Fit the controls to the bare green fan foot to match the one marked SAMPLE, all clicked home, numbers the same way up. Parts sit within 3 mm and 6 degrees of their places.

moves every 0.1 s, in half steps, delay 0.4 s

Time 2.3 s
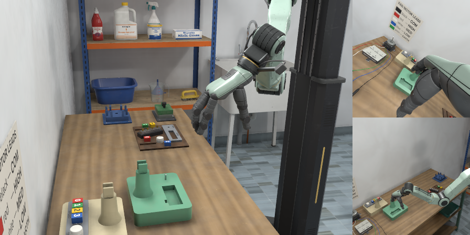C519 R537590491500600500403500475115t519487648i527625649m505626650r484626645e587577574

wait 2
Ri501500500m501500500r500488501
Ri502500500m502500500r500451492
Ri503500500m502500500r502430465
Rm502500500r503440438
Rr504472445
hold
Rr500500491
Ri500499500
R495500511t500504501i500494501m500496500
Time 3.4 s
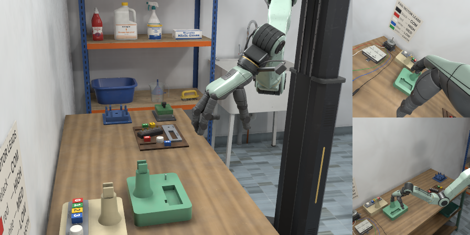C519 R537590491500600500403500475115t519487647i530625649m508626650r487549598e587577574

R488502525500498500500t500507501i500491501m500493500
R478506549500494500500t500510501i500489500m500490500
R467508573500492500500t500510500i500489500m500489500
R456510596500492500500t500510500i500490500m500489500
R448510613500490500500t500510500i500490500m500489500
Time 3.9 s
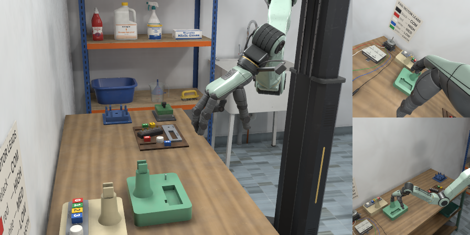C519 R536590493500600500403500475114t520489648i530621650m508624650r487548580e587578575

R444512622501488498500t500511500i500489500m500489500
R443514624501488498500t500511500i500489500m500489500
R443514624502488501500t500511500i500489500m500489500
R443512624502488501500t500510500i500489500m500489500
R443512624502488501500t500510500i500495500m500489500
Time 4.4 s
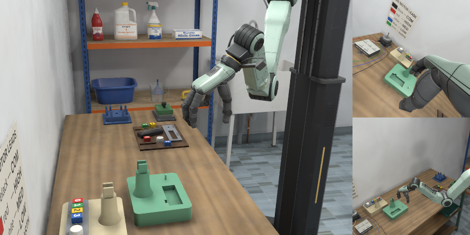C519 R525592517500600499406500466081t520505649i530603650m508606650r487548580e582590594

R444514622501488498500t500509500i500495500m500495500
R444514622501490498500t500502500m500495500
R445512620502490501500t500503500
R446512618502490501500i500498500r500500499
R447514616502490501500t500510499i500495499m500496499r500500497
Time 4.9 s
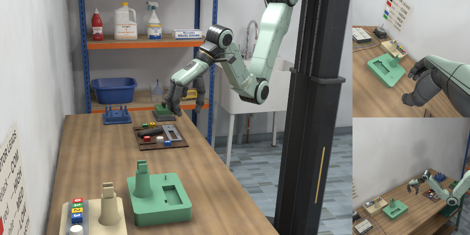C519 R510596552500600499411500455048t520521649i530589650m508589650r487548580e580597616

R447512616502490501500t500502500i501500500m501500500r500500499
R446512618502488501500m500501500r500500501
R446512618500488500500
R445512620500490500500i500501500
R443514624502490501500
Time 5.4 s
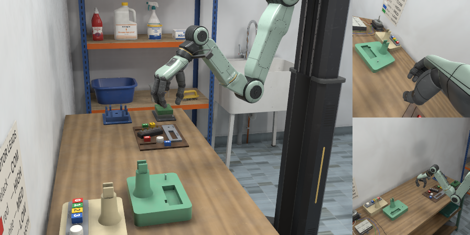C519 R495600585500600500416500446036t520529648i530583650m508584649r487548578e577599630

R443514624503488499500
R445512620502488501500
R447510616502490501500
R455510598502492501500
R468506571502494501500
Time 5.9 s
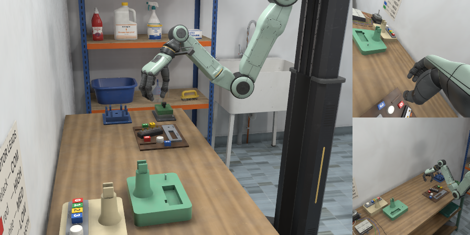C519 R481603618500600499423500437040t520527649i531586650m508586650r487548580e568597642

R482504540
R493500515
R499500502
hold
R500500500500500500500
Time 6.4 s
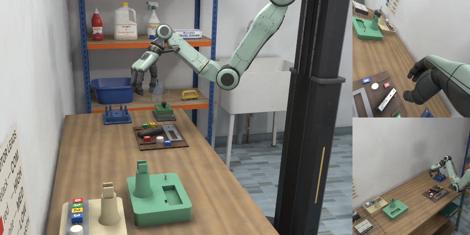C519 R469606644500600499428500430040t520527649i531586650m508586650r487548580e559591652

hold
R500502500500504500500
R501506498500514500500
R503512497500526500500
R506524496500542500500
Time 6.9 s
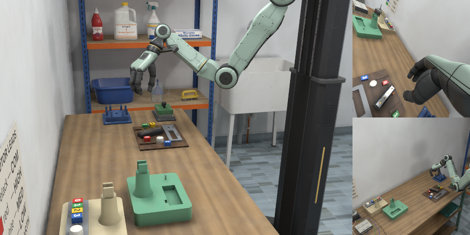C519 R469606645500600500428500430040t520527649i531586650m508586650r487548580e559591653

R508534497500556500500
R509546495502568501500
R509550495502576501500
R509550495502576501500
R509548495502572501500
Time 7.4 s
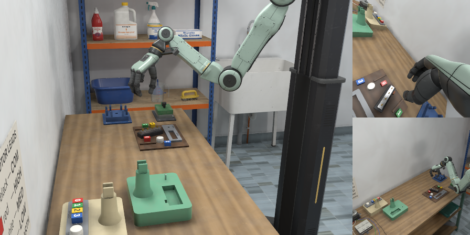C519 R469610645501600500413500451040t520527649i531586650m508586650r487548580e567596649

R509548495502568501500
R508548497502566501500
R506548496502566501500
R507548494502566501500
R507548494502564501500
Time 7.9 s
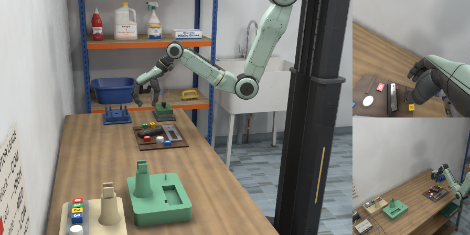C519 R472623644501600500402501517040t520527649i531586650m508586650r487548580e581601641

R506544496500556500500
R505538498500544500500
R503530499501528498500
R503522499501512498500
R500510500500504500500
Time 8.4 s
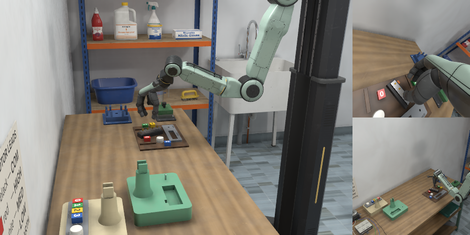C519 R474636643500600500430500571040t520527649i531586650m508586650r487548580e580601636

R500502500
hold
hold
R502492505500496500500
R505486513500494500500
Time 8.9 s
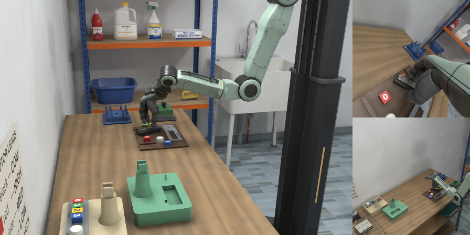C519 R474642643500600500444500583040t520527649i531586650m508586650r487548580e578600635

R510488522500490500500
R513498526501488498500
R509508519500490500500
R503512508
R502510501
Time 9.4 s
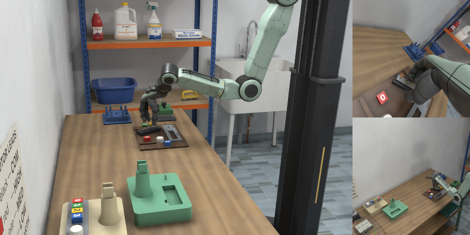C519 R475640646500600500440500580040t520527649i531586650m508586650r487548580e580601636

hold
hold
hold
R482506510t500504500i500496500m500497500
R468512516503502499500t500505500i500495500m500495500
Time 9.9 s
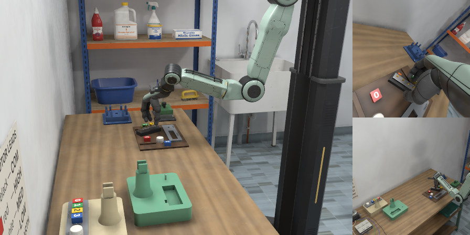C519 R476642648500600500437500577040t520527649i531586650m508586650r487548580e583601638

R477518512t500501500i500499500m500499500
R489520504t500508498i499497499m500497499r500500499
R500522500t500501500i500499500m500499500r499500500
R503520499499500502500t500505499i500497499m500497499r500500499
R502518501t501509498i500495499m500495499r500500497
R500514500t501515496i499492498m500493498r500500496
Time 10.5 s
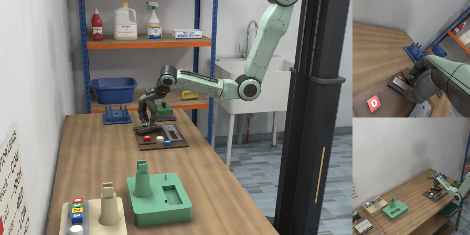C519 R472645650501600501437500578033t520530649i531583650m508583650r487548580e579600638

Rt499495501i500502501m500501501r500500501
R500502500t499490502
Rt499489503i500504502m500504502
Rt500496501i500501501
R500498500t500499500i500501500m500504501
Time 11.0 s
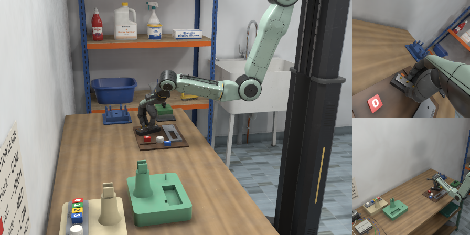C519 R472649650500600500437500578018t520540647i530577649m508577648r486548576e580600638

R500490500t501497499i500504499m501508500
R500476500
R500462500t500497500m500503500
R500456500
Rm500499500
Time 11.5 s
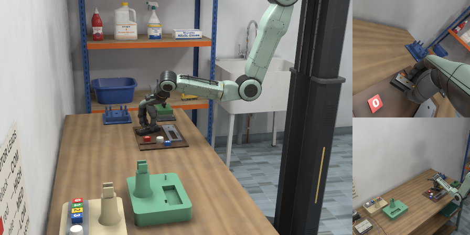C519 R472649650500600501437500578032t519530649i531581650m508582650r487548579e580600638

R500498500m500499500
hold
hold
hold
R497506501t500504500i500498500m500496500
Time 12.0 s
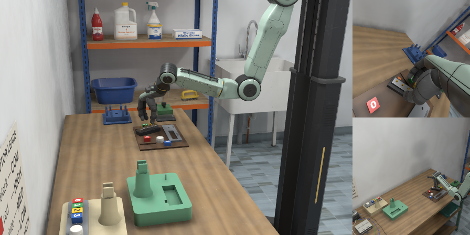C519 R472642650500600500437500578040t519527649i531585650m508587650r487548579e579600638

R495512502t500505500i500496500m500495500
R497516503
R499520502t500503499i500499500m500498499
R500522500t501510498i500496499m500495498r500500498
R500522500500498500500t500499500i500501500m500499500r500500501
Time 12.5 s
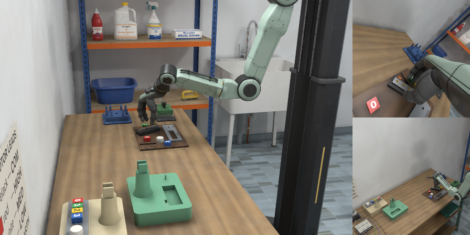C519 R472643651500600500437500578034t519530649i531583650m508583650r487548579e578600638

R500520500t500504500i500498500m500498500r500500499
R500514500t499495501i500501501m500502501r500500501
hold
hold
Rt500501501i500498500m500499501
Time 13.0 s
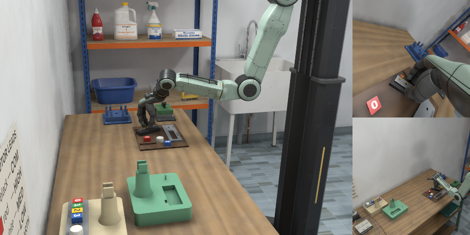C519 R471649651500600500437500577027t520534648i531581649m508579649r487548579e579600638

Rt500505501i500495500m500496501
R500500500t500505500i500494500
Rt500507500i500494500m500495500
Rt500502500i500494500m500494500
Ri500499500
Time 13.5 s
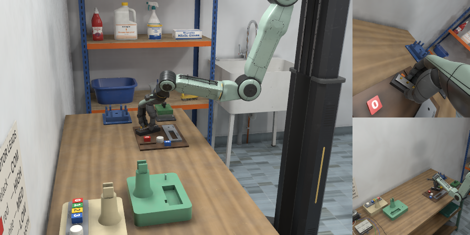C519 R471650651500600501437500577026t519534649i531579650m508578650r487548579e579600638

Rt500506498i500497499m500498499
Rt501514496i499495498m500497498r500500498
Rt502520494i499492497m499494497r500500496
Rt502520494i499491497m499493497
Rt502518495i499490497r500500496
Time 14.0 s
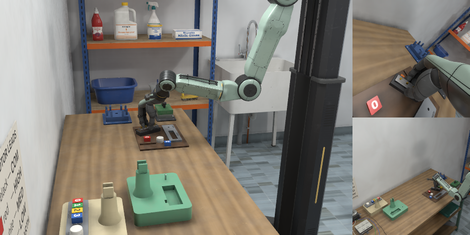C519 R471649651500600501437500577019t519535650i531574650m508573650r487548579e579600638

Rm500492497r500500497
Rr500500497
Rr500501497
hold
R500500500r500501497
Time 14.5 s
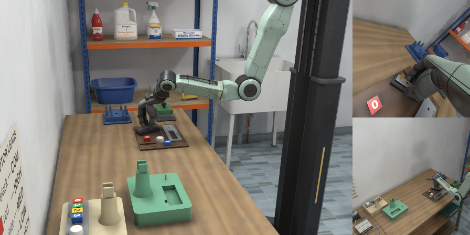C519 R471649651500600501437500577017t519538649i531574650m508574650r487548574e579600638

R501490498
R500476496m499492496r500501497
R502466481499496502500
R506462459499494502500
R510464430502488501500t503518495r500502499
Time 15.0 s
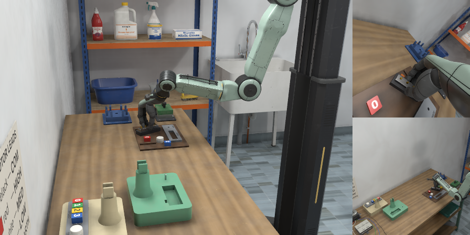C519 R472649651500600501437500578017t519538649i531574650m508574650r486550570e579600638

R513470405502484501500
R518476389502480501500
R521478382502476501500
R526482380502474501500
R527486378501474503500
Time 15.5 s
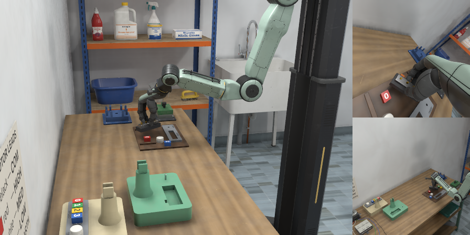C519 R473640636499600501430498572017t519538649i531574650m508574650r486552567e581601635

R530488377502474501500
R532486378502472501500
R533488379502472501500
R535488380502474501500
R537488381502476501500
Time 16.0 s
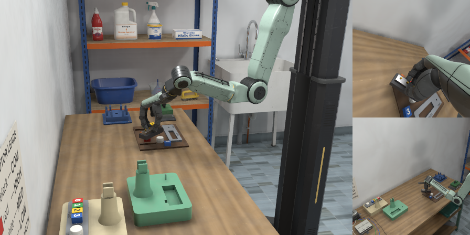C519 R480635603496600504416495554017t519538649i531574650m508574650r486552567e584601628

R538488379501476503500
R539488377501478503500
R540488378502478501500
R539488377502478501500
R536490378501478503500
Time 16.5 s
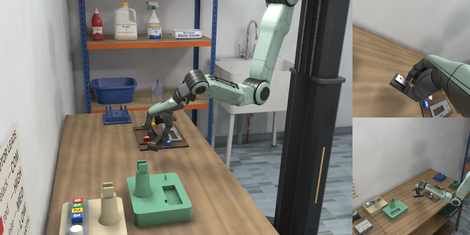C519 R490632570493600506405491531017t519538649i531574650m508574650r486552567e584599618

R532494378501476503500
R529496379501474503500
R520500379498472504500
R512504382497470503500
R505510392497470503500
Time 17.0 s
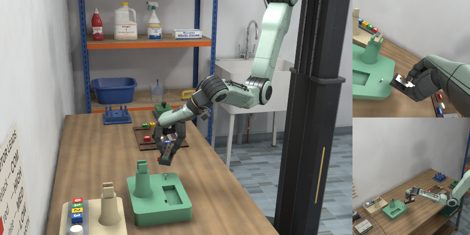C519 R499629536489599508401488511017t519538649i531574650m508574650r486552567e583594603

R500514408497472503500
R499518434497478501500
R498520457497484501500
R498520479497490501500
R498516495
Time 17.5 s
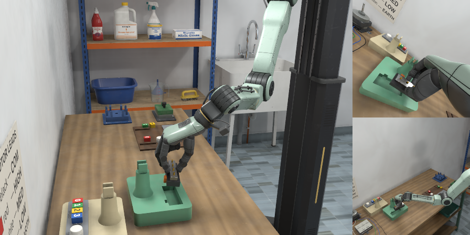C519 R502632505485599504402486484017t520538649i531574650m508574650r486552567e580585588

R497510501
hold
hold
hold
R501502503
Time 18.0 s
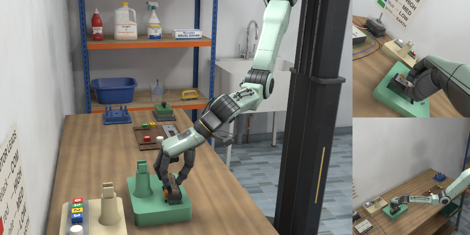C519 R502636499484599502404485477017t520538649i531574650m508574650r486552567e579583586

R500506504
R502508505
R503508503
R502510501498500499500
R502510501
R504508500
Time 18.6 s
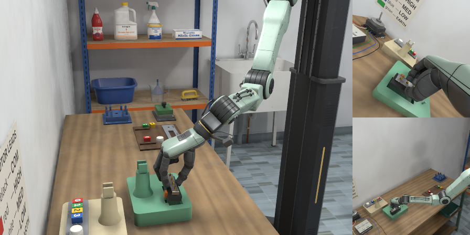C519 R502637500484599502404485477017t520538649i531574650m508574650r486552567e579584586

R506504496
R504502495500500496500
R498502499500500487500
R493506501498500481500
R490510502497500479500
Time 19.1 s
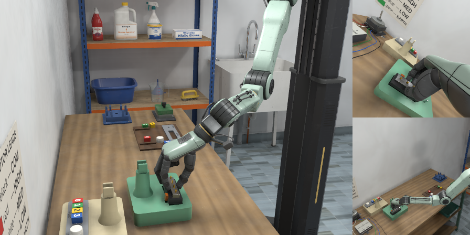C519 R503640500485599501404485477017t520538649i531574650m508574650r486552567e580584587

R492510503499500484500
R495508502500500491500
R497506501
R497508501
R499508502
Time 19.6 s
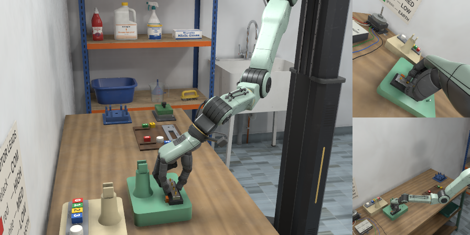C519 R502642500498600500403498477017t519538649i531574650m508574650r486552567e575582585

R499508502
R500508500
R500504500
hold
hold
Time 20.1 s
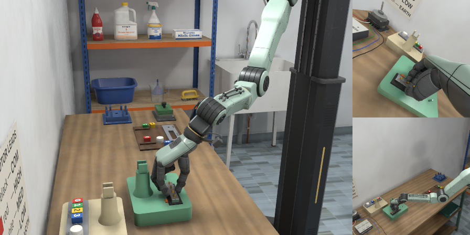C519 R502644500501600500403500477017t519538649i531574650m508574650r486552567e574581585

Rt502512497i498493498m500494498
R500500500t500504499i499498499m500498499
Rt500499500i500501500m500501500
hold
Rt500499500i500501500m500501500
Rt500499500i500501500
Rt500497500i500503500m500503500
Rt500493500i500506500m500506500r500498504
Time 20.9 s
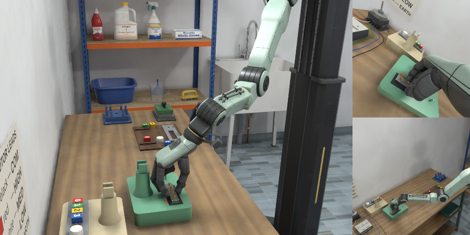C519 R501645500501600500403501477019t519537649i531575650m508576650r486552567e574581585

Ri500504500m500505500r500498506
Rt501494500m500502500r500499506
R499496502r500499507
R501486503t501494499i500504500m500503500r500499506
R504472506i500507500m500507500r500498505
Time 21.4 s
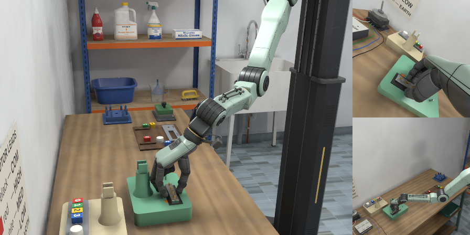C519 R501645500501600500403500477030t519531649i531581650m508581650r487550571e574581585

R507460519500498500500t500497500m500506500
R511460538499496502500
R516472562501496503500
R517482583501496503500
R514490605
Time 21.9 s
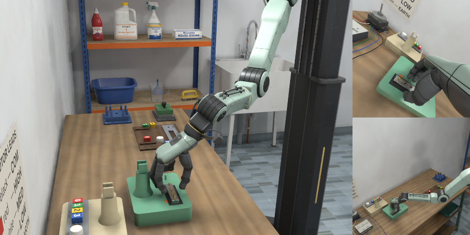C519 R502639502500600500403500476043t520525648i531587650m508587650r487548579e575583587

R509496621502498501500
R497502631
R488504633503502499500
R481506632
R480508631501502498500
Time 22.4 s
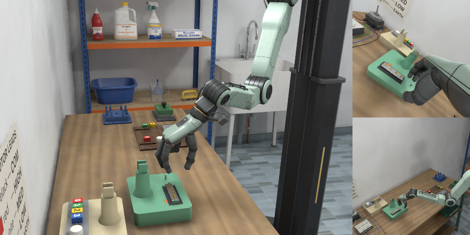C519 R506634526498600499404497473044t520525649i531588650m508588650r487548579e584596607

R479510633501504498500
R480508631501504498500
R482508630
R482510630503502499500
R484510631
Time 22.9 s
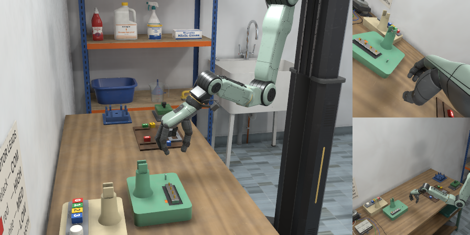C519 R502635562498600499403498475044t520525649i531588650m508588650r487548579e594603629

R488510631503502499500
R491510626
R492510619502502501500
R494512618
R493512620
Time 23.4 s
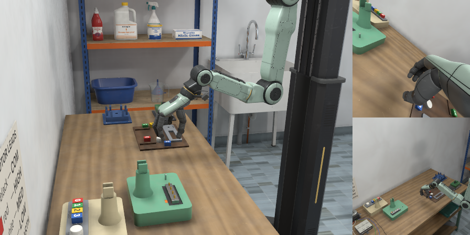C519 R498638598500600499403500476044t520525649i531588650m508588650r487548579e604604639

R493514620
R492514618
R495516608
R496516591
R498516563
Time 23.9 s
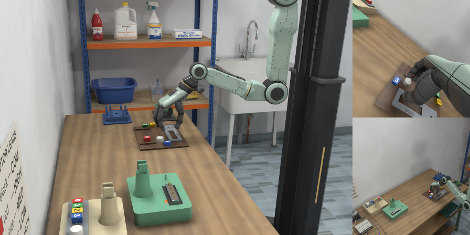C519 R497641631499600499403499477044t520525649i531588650m508588650r487548579e609604641

R497516536
R499512517
hold
R500502500
hold
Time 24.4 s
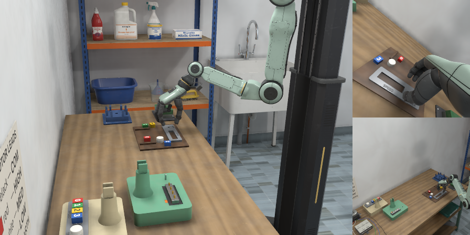C519 R496645653499600499403499477044t520525649i531588650m508588650r487548579e606604641

hold
R500506500
R503516499
R504524500500502500500
R502526501
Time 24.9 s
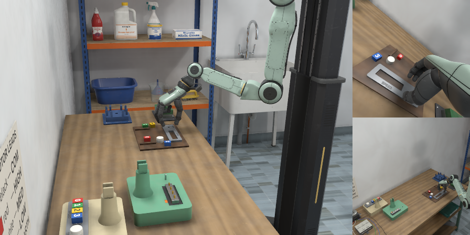C519 R496646654500600500403500477044t520525649i531588650m508588650r487548579e606604641

R500520500
R500514500
R500508500
R500504500
Rt499500500
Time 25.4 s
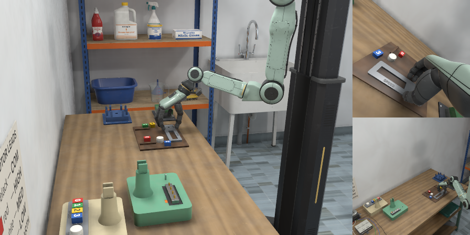C519 R496652654500600500402500478044t520525649i531588650m508588650r487548579e607604641

hold
Rt499501500i500498500m500499500
Rt500505500i500495500m500496500
Ri500494500m500495500
Rt500505500i499499500m500500499
Rt500506500
Rm500501500
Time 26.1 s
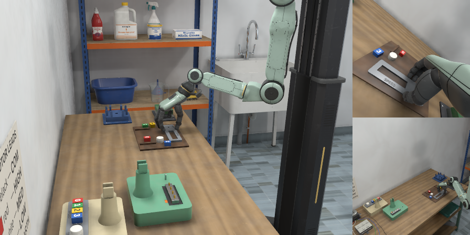C519 R496652654500600500402500478043t520525649i531587650m508587650r487548579e607604641

Rt500506500
Rt500506499m500501500
Rt500507500
hold
Rt501507498i500495499m500496499
Rt502517495i499489498m500490498r500501497
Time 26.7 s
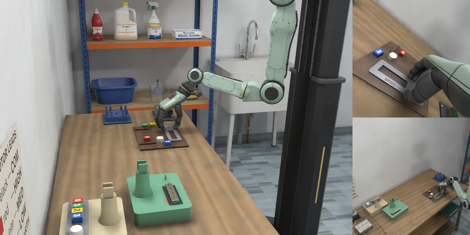C519 R496652654500600500402500478037t519530649i530586650m508587650r487548579e607604641

Rt503527490i499485496m499485496r500500496
Rt503530490i499485496m499485495
Rr500500497
Rr500500497
Rr500500497
Rr500501497
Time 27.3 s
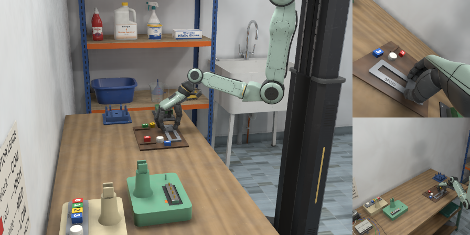C519 R496652654499600500402499478036t519531649i530584650m508588650r487549576e607604641

R501498498r500501497
R501484498
R501468487r500501497
R501456470
R502458442498498499500
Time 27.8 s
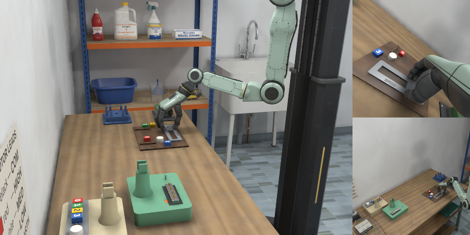C519 R496652654499600500402499478035t518531649i531584650m508588650r486549572e607604641

R503464411496498500500r500502499
R503470392
R504478385498500499500
R505482383
R502484384
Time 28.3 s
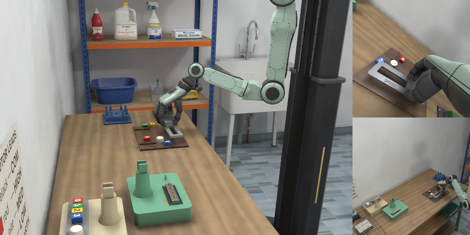C519 R497643644499600499403499477035t517531649i531583650m509588650r486550568e608604641

R503488383
R504490381500500500500
R503490378
R504488372
R505488368498502499500
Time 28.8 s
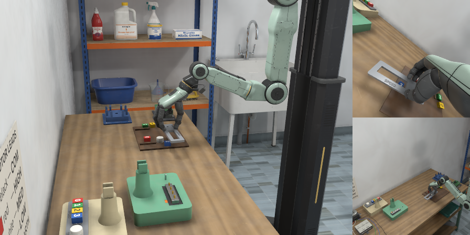C519 R497637612500600499403499477035t517531649i531583650m509588650r486552568e606604640

R505488364500502500500
R505490364
R505490364
R506490366
R504492366
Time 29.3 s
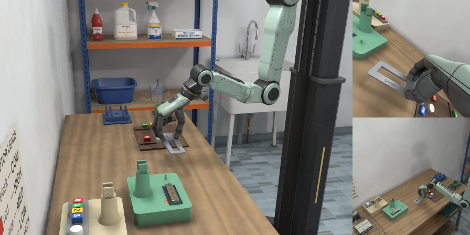C519 R498635577500600500402500479035t517531649i531583650m509588650r486552568e594603631

R503494367
R503498374
R501504386
R501510412
R500514438497500501500
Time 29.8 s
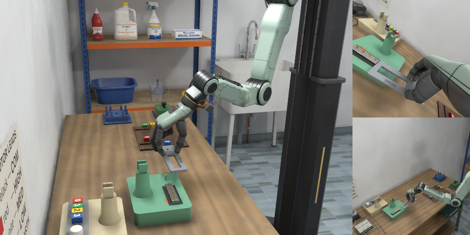C519 R499633540500600501402500479035t517531649i531583650m509588650r486552568e582596610

R500516467
R499516488
R500512500
R499504502
hold
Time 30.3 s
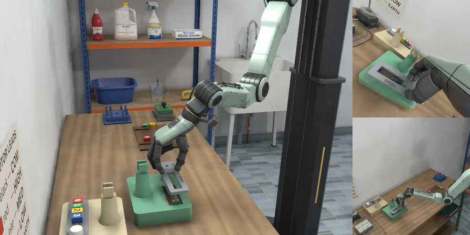C519 R500635514500600501402500479035t517531649i531583650m509588650r486552568e577588595

hold
hold
R497500503500502500500
R493502501498506499500
R493504501
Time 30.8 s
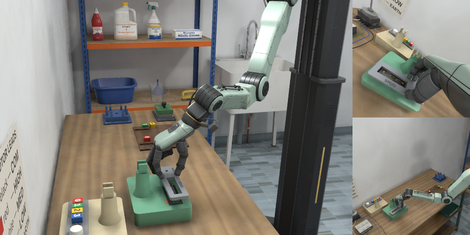C519 R499637514499600500402499479035t517531649i531583650m509588650r486552568e577588595

R497506501
R500504500
R500504500
R501506503496500505500
R504508506490500508500
R506508507490500507500
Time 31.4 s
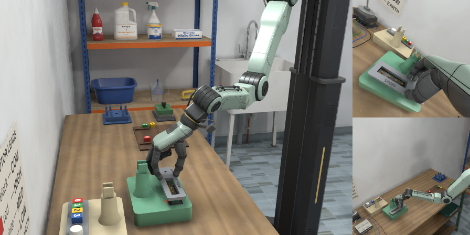C519 R498638514500600499402500481035t517531649i531583650m509588650r486552568e576588595

R503506503
R499506502
R496506500
R496504498503502499500
R499504497504500495500
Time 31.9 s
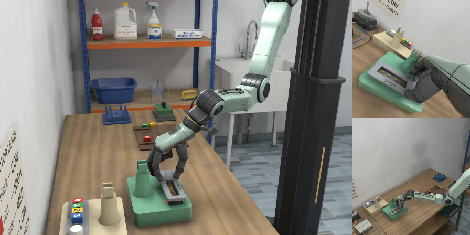C519 R499640514495600494402494481035t517531649i531583650m509588650r486552568e579591599

R500504496507500494500
R500502496507500494500
R499504497506500496500
R499508502
hold
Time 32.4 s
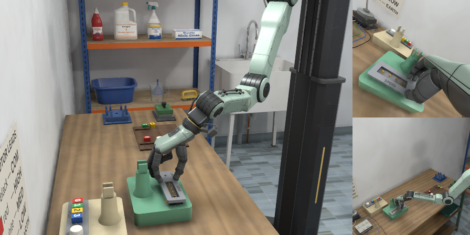C519 R498641514497600496402497482035t517531649i531583650m509588650r486552568e577589596

hold
R499510502
R500518500
R502522501
R502528501
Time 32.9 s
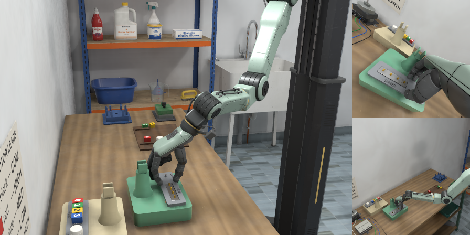C519 R498643514499600500402499482035t517531649i531583650m509588650r486552568e576588595

R499532502
R499536502
R501536503
R501532503
R501518503
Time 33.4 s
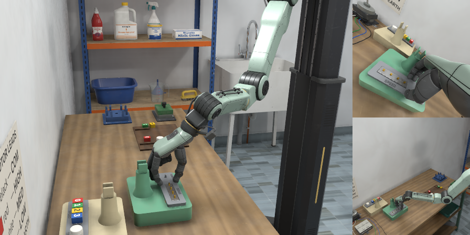C519 R498643514499600499402499482035t517531649i531583650m508587649r486552568e576587594

R501502503
R501498503
hold
hold
R501496503m499486496
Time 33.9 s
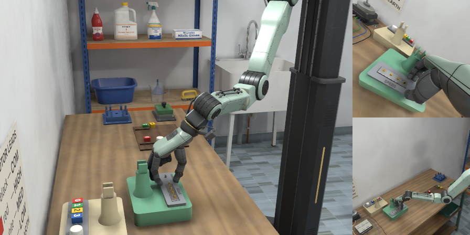C519 R498643514499600500402499482035t517531649i531583650m509587649r486552568e576588594

Rt504522494i499491498m499489497r500498502
Rt503506498i499499499m499496499r500497508
Rt502494500i500504500m499500500r500499508
Rt502492500i500505500m499501500r500498509
Rt502491500i500505501
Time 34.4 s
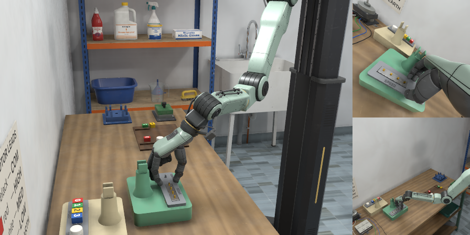C519 R498643514499600500402499482035t517531649i531583650m509587650r486552568e576588595

Rt500496500
Rr500500501
R500498500t500501500
R500490500i500499500
R499480502
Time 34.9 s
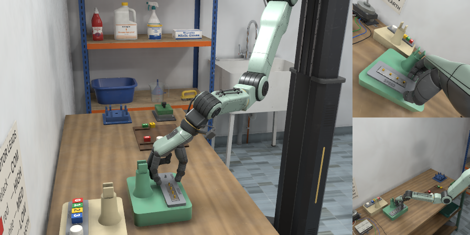C519 R498642514499600500402499482046t520523649i531588650m508588650r487548579e576588595

R498466510
R494458523
R488460545
R482468562
R483484556
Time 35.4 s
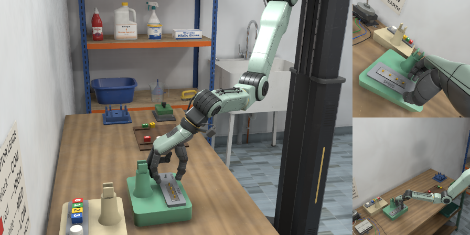C519 R498639514499600500402499482045t520524648i531588650m508589650r487548579e576588595

R488498541501500498500
R494502519
hold
hold
hold
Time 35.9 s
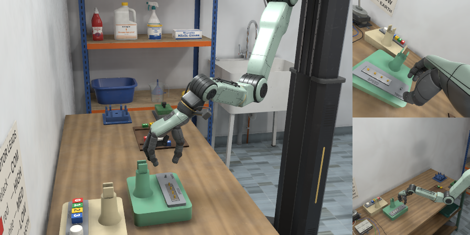C519 R495631527499600499402499482045t520524648i531588650m508589650r487548579e577592603

hold
Rt500496501i499506501m500495498
Rt499485502i496518502m499480485
Rt500473501i493527500m499466461
Rt501472499i492526498m500472451
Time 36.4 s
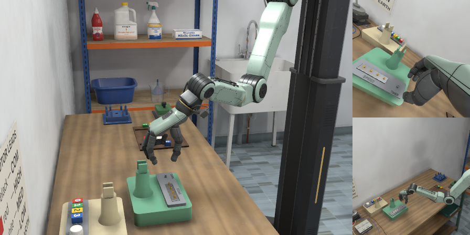C519 R494631528500600500402500482045t520524648i531588650m508589650r487548579e577592603

Rt501478497i493519496m501486459
Ri496510497m501497478
hold
hold
hold
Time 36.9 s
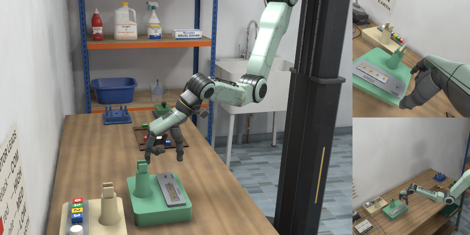C519 R494631528500600500402500482072t520495650i523618651m507553604r487548579e577592603

hold
R496500518t499507501i499491502
R491500538t499510501i499487502
R486502564t500512500i500486501
R480508588t500511500i500489500
R474512609t500511500i500490500
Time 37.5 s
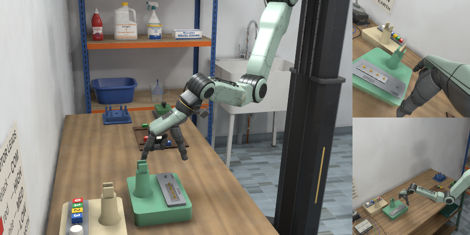C519 R494631529500600500402500481081t520488648i520625648m508552590r487548579e577593604

R469514626t500511500i500490500
R466516632t500511500i500489500
R468516633t500511500i500489500
R469518631500498500500t500511500i500490500
R469518631t500509500i500495500
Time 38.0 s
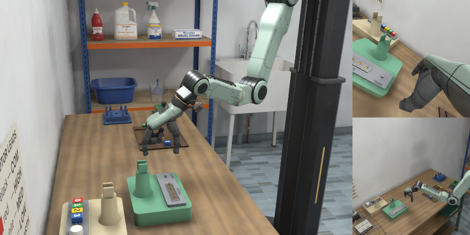C519 R489633551500600500402500481053t519506649i519604650m508552590r487548579e581598619

R468518633502500501500t500502500i500496500
R468520633t500502500
R468520628i500496500m500500499
R470520623t501510498i501489498m500500497r500500497
R475518607t500502500i499500500m500501500r500500501
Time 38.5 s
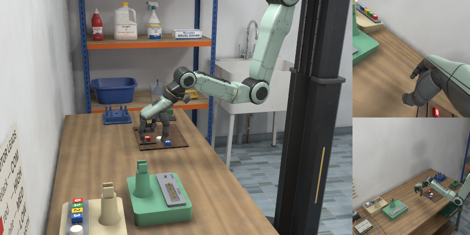C519 R481638588500600499402500480031t519522649i520591650m508552590r487548579e586602633

R481518586i500503500r500500501
R486518555
R494516528m500500501
R498510510t500499500
R499504502i499500500
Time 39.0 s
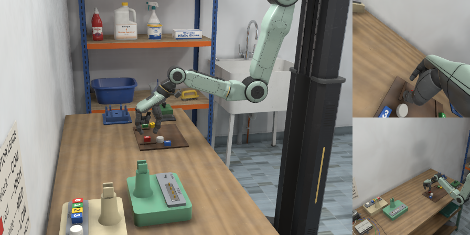C519 R473643621500600499402500480023t520526648i520585650m508552588r487548579e586602639

hold
hold
R502512501t500504500i500497500
R503522499t500503500
R501526498t501512498i502489498m500500497r500500498
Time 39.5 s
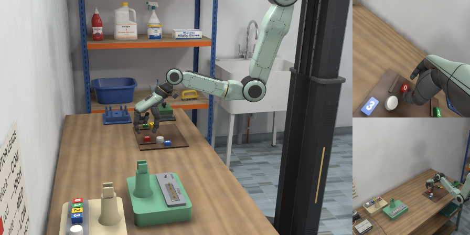C519 R472646627500600500402500480028t519524649i520589650m508553590r487548580e585602640

R500524500t500501500i500498500m500500499r500501500
R500520500t500505499i500495499r500500499
R500512500t501511498i501489498m500500498r500500497
R500506500t499497501i499502501m500500501r500500501
Rt499494501m500500502
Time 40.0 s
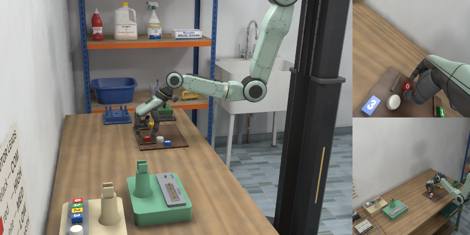C519 R472651627500600500402500480016t520532648i521582649m508552588r487549579e586602640

Rt499492501i499507501
Ri500502500
Rt500502500i500497500
Rt500506500i500495500
Ri500495500
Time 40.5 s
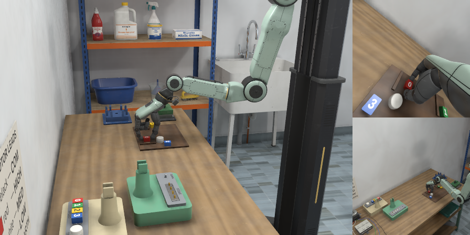C519 R472653627500600500402500481021t519528648i520585650m508552589r487549580e586602640

Rt500504500i500494500
Rt500504500i500495500
Ri501494500
Rt500501500i500497499
Rt501505499i501493498m500500498r500500498
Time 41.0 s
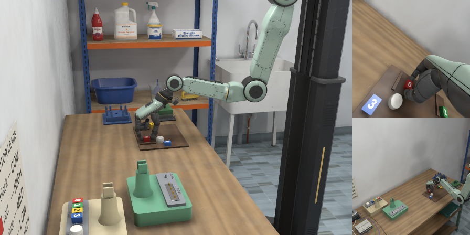C519 R472653627500600500402500481014t519533648i520580650m508552590r487549580e586602640

Rt501511497i501489497m500499496r500500496
Rt502513497i502488497
Rt501514497i502487497m500500496r500500496
Rt501513497m500500496r500500497
Rm500500496r500500497
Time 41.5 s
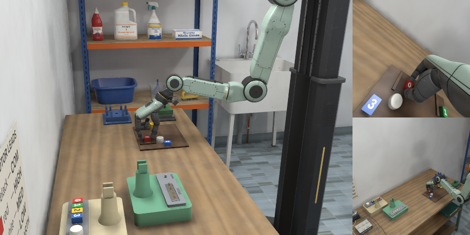C519 R472653627500600500402500481011t519534649i521576650m508552588r487549578e586602640

Ri502487496m500500496r500501497
hold
R500498500m500500496r500501497
R501488498
R501476494m500501497r500501497
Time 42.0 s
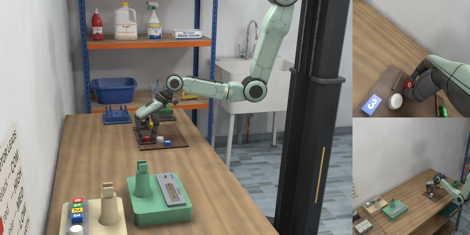C519 R472653627500600500402500481011t519534649i521576650m508552582r487549573e586602640

R504468477
R507464455
R513466424501498498500m500501499r500501499
R520470399
R525476382
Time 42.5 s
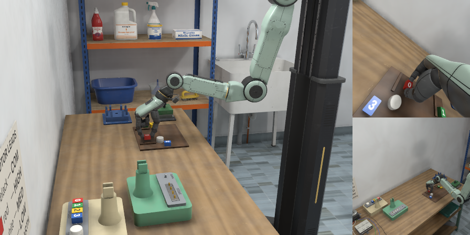C519 R472649625500600500402500481011t519534649i521576650m508553577r486551569e586602640

R529480375
R532482372
R534484373
R534486373
R534488373
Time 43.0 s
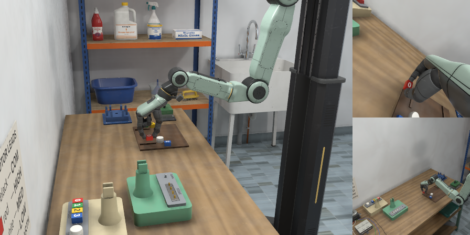C519 R478641597500600501402500480011t519534649i521576650m508554576r486552568e586602633

R534490373
R535488371
R534488373499498502500
R534490373
R532490372
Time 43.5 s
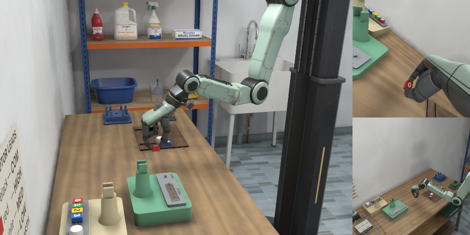C519 R487637561500600501402500480011t519534649i521576650m508554576r486552568e582599622

R532490372
R532494372
R532496372
R529498384
R527500398498498499500
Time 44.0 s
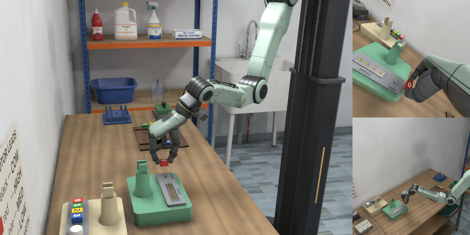C519 R496635526500600501402500479011t519534649i521576650m508554576r486552568e577592602

R521504421t503513497i502488497
R513506447
R507510470
R502512486
hold
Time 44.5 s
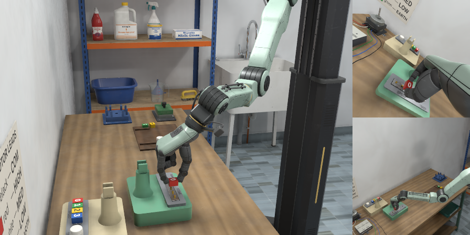C519 R503635496500600501402500479011t519534649i521576650m508554576r486552568e574578581

hold
R499500502
hold
hold
R497502501
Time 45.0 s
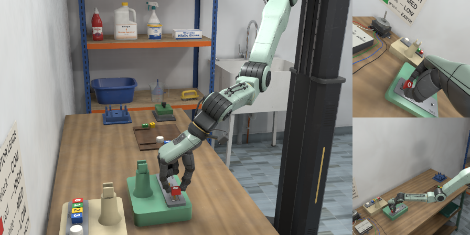C519 R504637491500600501402500479011t521535649i521576650m508554576r486552568e574575577

R495504502497498501500
R497504503
R499506502500498500500
R500508500
R500508500
R500506500
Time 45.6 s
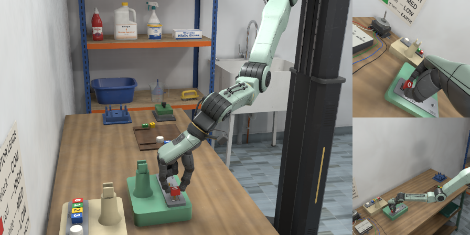C519 R503638492500600499403500478011t521535649i521576650m508554576r486552568e574576578

R500506500
R500506500t500513496
R500506500
R500506500
R500508500
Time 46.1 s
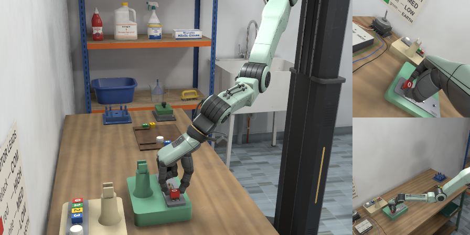C519 R503640492500600500403500477011t521534649i521576650m508554576r486552568e573576578

R500508500
R500512500
R499514502
R499516502
R498502499
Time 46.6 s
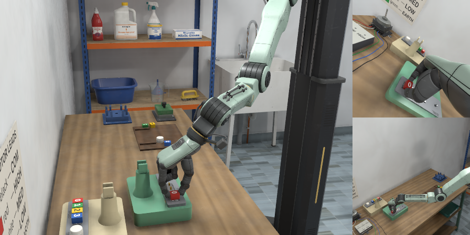C519 R503641491500600500403500477011t519535648i521576650m508554576r486552568e573575578

R500500500t502513497
hold
hold
hold
hold
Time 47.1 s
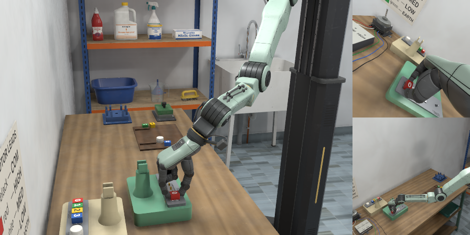C519 R503641491500600499403499477012t519534648i521576650m508554576r486552568e573575578

R499502502t502511497i501490497
Rt501504499i500496499
Rt500499500i500501500
hold
Rt500499500i500501500
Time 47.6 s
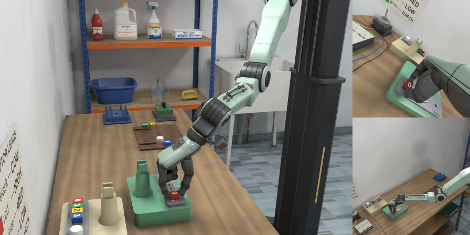C519 R503641491500600500403499477012t519534648i521576650m508554576r486552568e573575578

Ri500501500
Rt500497500i500502500
Rt500494500i499507500m500500502r500499503
R502494501t500497500i499504500m500499504
R501484503t500495500i499506499m500499508r500499506
R500476515500504500500t500494500i499506499m500499509r500499506
R499476537500508500500t500495501m500498505r500499506
R498480563500514500500t500498500m500499504r500498505
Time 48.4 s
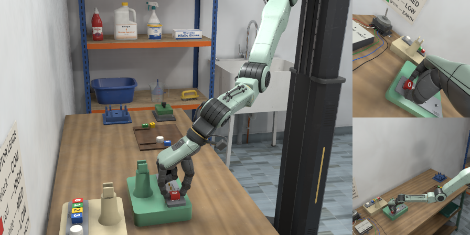C519 R503642492500600500403500477020t519528648i521582650m508554577r487551569e573576578

R495486588500520500500m500500503r500499504
R492492609500524500500
R489496620502526501500r500500501
R485498625502528501500m500501501
R480502625503528499500
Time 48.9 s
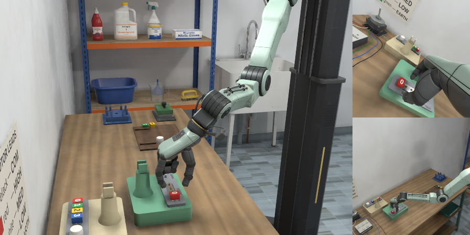C519 R503636502499600499401499485028t519523649i519589650m508551587r487549578e576584588

R476504625503528499500
R474504624503530499500
R474506624503530499500
R472506624503530499500
R471506625503530499500
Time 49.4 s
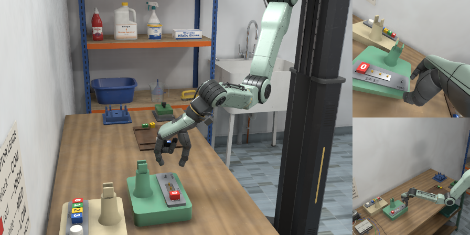C519 R500635535499600499400499510028t519523648i519589650m508553589r487549580e582595606

R471506625503528499500
R474508624503528499500
R474508624502530501500
R474506624502530501500
R474508624503528499500
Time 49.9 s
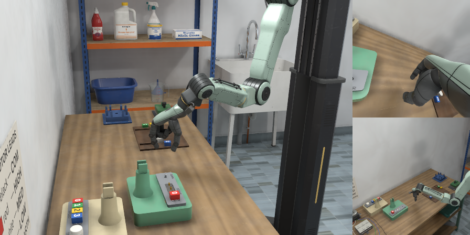C519 R493636569500600499407500537028t519523648i519589650m508553589r487549580e584600620

R474508624502528501500
R478510626502530501500
R478508624502530501500
R478508624502530501500
R478510624503528499500
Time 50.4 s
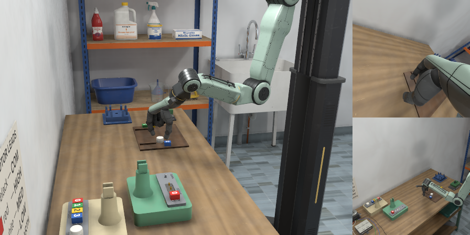C519 R486638602500600499420501560028t519523648i519589650m508553589r487549580e586602629

R478512624503528499500
R477512623502528501500
R477512622504528502500
R482514611504526502500
R484514594502522501500
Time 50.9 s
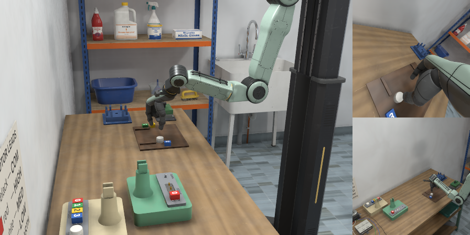C519 R481641636501600499439501579028t519523648i519589650m508553589r487549580e584601636

R488514569502516501500
R492514542502510501500
R494512522
R498506508502502501500
hold
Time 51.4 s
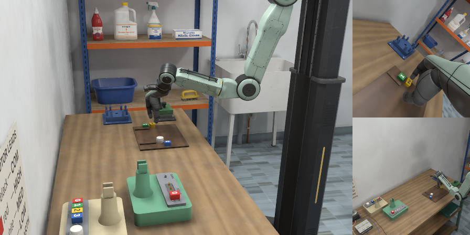C519 R476644665500600499459501591028t519523648i519589650m508553589r487549580e577600641

hold
R500512500503500499500t500502500i500498500
R499522502t500504500i500496500
R499524502
R500522500t500502500i500499500
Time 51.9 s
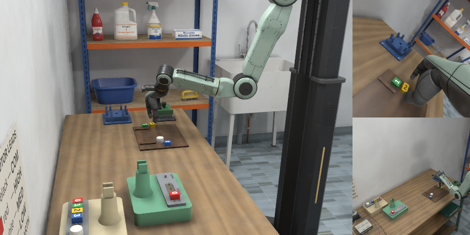C519 R475646670500600500462500592028t519523648i519589650m508553589r487549580e576600641

R500520500t501505499i501495499m500500498r500500498
R500512500t500501500i500499500m499500500r500499500
R500506500t500502500i500497500r500499500
Rt499498501i499502501r500500501
Rt500501500i500499500
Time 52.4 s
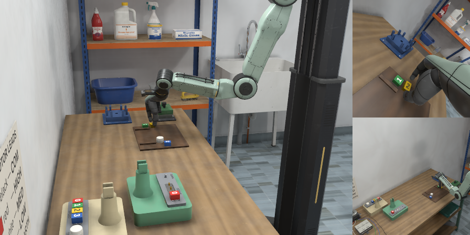C519 R475652670501600501462500592023t519527648i520586650m508553589r487549579e577600641

Rt500499500i500501500m500500501
Rt500501500i500499500
Rt500504500i500497500
hold
Rt500504500i500496500
Rt500503500i500496500
Rt500503500i500496500
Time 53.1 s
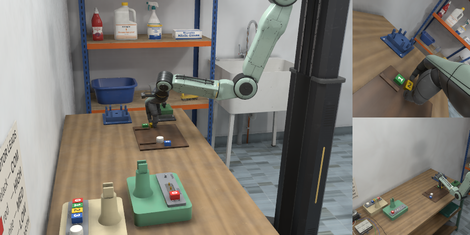C519 R475653670500600501462500592021t520529648i520585650m508552590r487548579e577600641

Rt499503500i500496500
Rt500503500i500499500
Rt500503499i500496499m500500499
Rt501507498i501492498m500500497r500500497
Rt501511497i502488497m500500496r500500496
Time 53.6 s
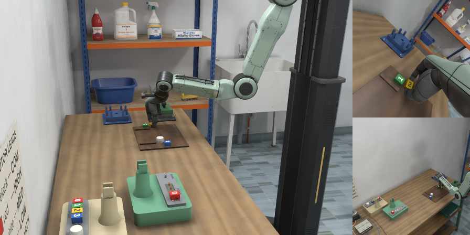C519 R475653670500600501462500592013t520534648i520580650m508552590r487548579e577600641

Rm500500496
Rt501512497i501488497m500500496r500500497
Ri501489497m500500496r500500497
Rm500500496r500500497
R500498500m500500496r500501497
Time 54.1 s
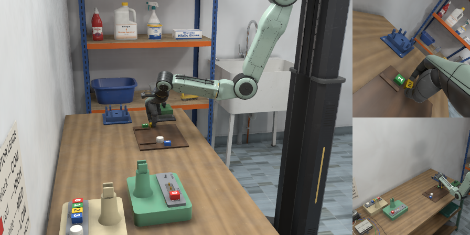C519 R475653670500600501462500592010t519536648i521578650m508552586r487548576e577600641

R501488498m500500496r500501497
R502476495
R506468481500496500500m500501497r500501497
R510462463500490500500
R517464435500484500500
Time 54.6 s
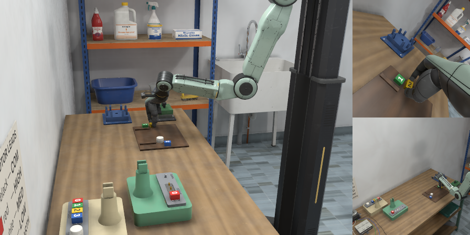C519 R475653670501600501462500592010t519536648i521577650m508553580r487549572e577600641

R523470411500478500500t502512497m500501499r500502499
R525478393500474500500
R525482384500472500500
R522486380498470499500
R519488377499470497500
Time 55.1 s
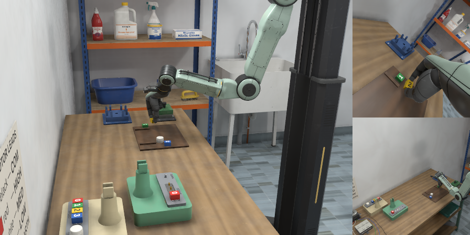C519 R478644659500600501453499588011t519536648i521578650m508554576r487550568e582601638

R517490376499472497500
R515490375498470499500
R514492377498470499500
R516492378498470499500
R517492376496470498500
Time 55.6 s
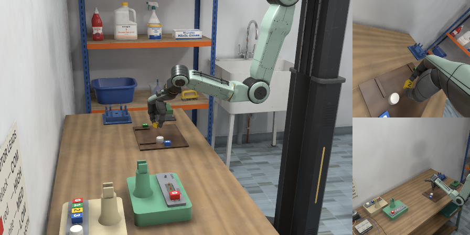C519 R484639627500600502431498573011t520536648i521578650m508554576r487552568e587602633

R515492375496470498500
R514494377498470499500
R517494376498470499500
R517494376498470499500
R517492376498470499500
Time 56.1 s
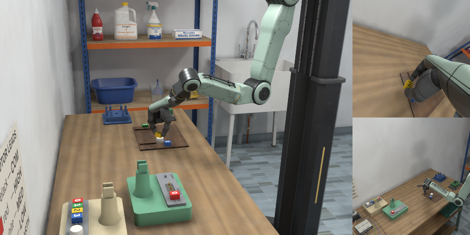C519 R488636593499600502414499551011t520536648i521578650m508554576r487552568e586601625

R519494377498472499500
R519494377498470499500
R519494377498470499500
R519496377497470501500
R521498378497470501500
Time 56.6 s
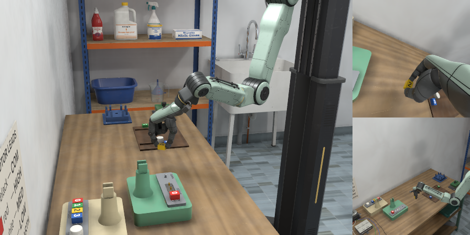C519 R492635559499600502403499525011t520536648i521578650m508554576r487552568e581597613

R520498379498470499500
R516500388498474499500
R514502403497478501500
R513506424496482500500
R509508447496486498500
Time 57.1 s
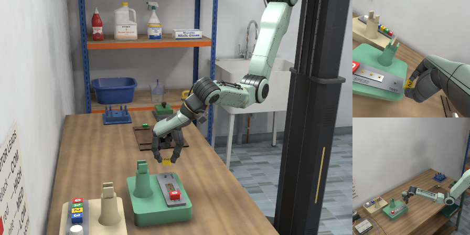C519 R498634526499600502400499498011t520536648i521578650m508554576r487552568e577589597

R503510470498492499500
R500510487
R500508496
hold
hold
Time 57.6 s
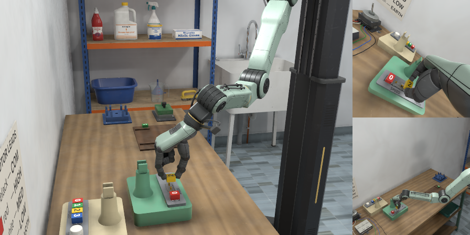C519 R501635504500600501402500480011t520536648i521578650m508554576r487552568e575583587

hold
R499502502500498500500
R500504504499496502500
R500506504497496501500
R501508503
R500508500
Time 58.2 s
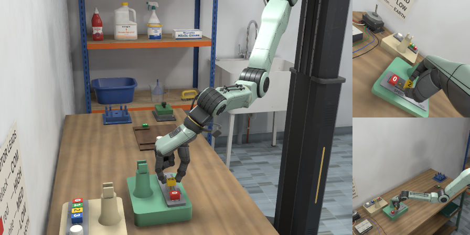C519 R501636503499600501402500480011t520536648i521578650m508554576r487552568e575583587

R500510500
R500508500
R500506500
R500506500
R500504500
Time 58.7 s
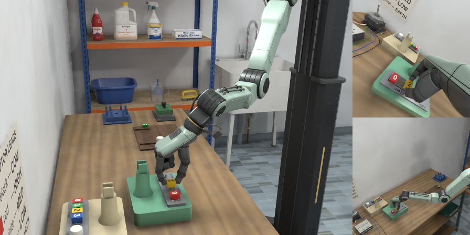C519 R501639504499600500403499478011t520536648i521578650m508554576r487552568e575584588

R500506500
R500508500
R500508500
R500510500
R500514500
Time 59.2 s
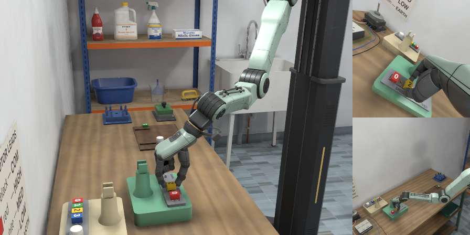C519 R501640504499600500403499478011t520536648i521578650m508554576r487552568e575584588

R499516502
R498502499
R500502500
hold
hold
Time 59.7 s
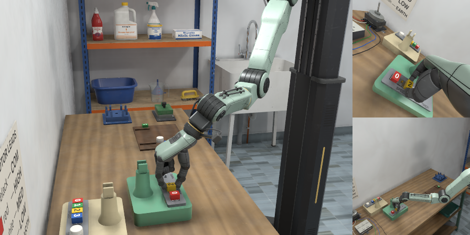C519 R501642503499600499403498478011t520536648i521577650m508554576r487552568e575583588

hold
hold
R499502502t501511498i501490498
Rt501505499i501496499
Rt500499500i500500499
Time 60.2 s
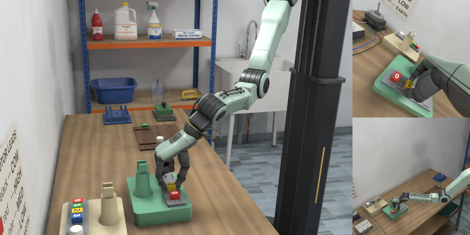C519 R501641503499600499403499478011t520535648i521577650m508554576r487552568e575584588

R500502500i500501500
Rt500499500
Ri500501500
Rt500498500i500502500
Rt500496500i499503500
R499494502t500497500
R500482504t500494500i499505500m500499505r500498505
R501472516t500493500i500506500m500499507r500499506
R502468534m500500507r500499506
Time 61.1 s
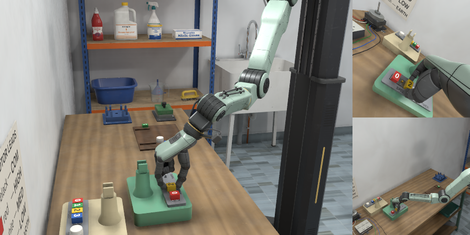C519 R501642503499600500403499478016t520533649i520580650m508554576r487552568e575584588

R502474563i500503500m500501505r500499506
R500480590502498501500m500499506r500498505
R495488612r500498504
R487494628500500500500m500499504
R478500635r500500501
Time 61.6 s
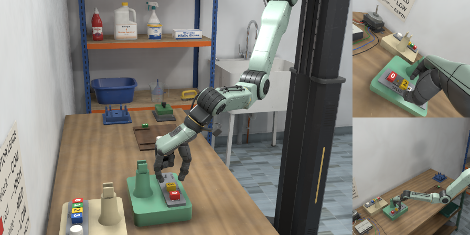C519 R501635509499600499403499478027t520524649i520588650m508554583r487551574e577588594

R469504635r500500501
R463506635
R459508633503500499500
R457508632
R455508631503500499500
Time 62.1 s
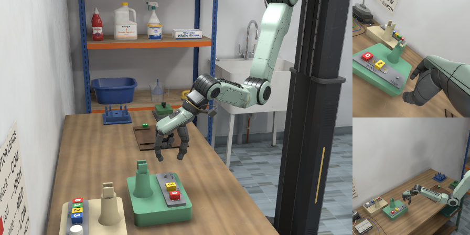C519 R498633542498600499403498477028t520524649i520589650m508552589r487548579e585599617

R457510632
R458508630503502499500
R462510630
R463508633
R466508632
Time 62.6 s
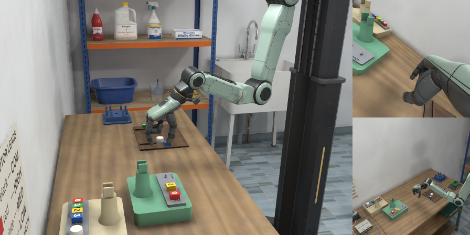C519 R487635578499600500403499476028t520524649i520589650m508552589r487548580e588602631

R468510633501500498500
R468512633
R470512634
R470512634
R471514632
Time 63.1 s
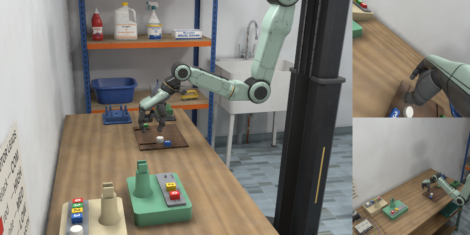C519 R477637615500600500403500477028t520524649i520589650m508552589r487548580e587602639

R472514619
R478516600
R484516574
R490516546
R494512522
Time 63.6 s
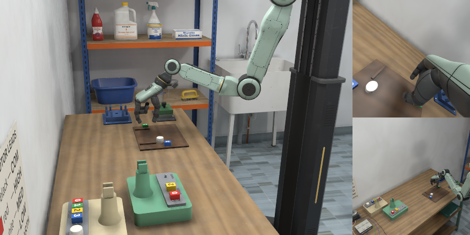C519 R469641652500600500403500477028t520524649i520589650m508552589r487548580e579600647

R499506506
R500502500502500501500
hold
hold
R501514498t500503500i500498500
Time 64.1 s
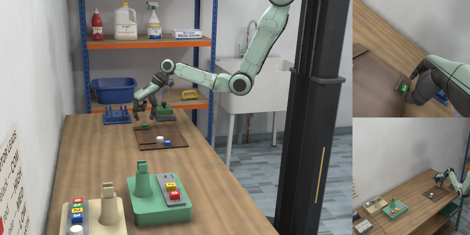C519 R466645666500600500403500477028t520524649i520589650m508552589r487548580e575598651

R502528496t500502500i500499500
R503530497t500506499i500495499m500500499r500500498
R500524500t500502500i500498500m500500501r500500501
R500520500r500500501
R500512500t500505500i500495500m500500498r500500499
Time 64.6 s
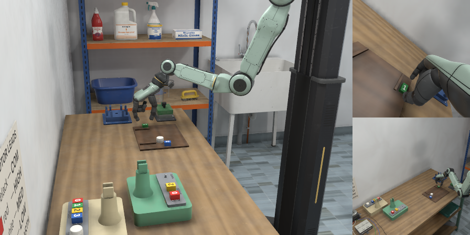C519 R466647666500600501403500477026t520525649i520588650m508552589r487548580e576599651

R500506500t500500501i500499500m500501500r500500499
Rt500503500i500496500m500500499
Rt500497500i500502500m500500502r500500501
hold
Rt500501500i500499500
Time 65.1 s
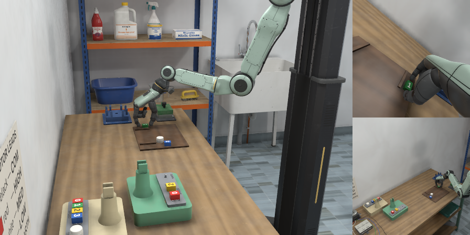C519 R466653666500600501403500477019t520530648i520584650m508552588r487548579e576599651

Rt500505500i500497500
hold
Rt500504500i500496500
Rt500504500
Ri500496500
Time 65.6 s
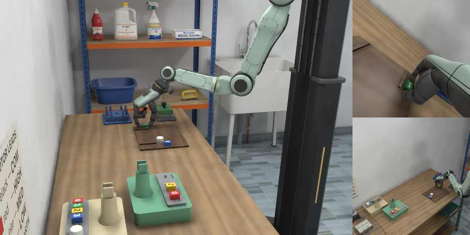C519 R466653666500600501403500477018t520530649i520583650m508552590r487548580e576599651

Rt499504500i500496500
Rt500501499i500498499
Rt500506498i501494498m500500497r500500498
Rt501511497i501489497m500499496r500500496
Rt501512497
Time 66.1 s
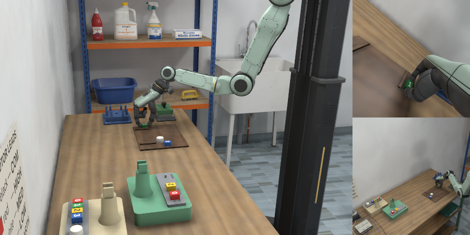C519 R466653666500600501403500477012t520535649i520579650m508552590r487548580e576599651

Rm500500496r500500496
Ri501489497m500500496r500500497
Rm500500496r500500497
Rm500500496r500501497
R500498500
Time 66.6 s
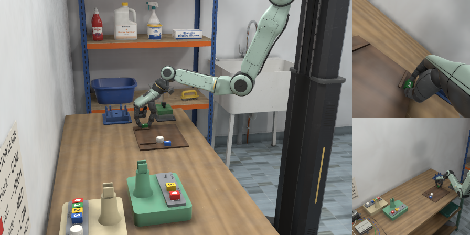C519 R466653666500600501403500477010t520536648i520578650m508552585r487548575e576599651

R501486498m500500496r500501497
R502474492
R505468474m500501497r500501497
R512466450
R519468421
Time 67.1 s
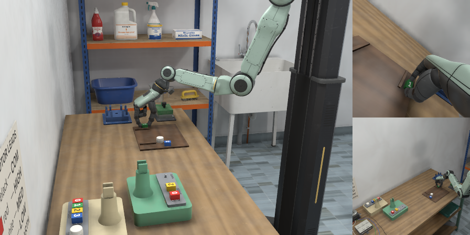C519 R466652666500600501403500477010t520536648i520578649m508552579r487549571e576599651

R525472393t502511497m500501499r500501499
R528476376
R529480370
R529484370
R529484368
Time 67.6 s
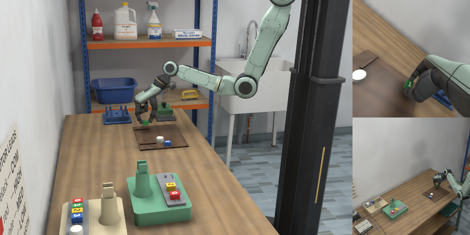C519 R470643649500600501403500477010t520536648i520578649m508553576r487551568e582601645

R529484368498500499500
R529486368
R531488369
R531486369498500499500
R529484368
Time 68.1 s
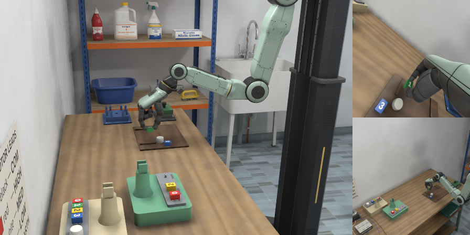C519 R478638612500600501403500477011t520536648i520578649m508554576r487551567e588602637

R530486366
R532488367498500499500
R531486369
R531486369
R530488366498500499500
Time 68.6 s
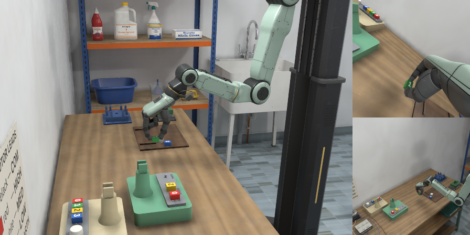C519 R486634576500600501403500478011t520536648i520578649m508554576r487551567e586601628

R530488366
R531490369
R529494368
R529496368497500501500
R525502377
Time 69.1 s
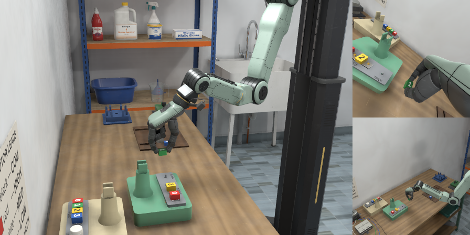C519 R494631539500600501402501478011t520536648i520578649m508554576r487551567e579596610

R522508394
R517516420
R509520447500500500500
R503522475
R501518494497500501500
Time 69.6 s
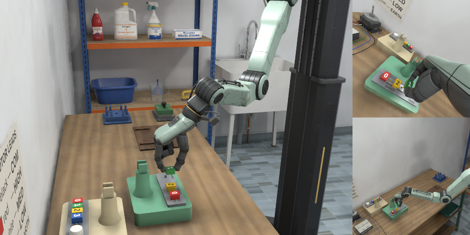C519 R501631505500600501402500479011t520536648i520578649m508554576r487551567e575584588

R499512502
hold
hold
hold
hold
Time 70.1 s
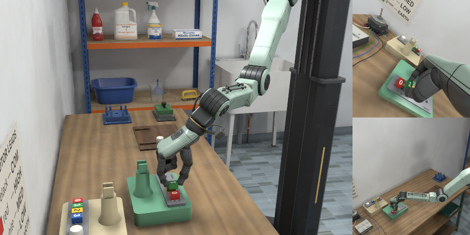C519 R503636497500600501402500479011t520536648i520578649m508554576r487551567e574579582

R498500499500498500500
R498502499
R497506501500498500500
R499510502
R502512501
R502510501
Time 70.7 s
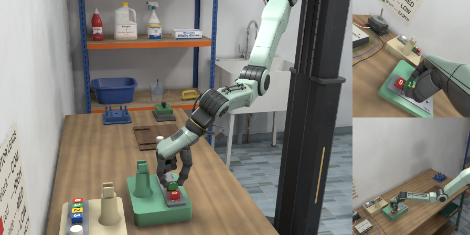C519 R502636497500600500402500478011t520536648i520578649m508554576r487551567e574579583

R500508500
R500506500
R500504500t500511497i502489497
R500504500
R500506500
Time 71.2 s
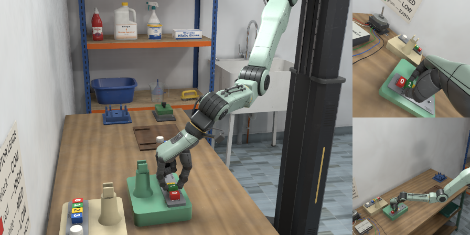C519 R502639497500600501403500477011t520536648i520578649m508554576r487551567e574580583

R500508500
R500510500
R500510500
R499512502
R499514502
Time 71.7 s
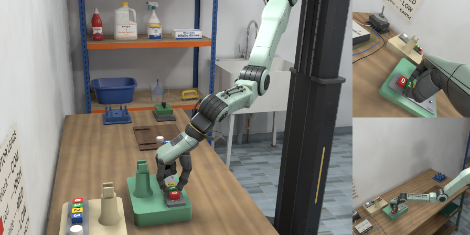C519 R502641497500600500403500477011t520536648i521578649m508554576r487551567e574579583

R498502499
hold
hold
R500502500
hold
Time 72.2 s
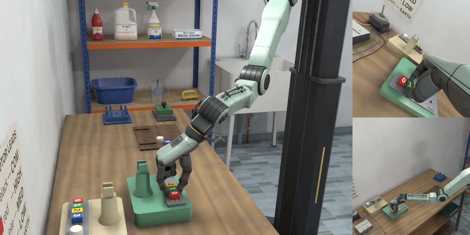C519 R502641497500600500403500477011t519536648i521577649m508554576r487551567e574579582

hold
Rt502511498i501491498
R500502500t501505499i500496499
R500500500t500500499i501500500
Rt500499500i500501500
hold
Rt500499500i500501500
Rt500499500i500501500
Rt500498500i500502500
R499496502
R501486503t500494500i499506500m500499504r500499503
R501474507t500492500i499507500m500499507r500497507
R501466522m500500507r500497508
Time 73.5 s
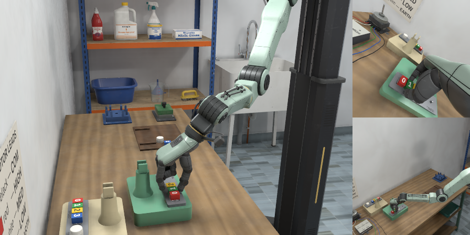C519 R502641497500600500403500477015t519533648i521580649m508554576r487551567e574579583

R500464544499500502500m499500507r500498507
R500476572499502502500i500501500m499500507r500500505
R499486598r500500504
R493496620500502500500
R490504632502504501500r500500501
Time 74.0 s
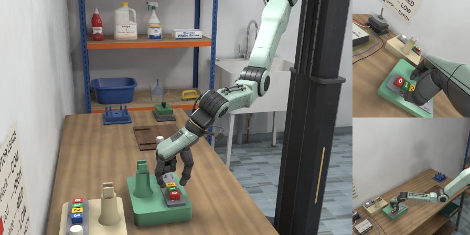C519 R502635501499600500403499477026t519525648i520587649m508553583r487548575e576583587

R488510637503504499500m500500501
R485512638501504498500
R485516638501504498500
R486516637503504499500
R486516637503504499500
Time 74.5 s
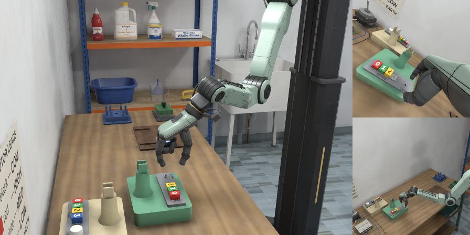C519 R501633531498600499402498480027t519524648i520588650m508553589r487548579e583597610

R486516637503504499500
R488518637503504499500
R489520636501504498500
R489520634500504500500
R491520626502504501500
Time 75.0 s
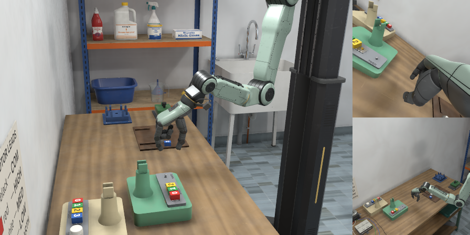C519 R498637569499600499401499483027t519524648i520588650m508552589r487548579e594603631

R493522607
R492522584502504501500
R496522553
R498518528
R499510511
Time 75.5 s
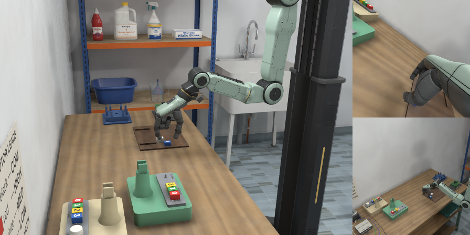C519 R495642604500600499401500486027t519524648i520588650m508552589r487548579e605604640

hold
hold
R500512500t501501500
R499524502503502499500t501504501i500497501
R499526502
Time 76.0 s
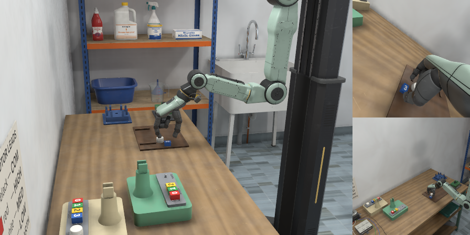C519 R494646615500600500401499487027t519524648i520588650m508552589r487548579e607604640

R500524500t500500501i499500500
R503520499t500506499i500494499m500500499r500500499
R500512500t500501500i500498500m500500501r500500501
R500506500r500500501
R500502500t500498500m500500501
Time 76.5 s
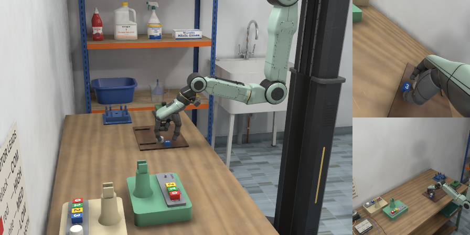C519 R494651615500600501401500488023t520527649i520587650m508552589r487548579e607604641

hold
hold
Rt500504500i500495500
Rt500505500i500493500
Rt500505500i500493500
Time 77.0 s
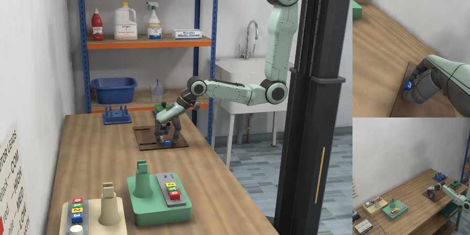C519 R494653615500600501401500488022t519528649i520585650m508552590r487548580e608604641

Rt500504500i501493500
Rt500504500i501493500
Rt500501500i501496499
Rt501506498i501493497m500500498r500501498
Rt501511497i501489496m500499496r500500496
Rt501514496i501488496
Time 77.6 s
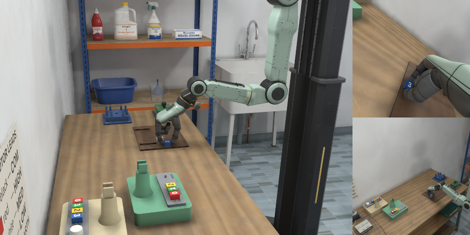C519 R494653615500600501401500488013t520533649i521577651m508552590r487548580e608604641

Rm500500496r500500496
Rm500500496r500500497
Ri502488497m500500496r500500497
Rm500500496r500501497
R500494500
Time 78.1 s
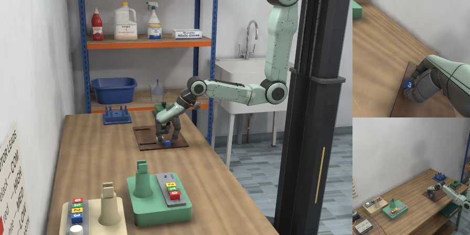C519 R494653615500600501401500488011t520534648i521576650m508552586r487548576e608604641

R501482498m500500496r500501497
R500472485
R500466467m500501497r500501497
R502466442
R504468414500498500500
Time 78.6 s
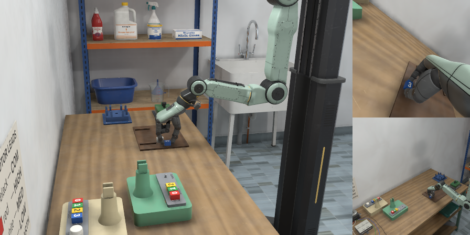C519 R495651615500600501401500488011t519534648i521576650m508552580r487550571e608604641

R505472392t502512497m500501498r500501499
R507474380498496499500
R506476371
R506478371
R506478371498496499500
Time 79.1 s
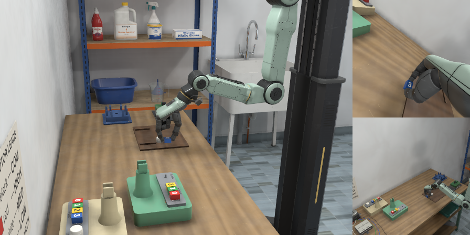C519 R495643596499600501401500488011t519534648i521576650m508553577r487551568e602604638

R506480371
R506482371498496499500
R506484371
R508486372
R508488372498496499500
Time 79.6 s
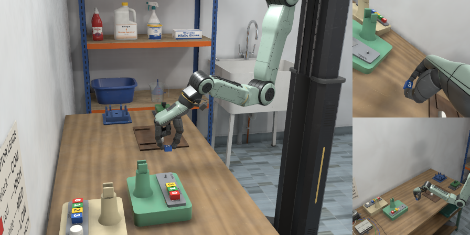C519 R497637561500600501401500485012t520534648i521576650m508554575r487551568e589601624

R507490380
R505496392
R503502411499498502500
R502506433
R501510459498498499500
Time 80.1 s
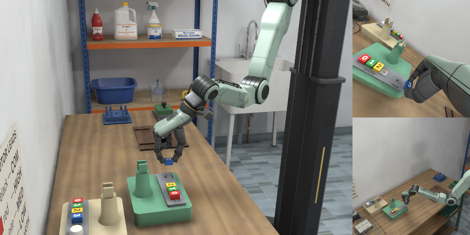C519 R498633526500600501402501482012t520534648i521576650m508554575r487551568e578592602

R502512481498498499500
R500510496
hold
hold
hold
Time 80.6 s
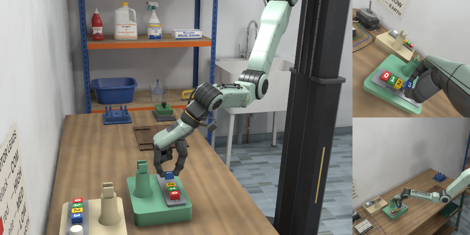C519 R499635509500600501402501481012t520534648i521576650m508554575r487551568e575585591

hold
R499502502499498502500
R498504504499496502500
R499508502
R500510500
R500510500
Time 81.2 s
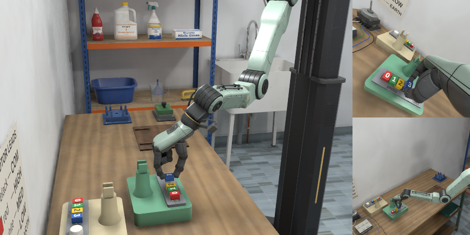C519 R499636509500600500402500480012t520534648i521576650m508554575r487551568e575586591

R500510500
R500508500
R500506500
R500506500
R500506500
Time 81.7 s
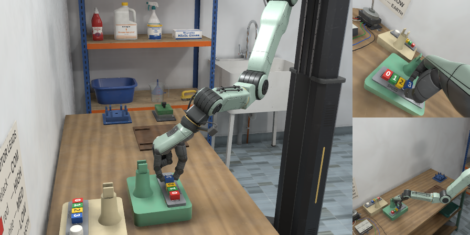C519 R499639510499600500402500479012t520534648i521576650m508554575r487551568e575586592

R500506500
R500508500
R499508502
R499508502
R499512502
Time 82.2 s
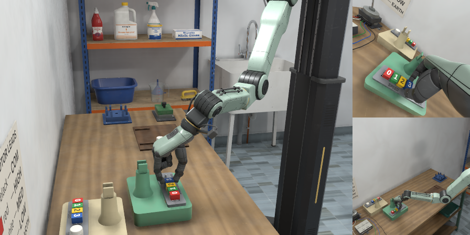C519 R499641510499600500402500479012t520534648i521576650m508554575r487551568e575586592

R500516500
hold
R500500500
hold
hold
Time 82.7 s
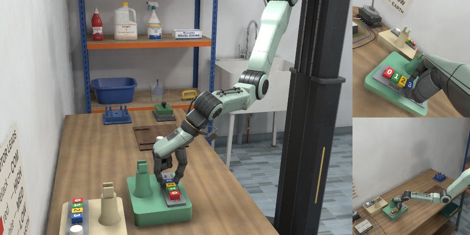C519 R499642509499600500402499479012t520534648i521575650m508554575r487551568e575586592

hold
hold
hold
R499502502t502508498i501493498
R499500502t500501500i500499500
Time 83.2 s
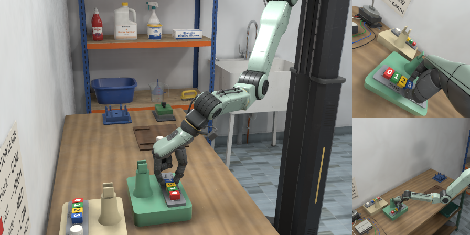C519 R499641510499600500402499479012t520534648i521575650m508554575r487551568e575586592

Rt500499500i500501500
hold
Rt500499500i500501500
Ri500501500
Rt500496500i500504500
Rt500495500i499506500m500500502r500498505
R500494500t500497500i499504500m500499506
R501484503t500496500i499505500m500498509r500498507
R499478517t499493500i499507500m500498509r500499506
R494476537500502500500t500494500m500498505r500499506
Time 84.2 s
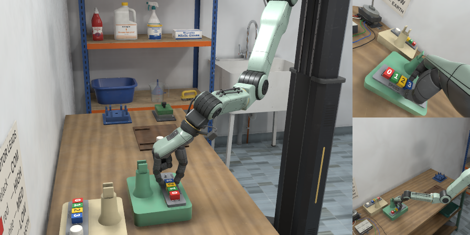C519 R499642510499600500402500479020t520529648i521581650m508554576r487551569e575586592

R492480565t500498500m500500503
R490486590500504500500m500500503
R486496612500506500500r500500501
R483500624501508498500m500501502
R482504630503508499500m500501501
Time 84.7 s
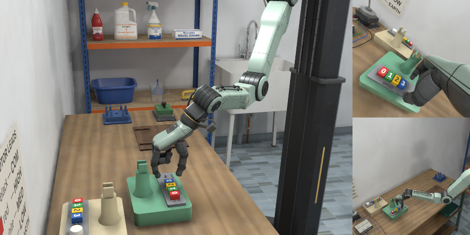C519 R498636518499600500402499480029t520522648i519589650m508551586r487548579e577590598

R483506633503508499500m500501501
R483508633502508501500
R484508631500506500500
R483508633501506498500
R484510631503508499500
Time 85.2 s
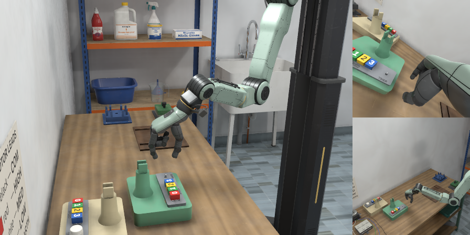C519 R494636551499600500401499487029t520523648i519590650m508552589r487548580e584599618

R484512631502508501500
R485514629502508501500
R483516629503508499500
R483516624503508499500
R486518612502508501500
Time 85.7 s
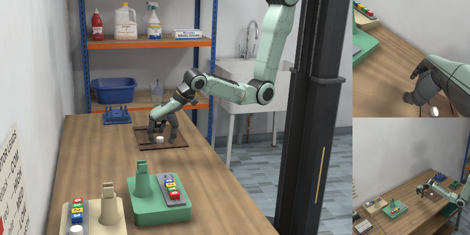C519 R490638587500600500400500493029t520523648i519590650m508552589r487548580e593603633

R488518593
R492518567502504501500
R495518540
R499514517
R499506506
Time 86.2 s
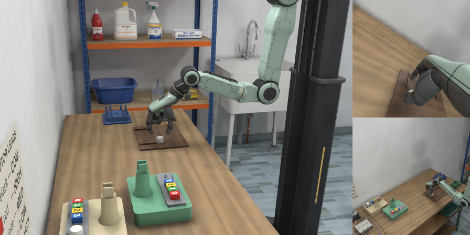C519 R486643619500600500400500499029t520523648i519590650m508552589r487548580e599604639

hold
hold
hold
R502512496500502500500t500503500i500497499
R504524495i501495499
R503528497t500501500i500498500
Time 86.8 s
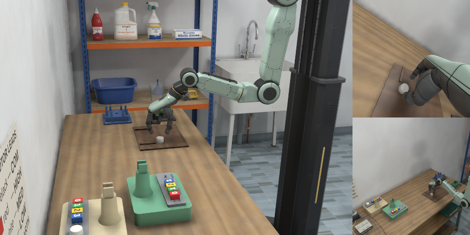C519 R486646625500600500400500500029t520523648i519590650m508552589r487548580e600604640

R502526501t500501500
R500520500t500506499i500495499m500500499r500500498
R500514500t500501500i500499500m500501500r500501500
Rr500500501
Rm500500501
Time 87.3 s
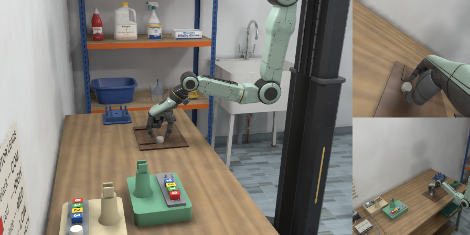C519 R486651624500600501400500501025t520525648i520587650m508552589r487548580e601604640

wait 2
Rt500503500i500497500
Rt500505500i500495500
hold
Rt500504500i501495500
Rt500503500i501495500
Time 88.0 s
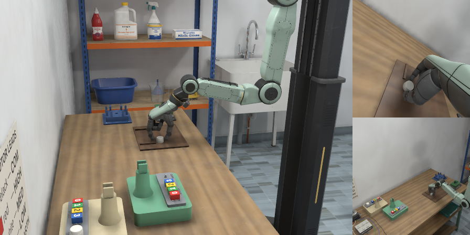C519 R486653624500600500400500501023t520527648i520586650m508552589r487548580e601604640

Rt500503500i501495500
Rt499500500i499500500
Rt500503499i500496499m500500499r500500499
Rt501508498i501491497m500500497r500500497
Rt501512497i502487496m500500496r500500496
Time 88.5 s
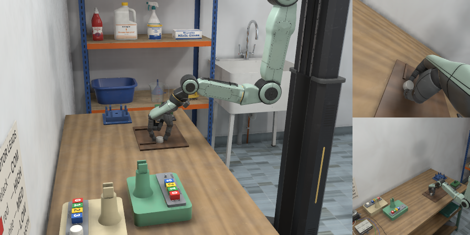C519 R486653624500600500400500501015t520532649i520579650m508552589r487548580e601604640

Ri502489497m500500496r500500496
Rt501512497m500500496r500500496
Rm500500496r500500497
Rm500500496r500500497
Ri501489497m500500496r500501497
R501494498
R501480498m500500496r500501497
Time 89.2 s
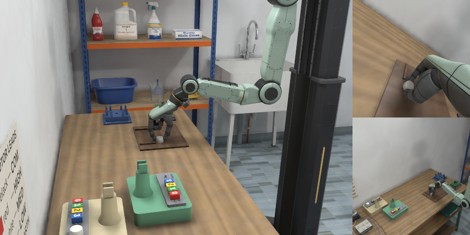C519 R486653624500600500400500501013t520533648i521577650m508552584r487548574e601604640

R501470483
R503464460500498500500m500501498r500501497
R507464431500494500500
R510466401500492500500
R513470381500492500500m500501499r500502499
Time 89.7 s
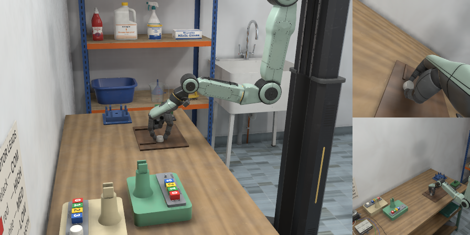C519 R486650624500600500400500501013t520533648i521577649m508552578r487549570e601604640

R514474368498490499500
R514478363498490499500
R515480362498490499500
R515480362498490499500
R514482363498490499500
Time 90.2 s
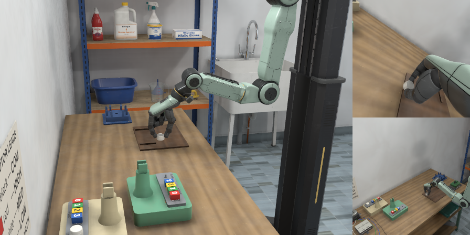C519 R489641599499600501400499495013t520533648i521577649m508554576r487551567e596604635

R514484363498488499500
R515486362498488499500
R514490368498490499500
R512494378498492499500
R509498399498492499500
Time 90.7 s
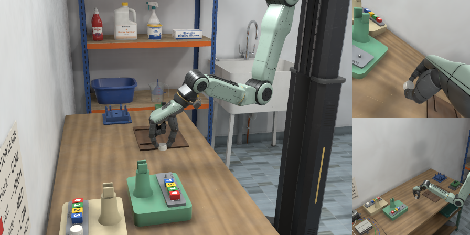C519 R492636561499600501401500486013t520533648i521577649m508554576r487552567e585600621

R509502423
R505508452497496501500
R502512477
R501512494
hold
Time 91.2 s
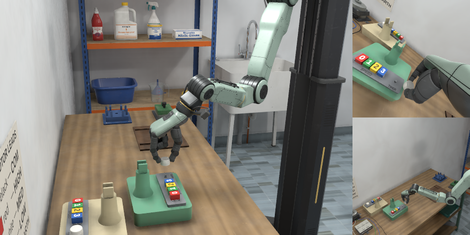C519 R495634528500600501402500478013t520533648i521577649m508554576r487552567e577592603

hold
hold
R498502499
R498504499
R498504499
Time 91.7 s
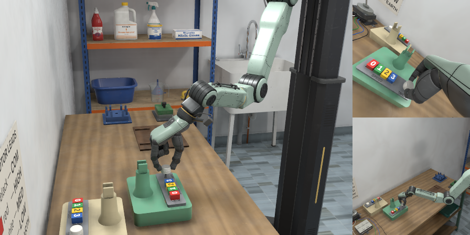C519 R496636523500600500403500477013t520533648i521577649m508554576r487552567e577592602

R500504500
R500506500
R499508502
R499508502
R500508500
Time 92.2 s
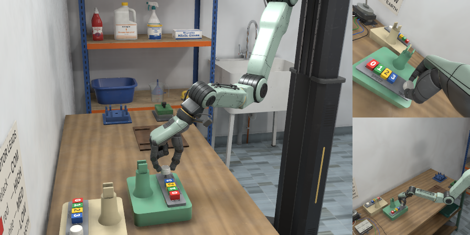C519 R496637523500600500403500477013t520533648i521577649m508554576r487552567e577592602

R500506500
R500508500
R500510500501500498500
R498500499500500500500
R498498499
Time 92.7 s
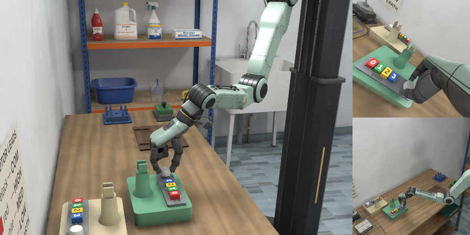C519 R496639523500600500403500477013t519533648i521577649m508554576r487552567e577592602

R500496500500500500500
hold
hold
hold
R500496500
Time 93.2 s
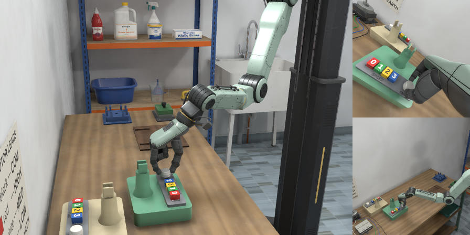C519 R496639523500600500403500477014t519533648i521577649m508554576r487552567e577592602

R502490501
hold
R500498500
hold
hold
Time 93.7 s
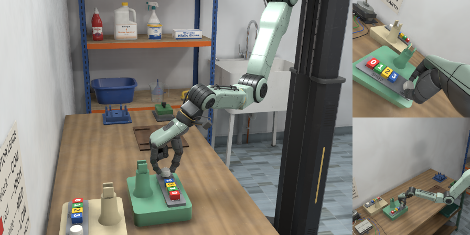C519 R496639523500600500403500477013t519533648i521577649m508554576r487552567e577592602

hold
R500500500503500499500
R500500500503500497500
R500502500
R500504500
R500506500
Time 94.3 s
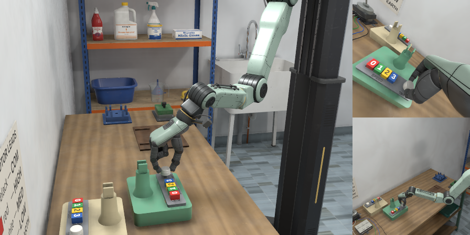C519 R496638523500600500403500477013t519533648i521577649m508554576r487552567e577591601

R500506500t502512498i501490498
R500504500
R500504500
R500508500
R500508500
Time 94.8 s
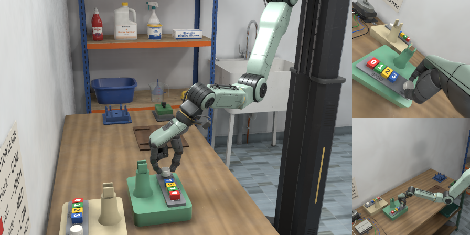C519 R496639523501600502403502477013t519533648i521577649m508554576r487552567e576591601

R500508500
R500506500
R502506501
hold
R500506500
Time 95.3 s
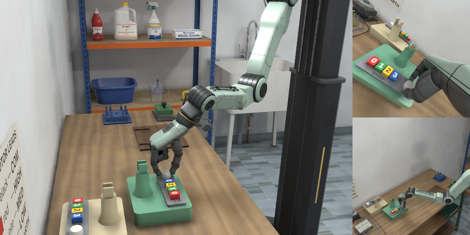C519 R496641523501600502403502477013t520534649i520578650m508554576r487552567e576591601

hold
Rt502514496i502486496
R500512500t502520494i503480494
R500518500t502521493i503479493
R502522501t503523493i504478493
R502526501
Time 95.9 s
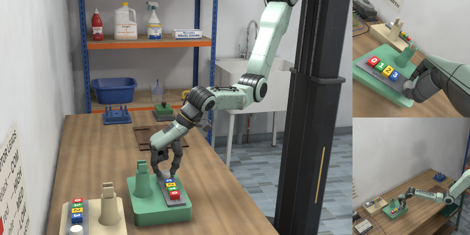C519 R496641523501600501403501476013t520534648i520578650m508554576r487552567e576591601

R502528501
R500530500t502523494
hold
R502526501
R502514501
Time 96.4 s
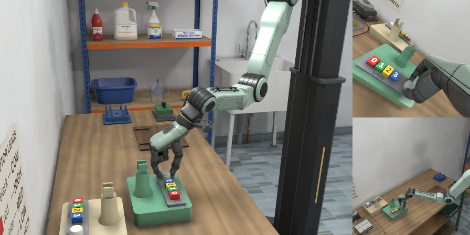C519 R496642523500600501403500477013t520534648i521577650m508554576r487552567e577591601

R502502501
R502500501
hold
hold
Rt501511497i501488497
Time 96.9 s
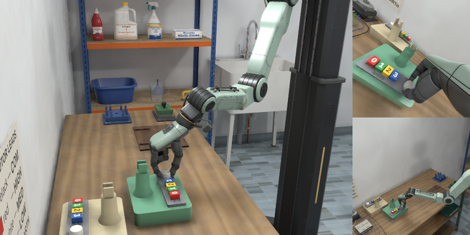C519 R496641523501600501403501477013t519534648i521577650m508554576r487552567e577591601

R500500500t500499500i500499500
Ri500500499
Rt500499500i500500499
Rt500499500i500500499
Ri500501500
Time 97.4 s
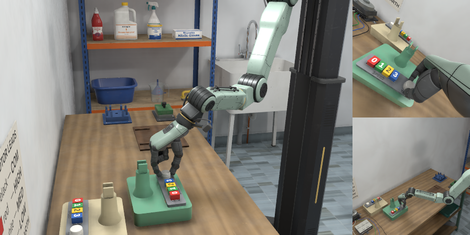C519 R496641523501600502403501477014t519533649i521578650m508554576r487552567e577591601

Rt500495500i500504500m500500501r500500501
Rt500495500i499506500m500499506r500498505
Rm500498509r500498506
R500496500m500498509r500499506
R500484500i499500500m499500507r500499507
R500464500m499500505r500499506
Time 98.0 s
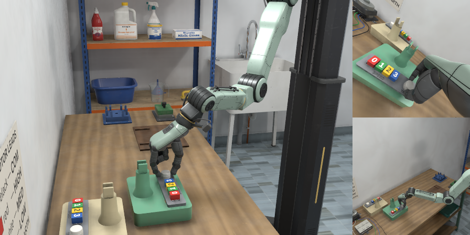C519 R496641523501600502403502477021t519528649i521583650m508554577r487551569e577591601

R500434500499500502500r500498505
R500418500r500499502
R500428500499500502500m500501501
R500450500
R500476500
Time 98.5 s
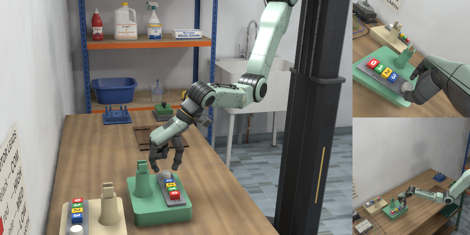C519 R496633523500600501403501477023t519527649i520586650m508552588r487549579e576591601

R500494500
hold
R500500500498500499500
hold
hold
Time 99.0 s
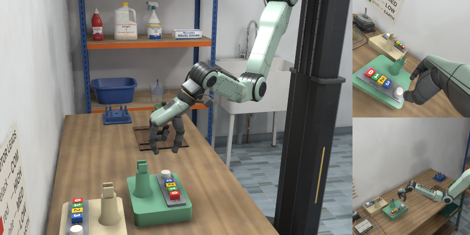C519 R496622523500600501403500477023t519527649i520586650m508552589r487548579e575590599

hold
hold
hold
hold
hold
hold
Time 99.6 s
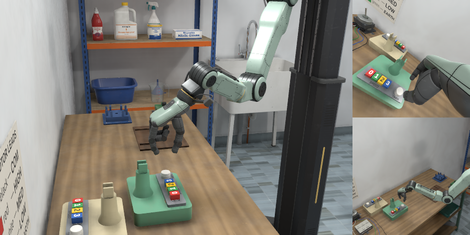C519 R496622523500600500403500477023t519527649i520586650m508552589r487548579e575590599

hold
hold
hold
hold
hold
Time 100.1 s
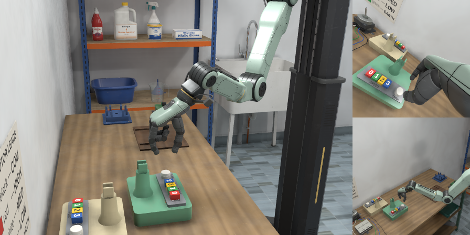C519 R496622523500600500403500477023t519527649i520586650m508552589r487548579e575590599

done
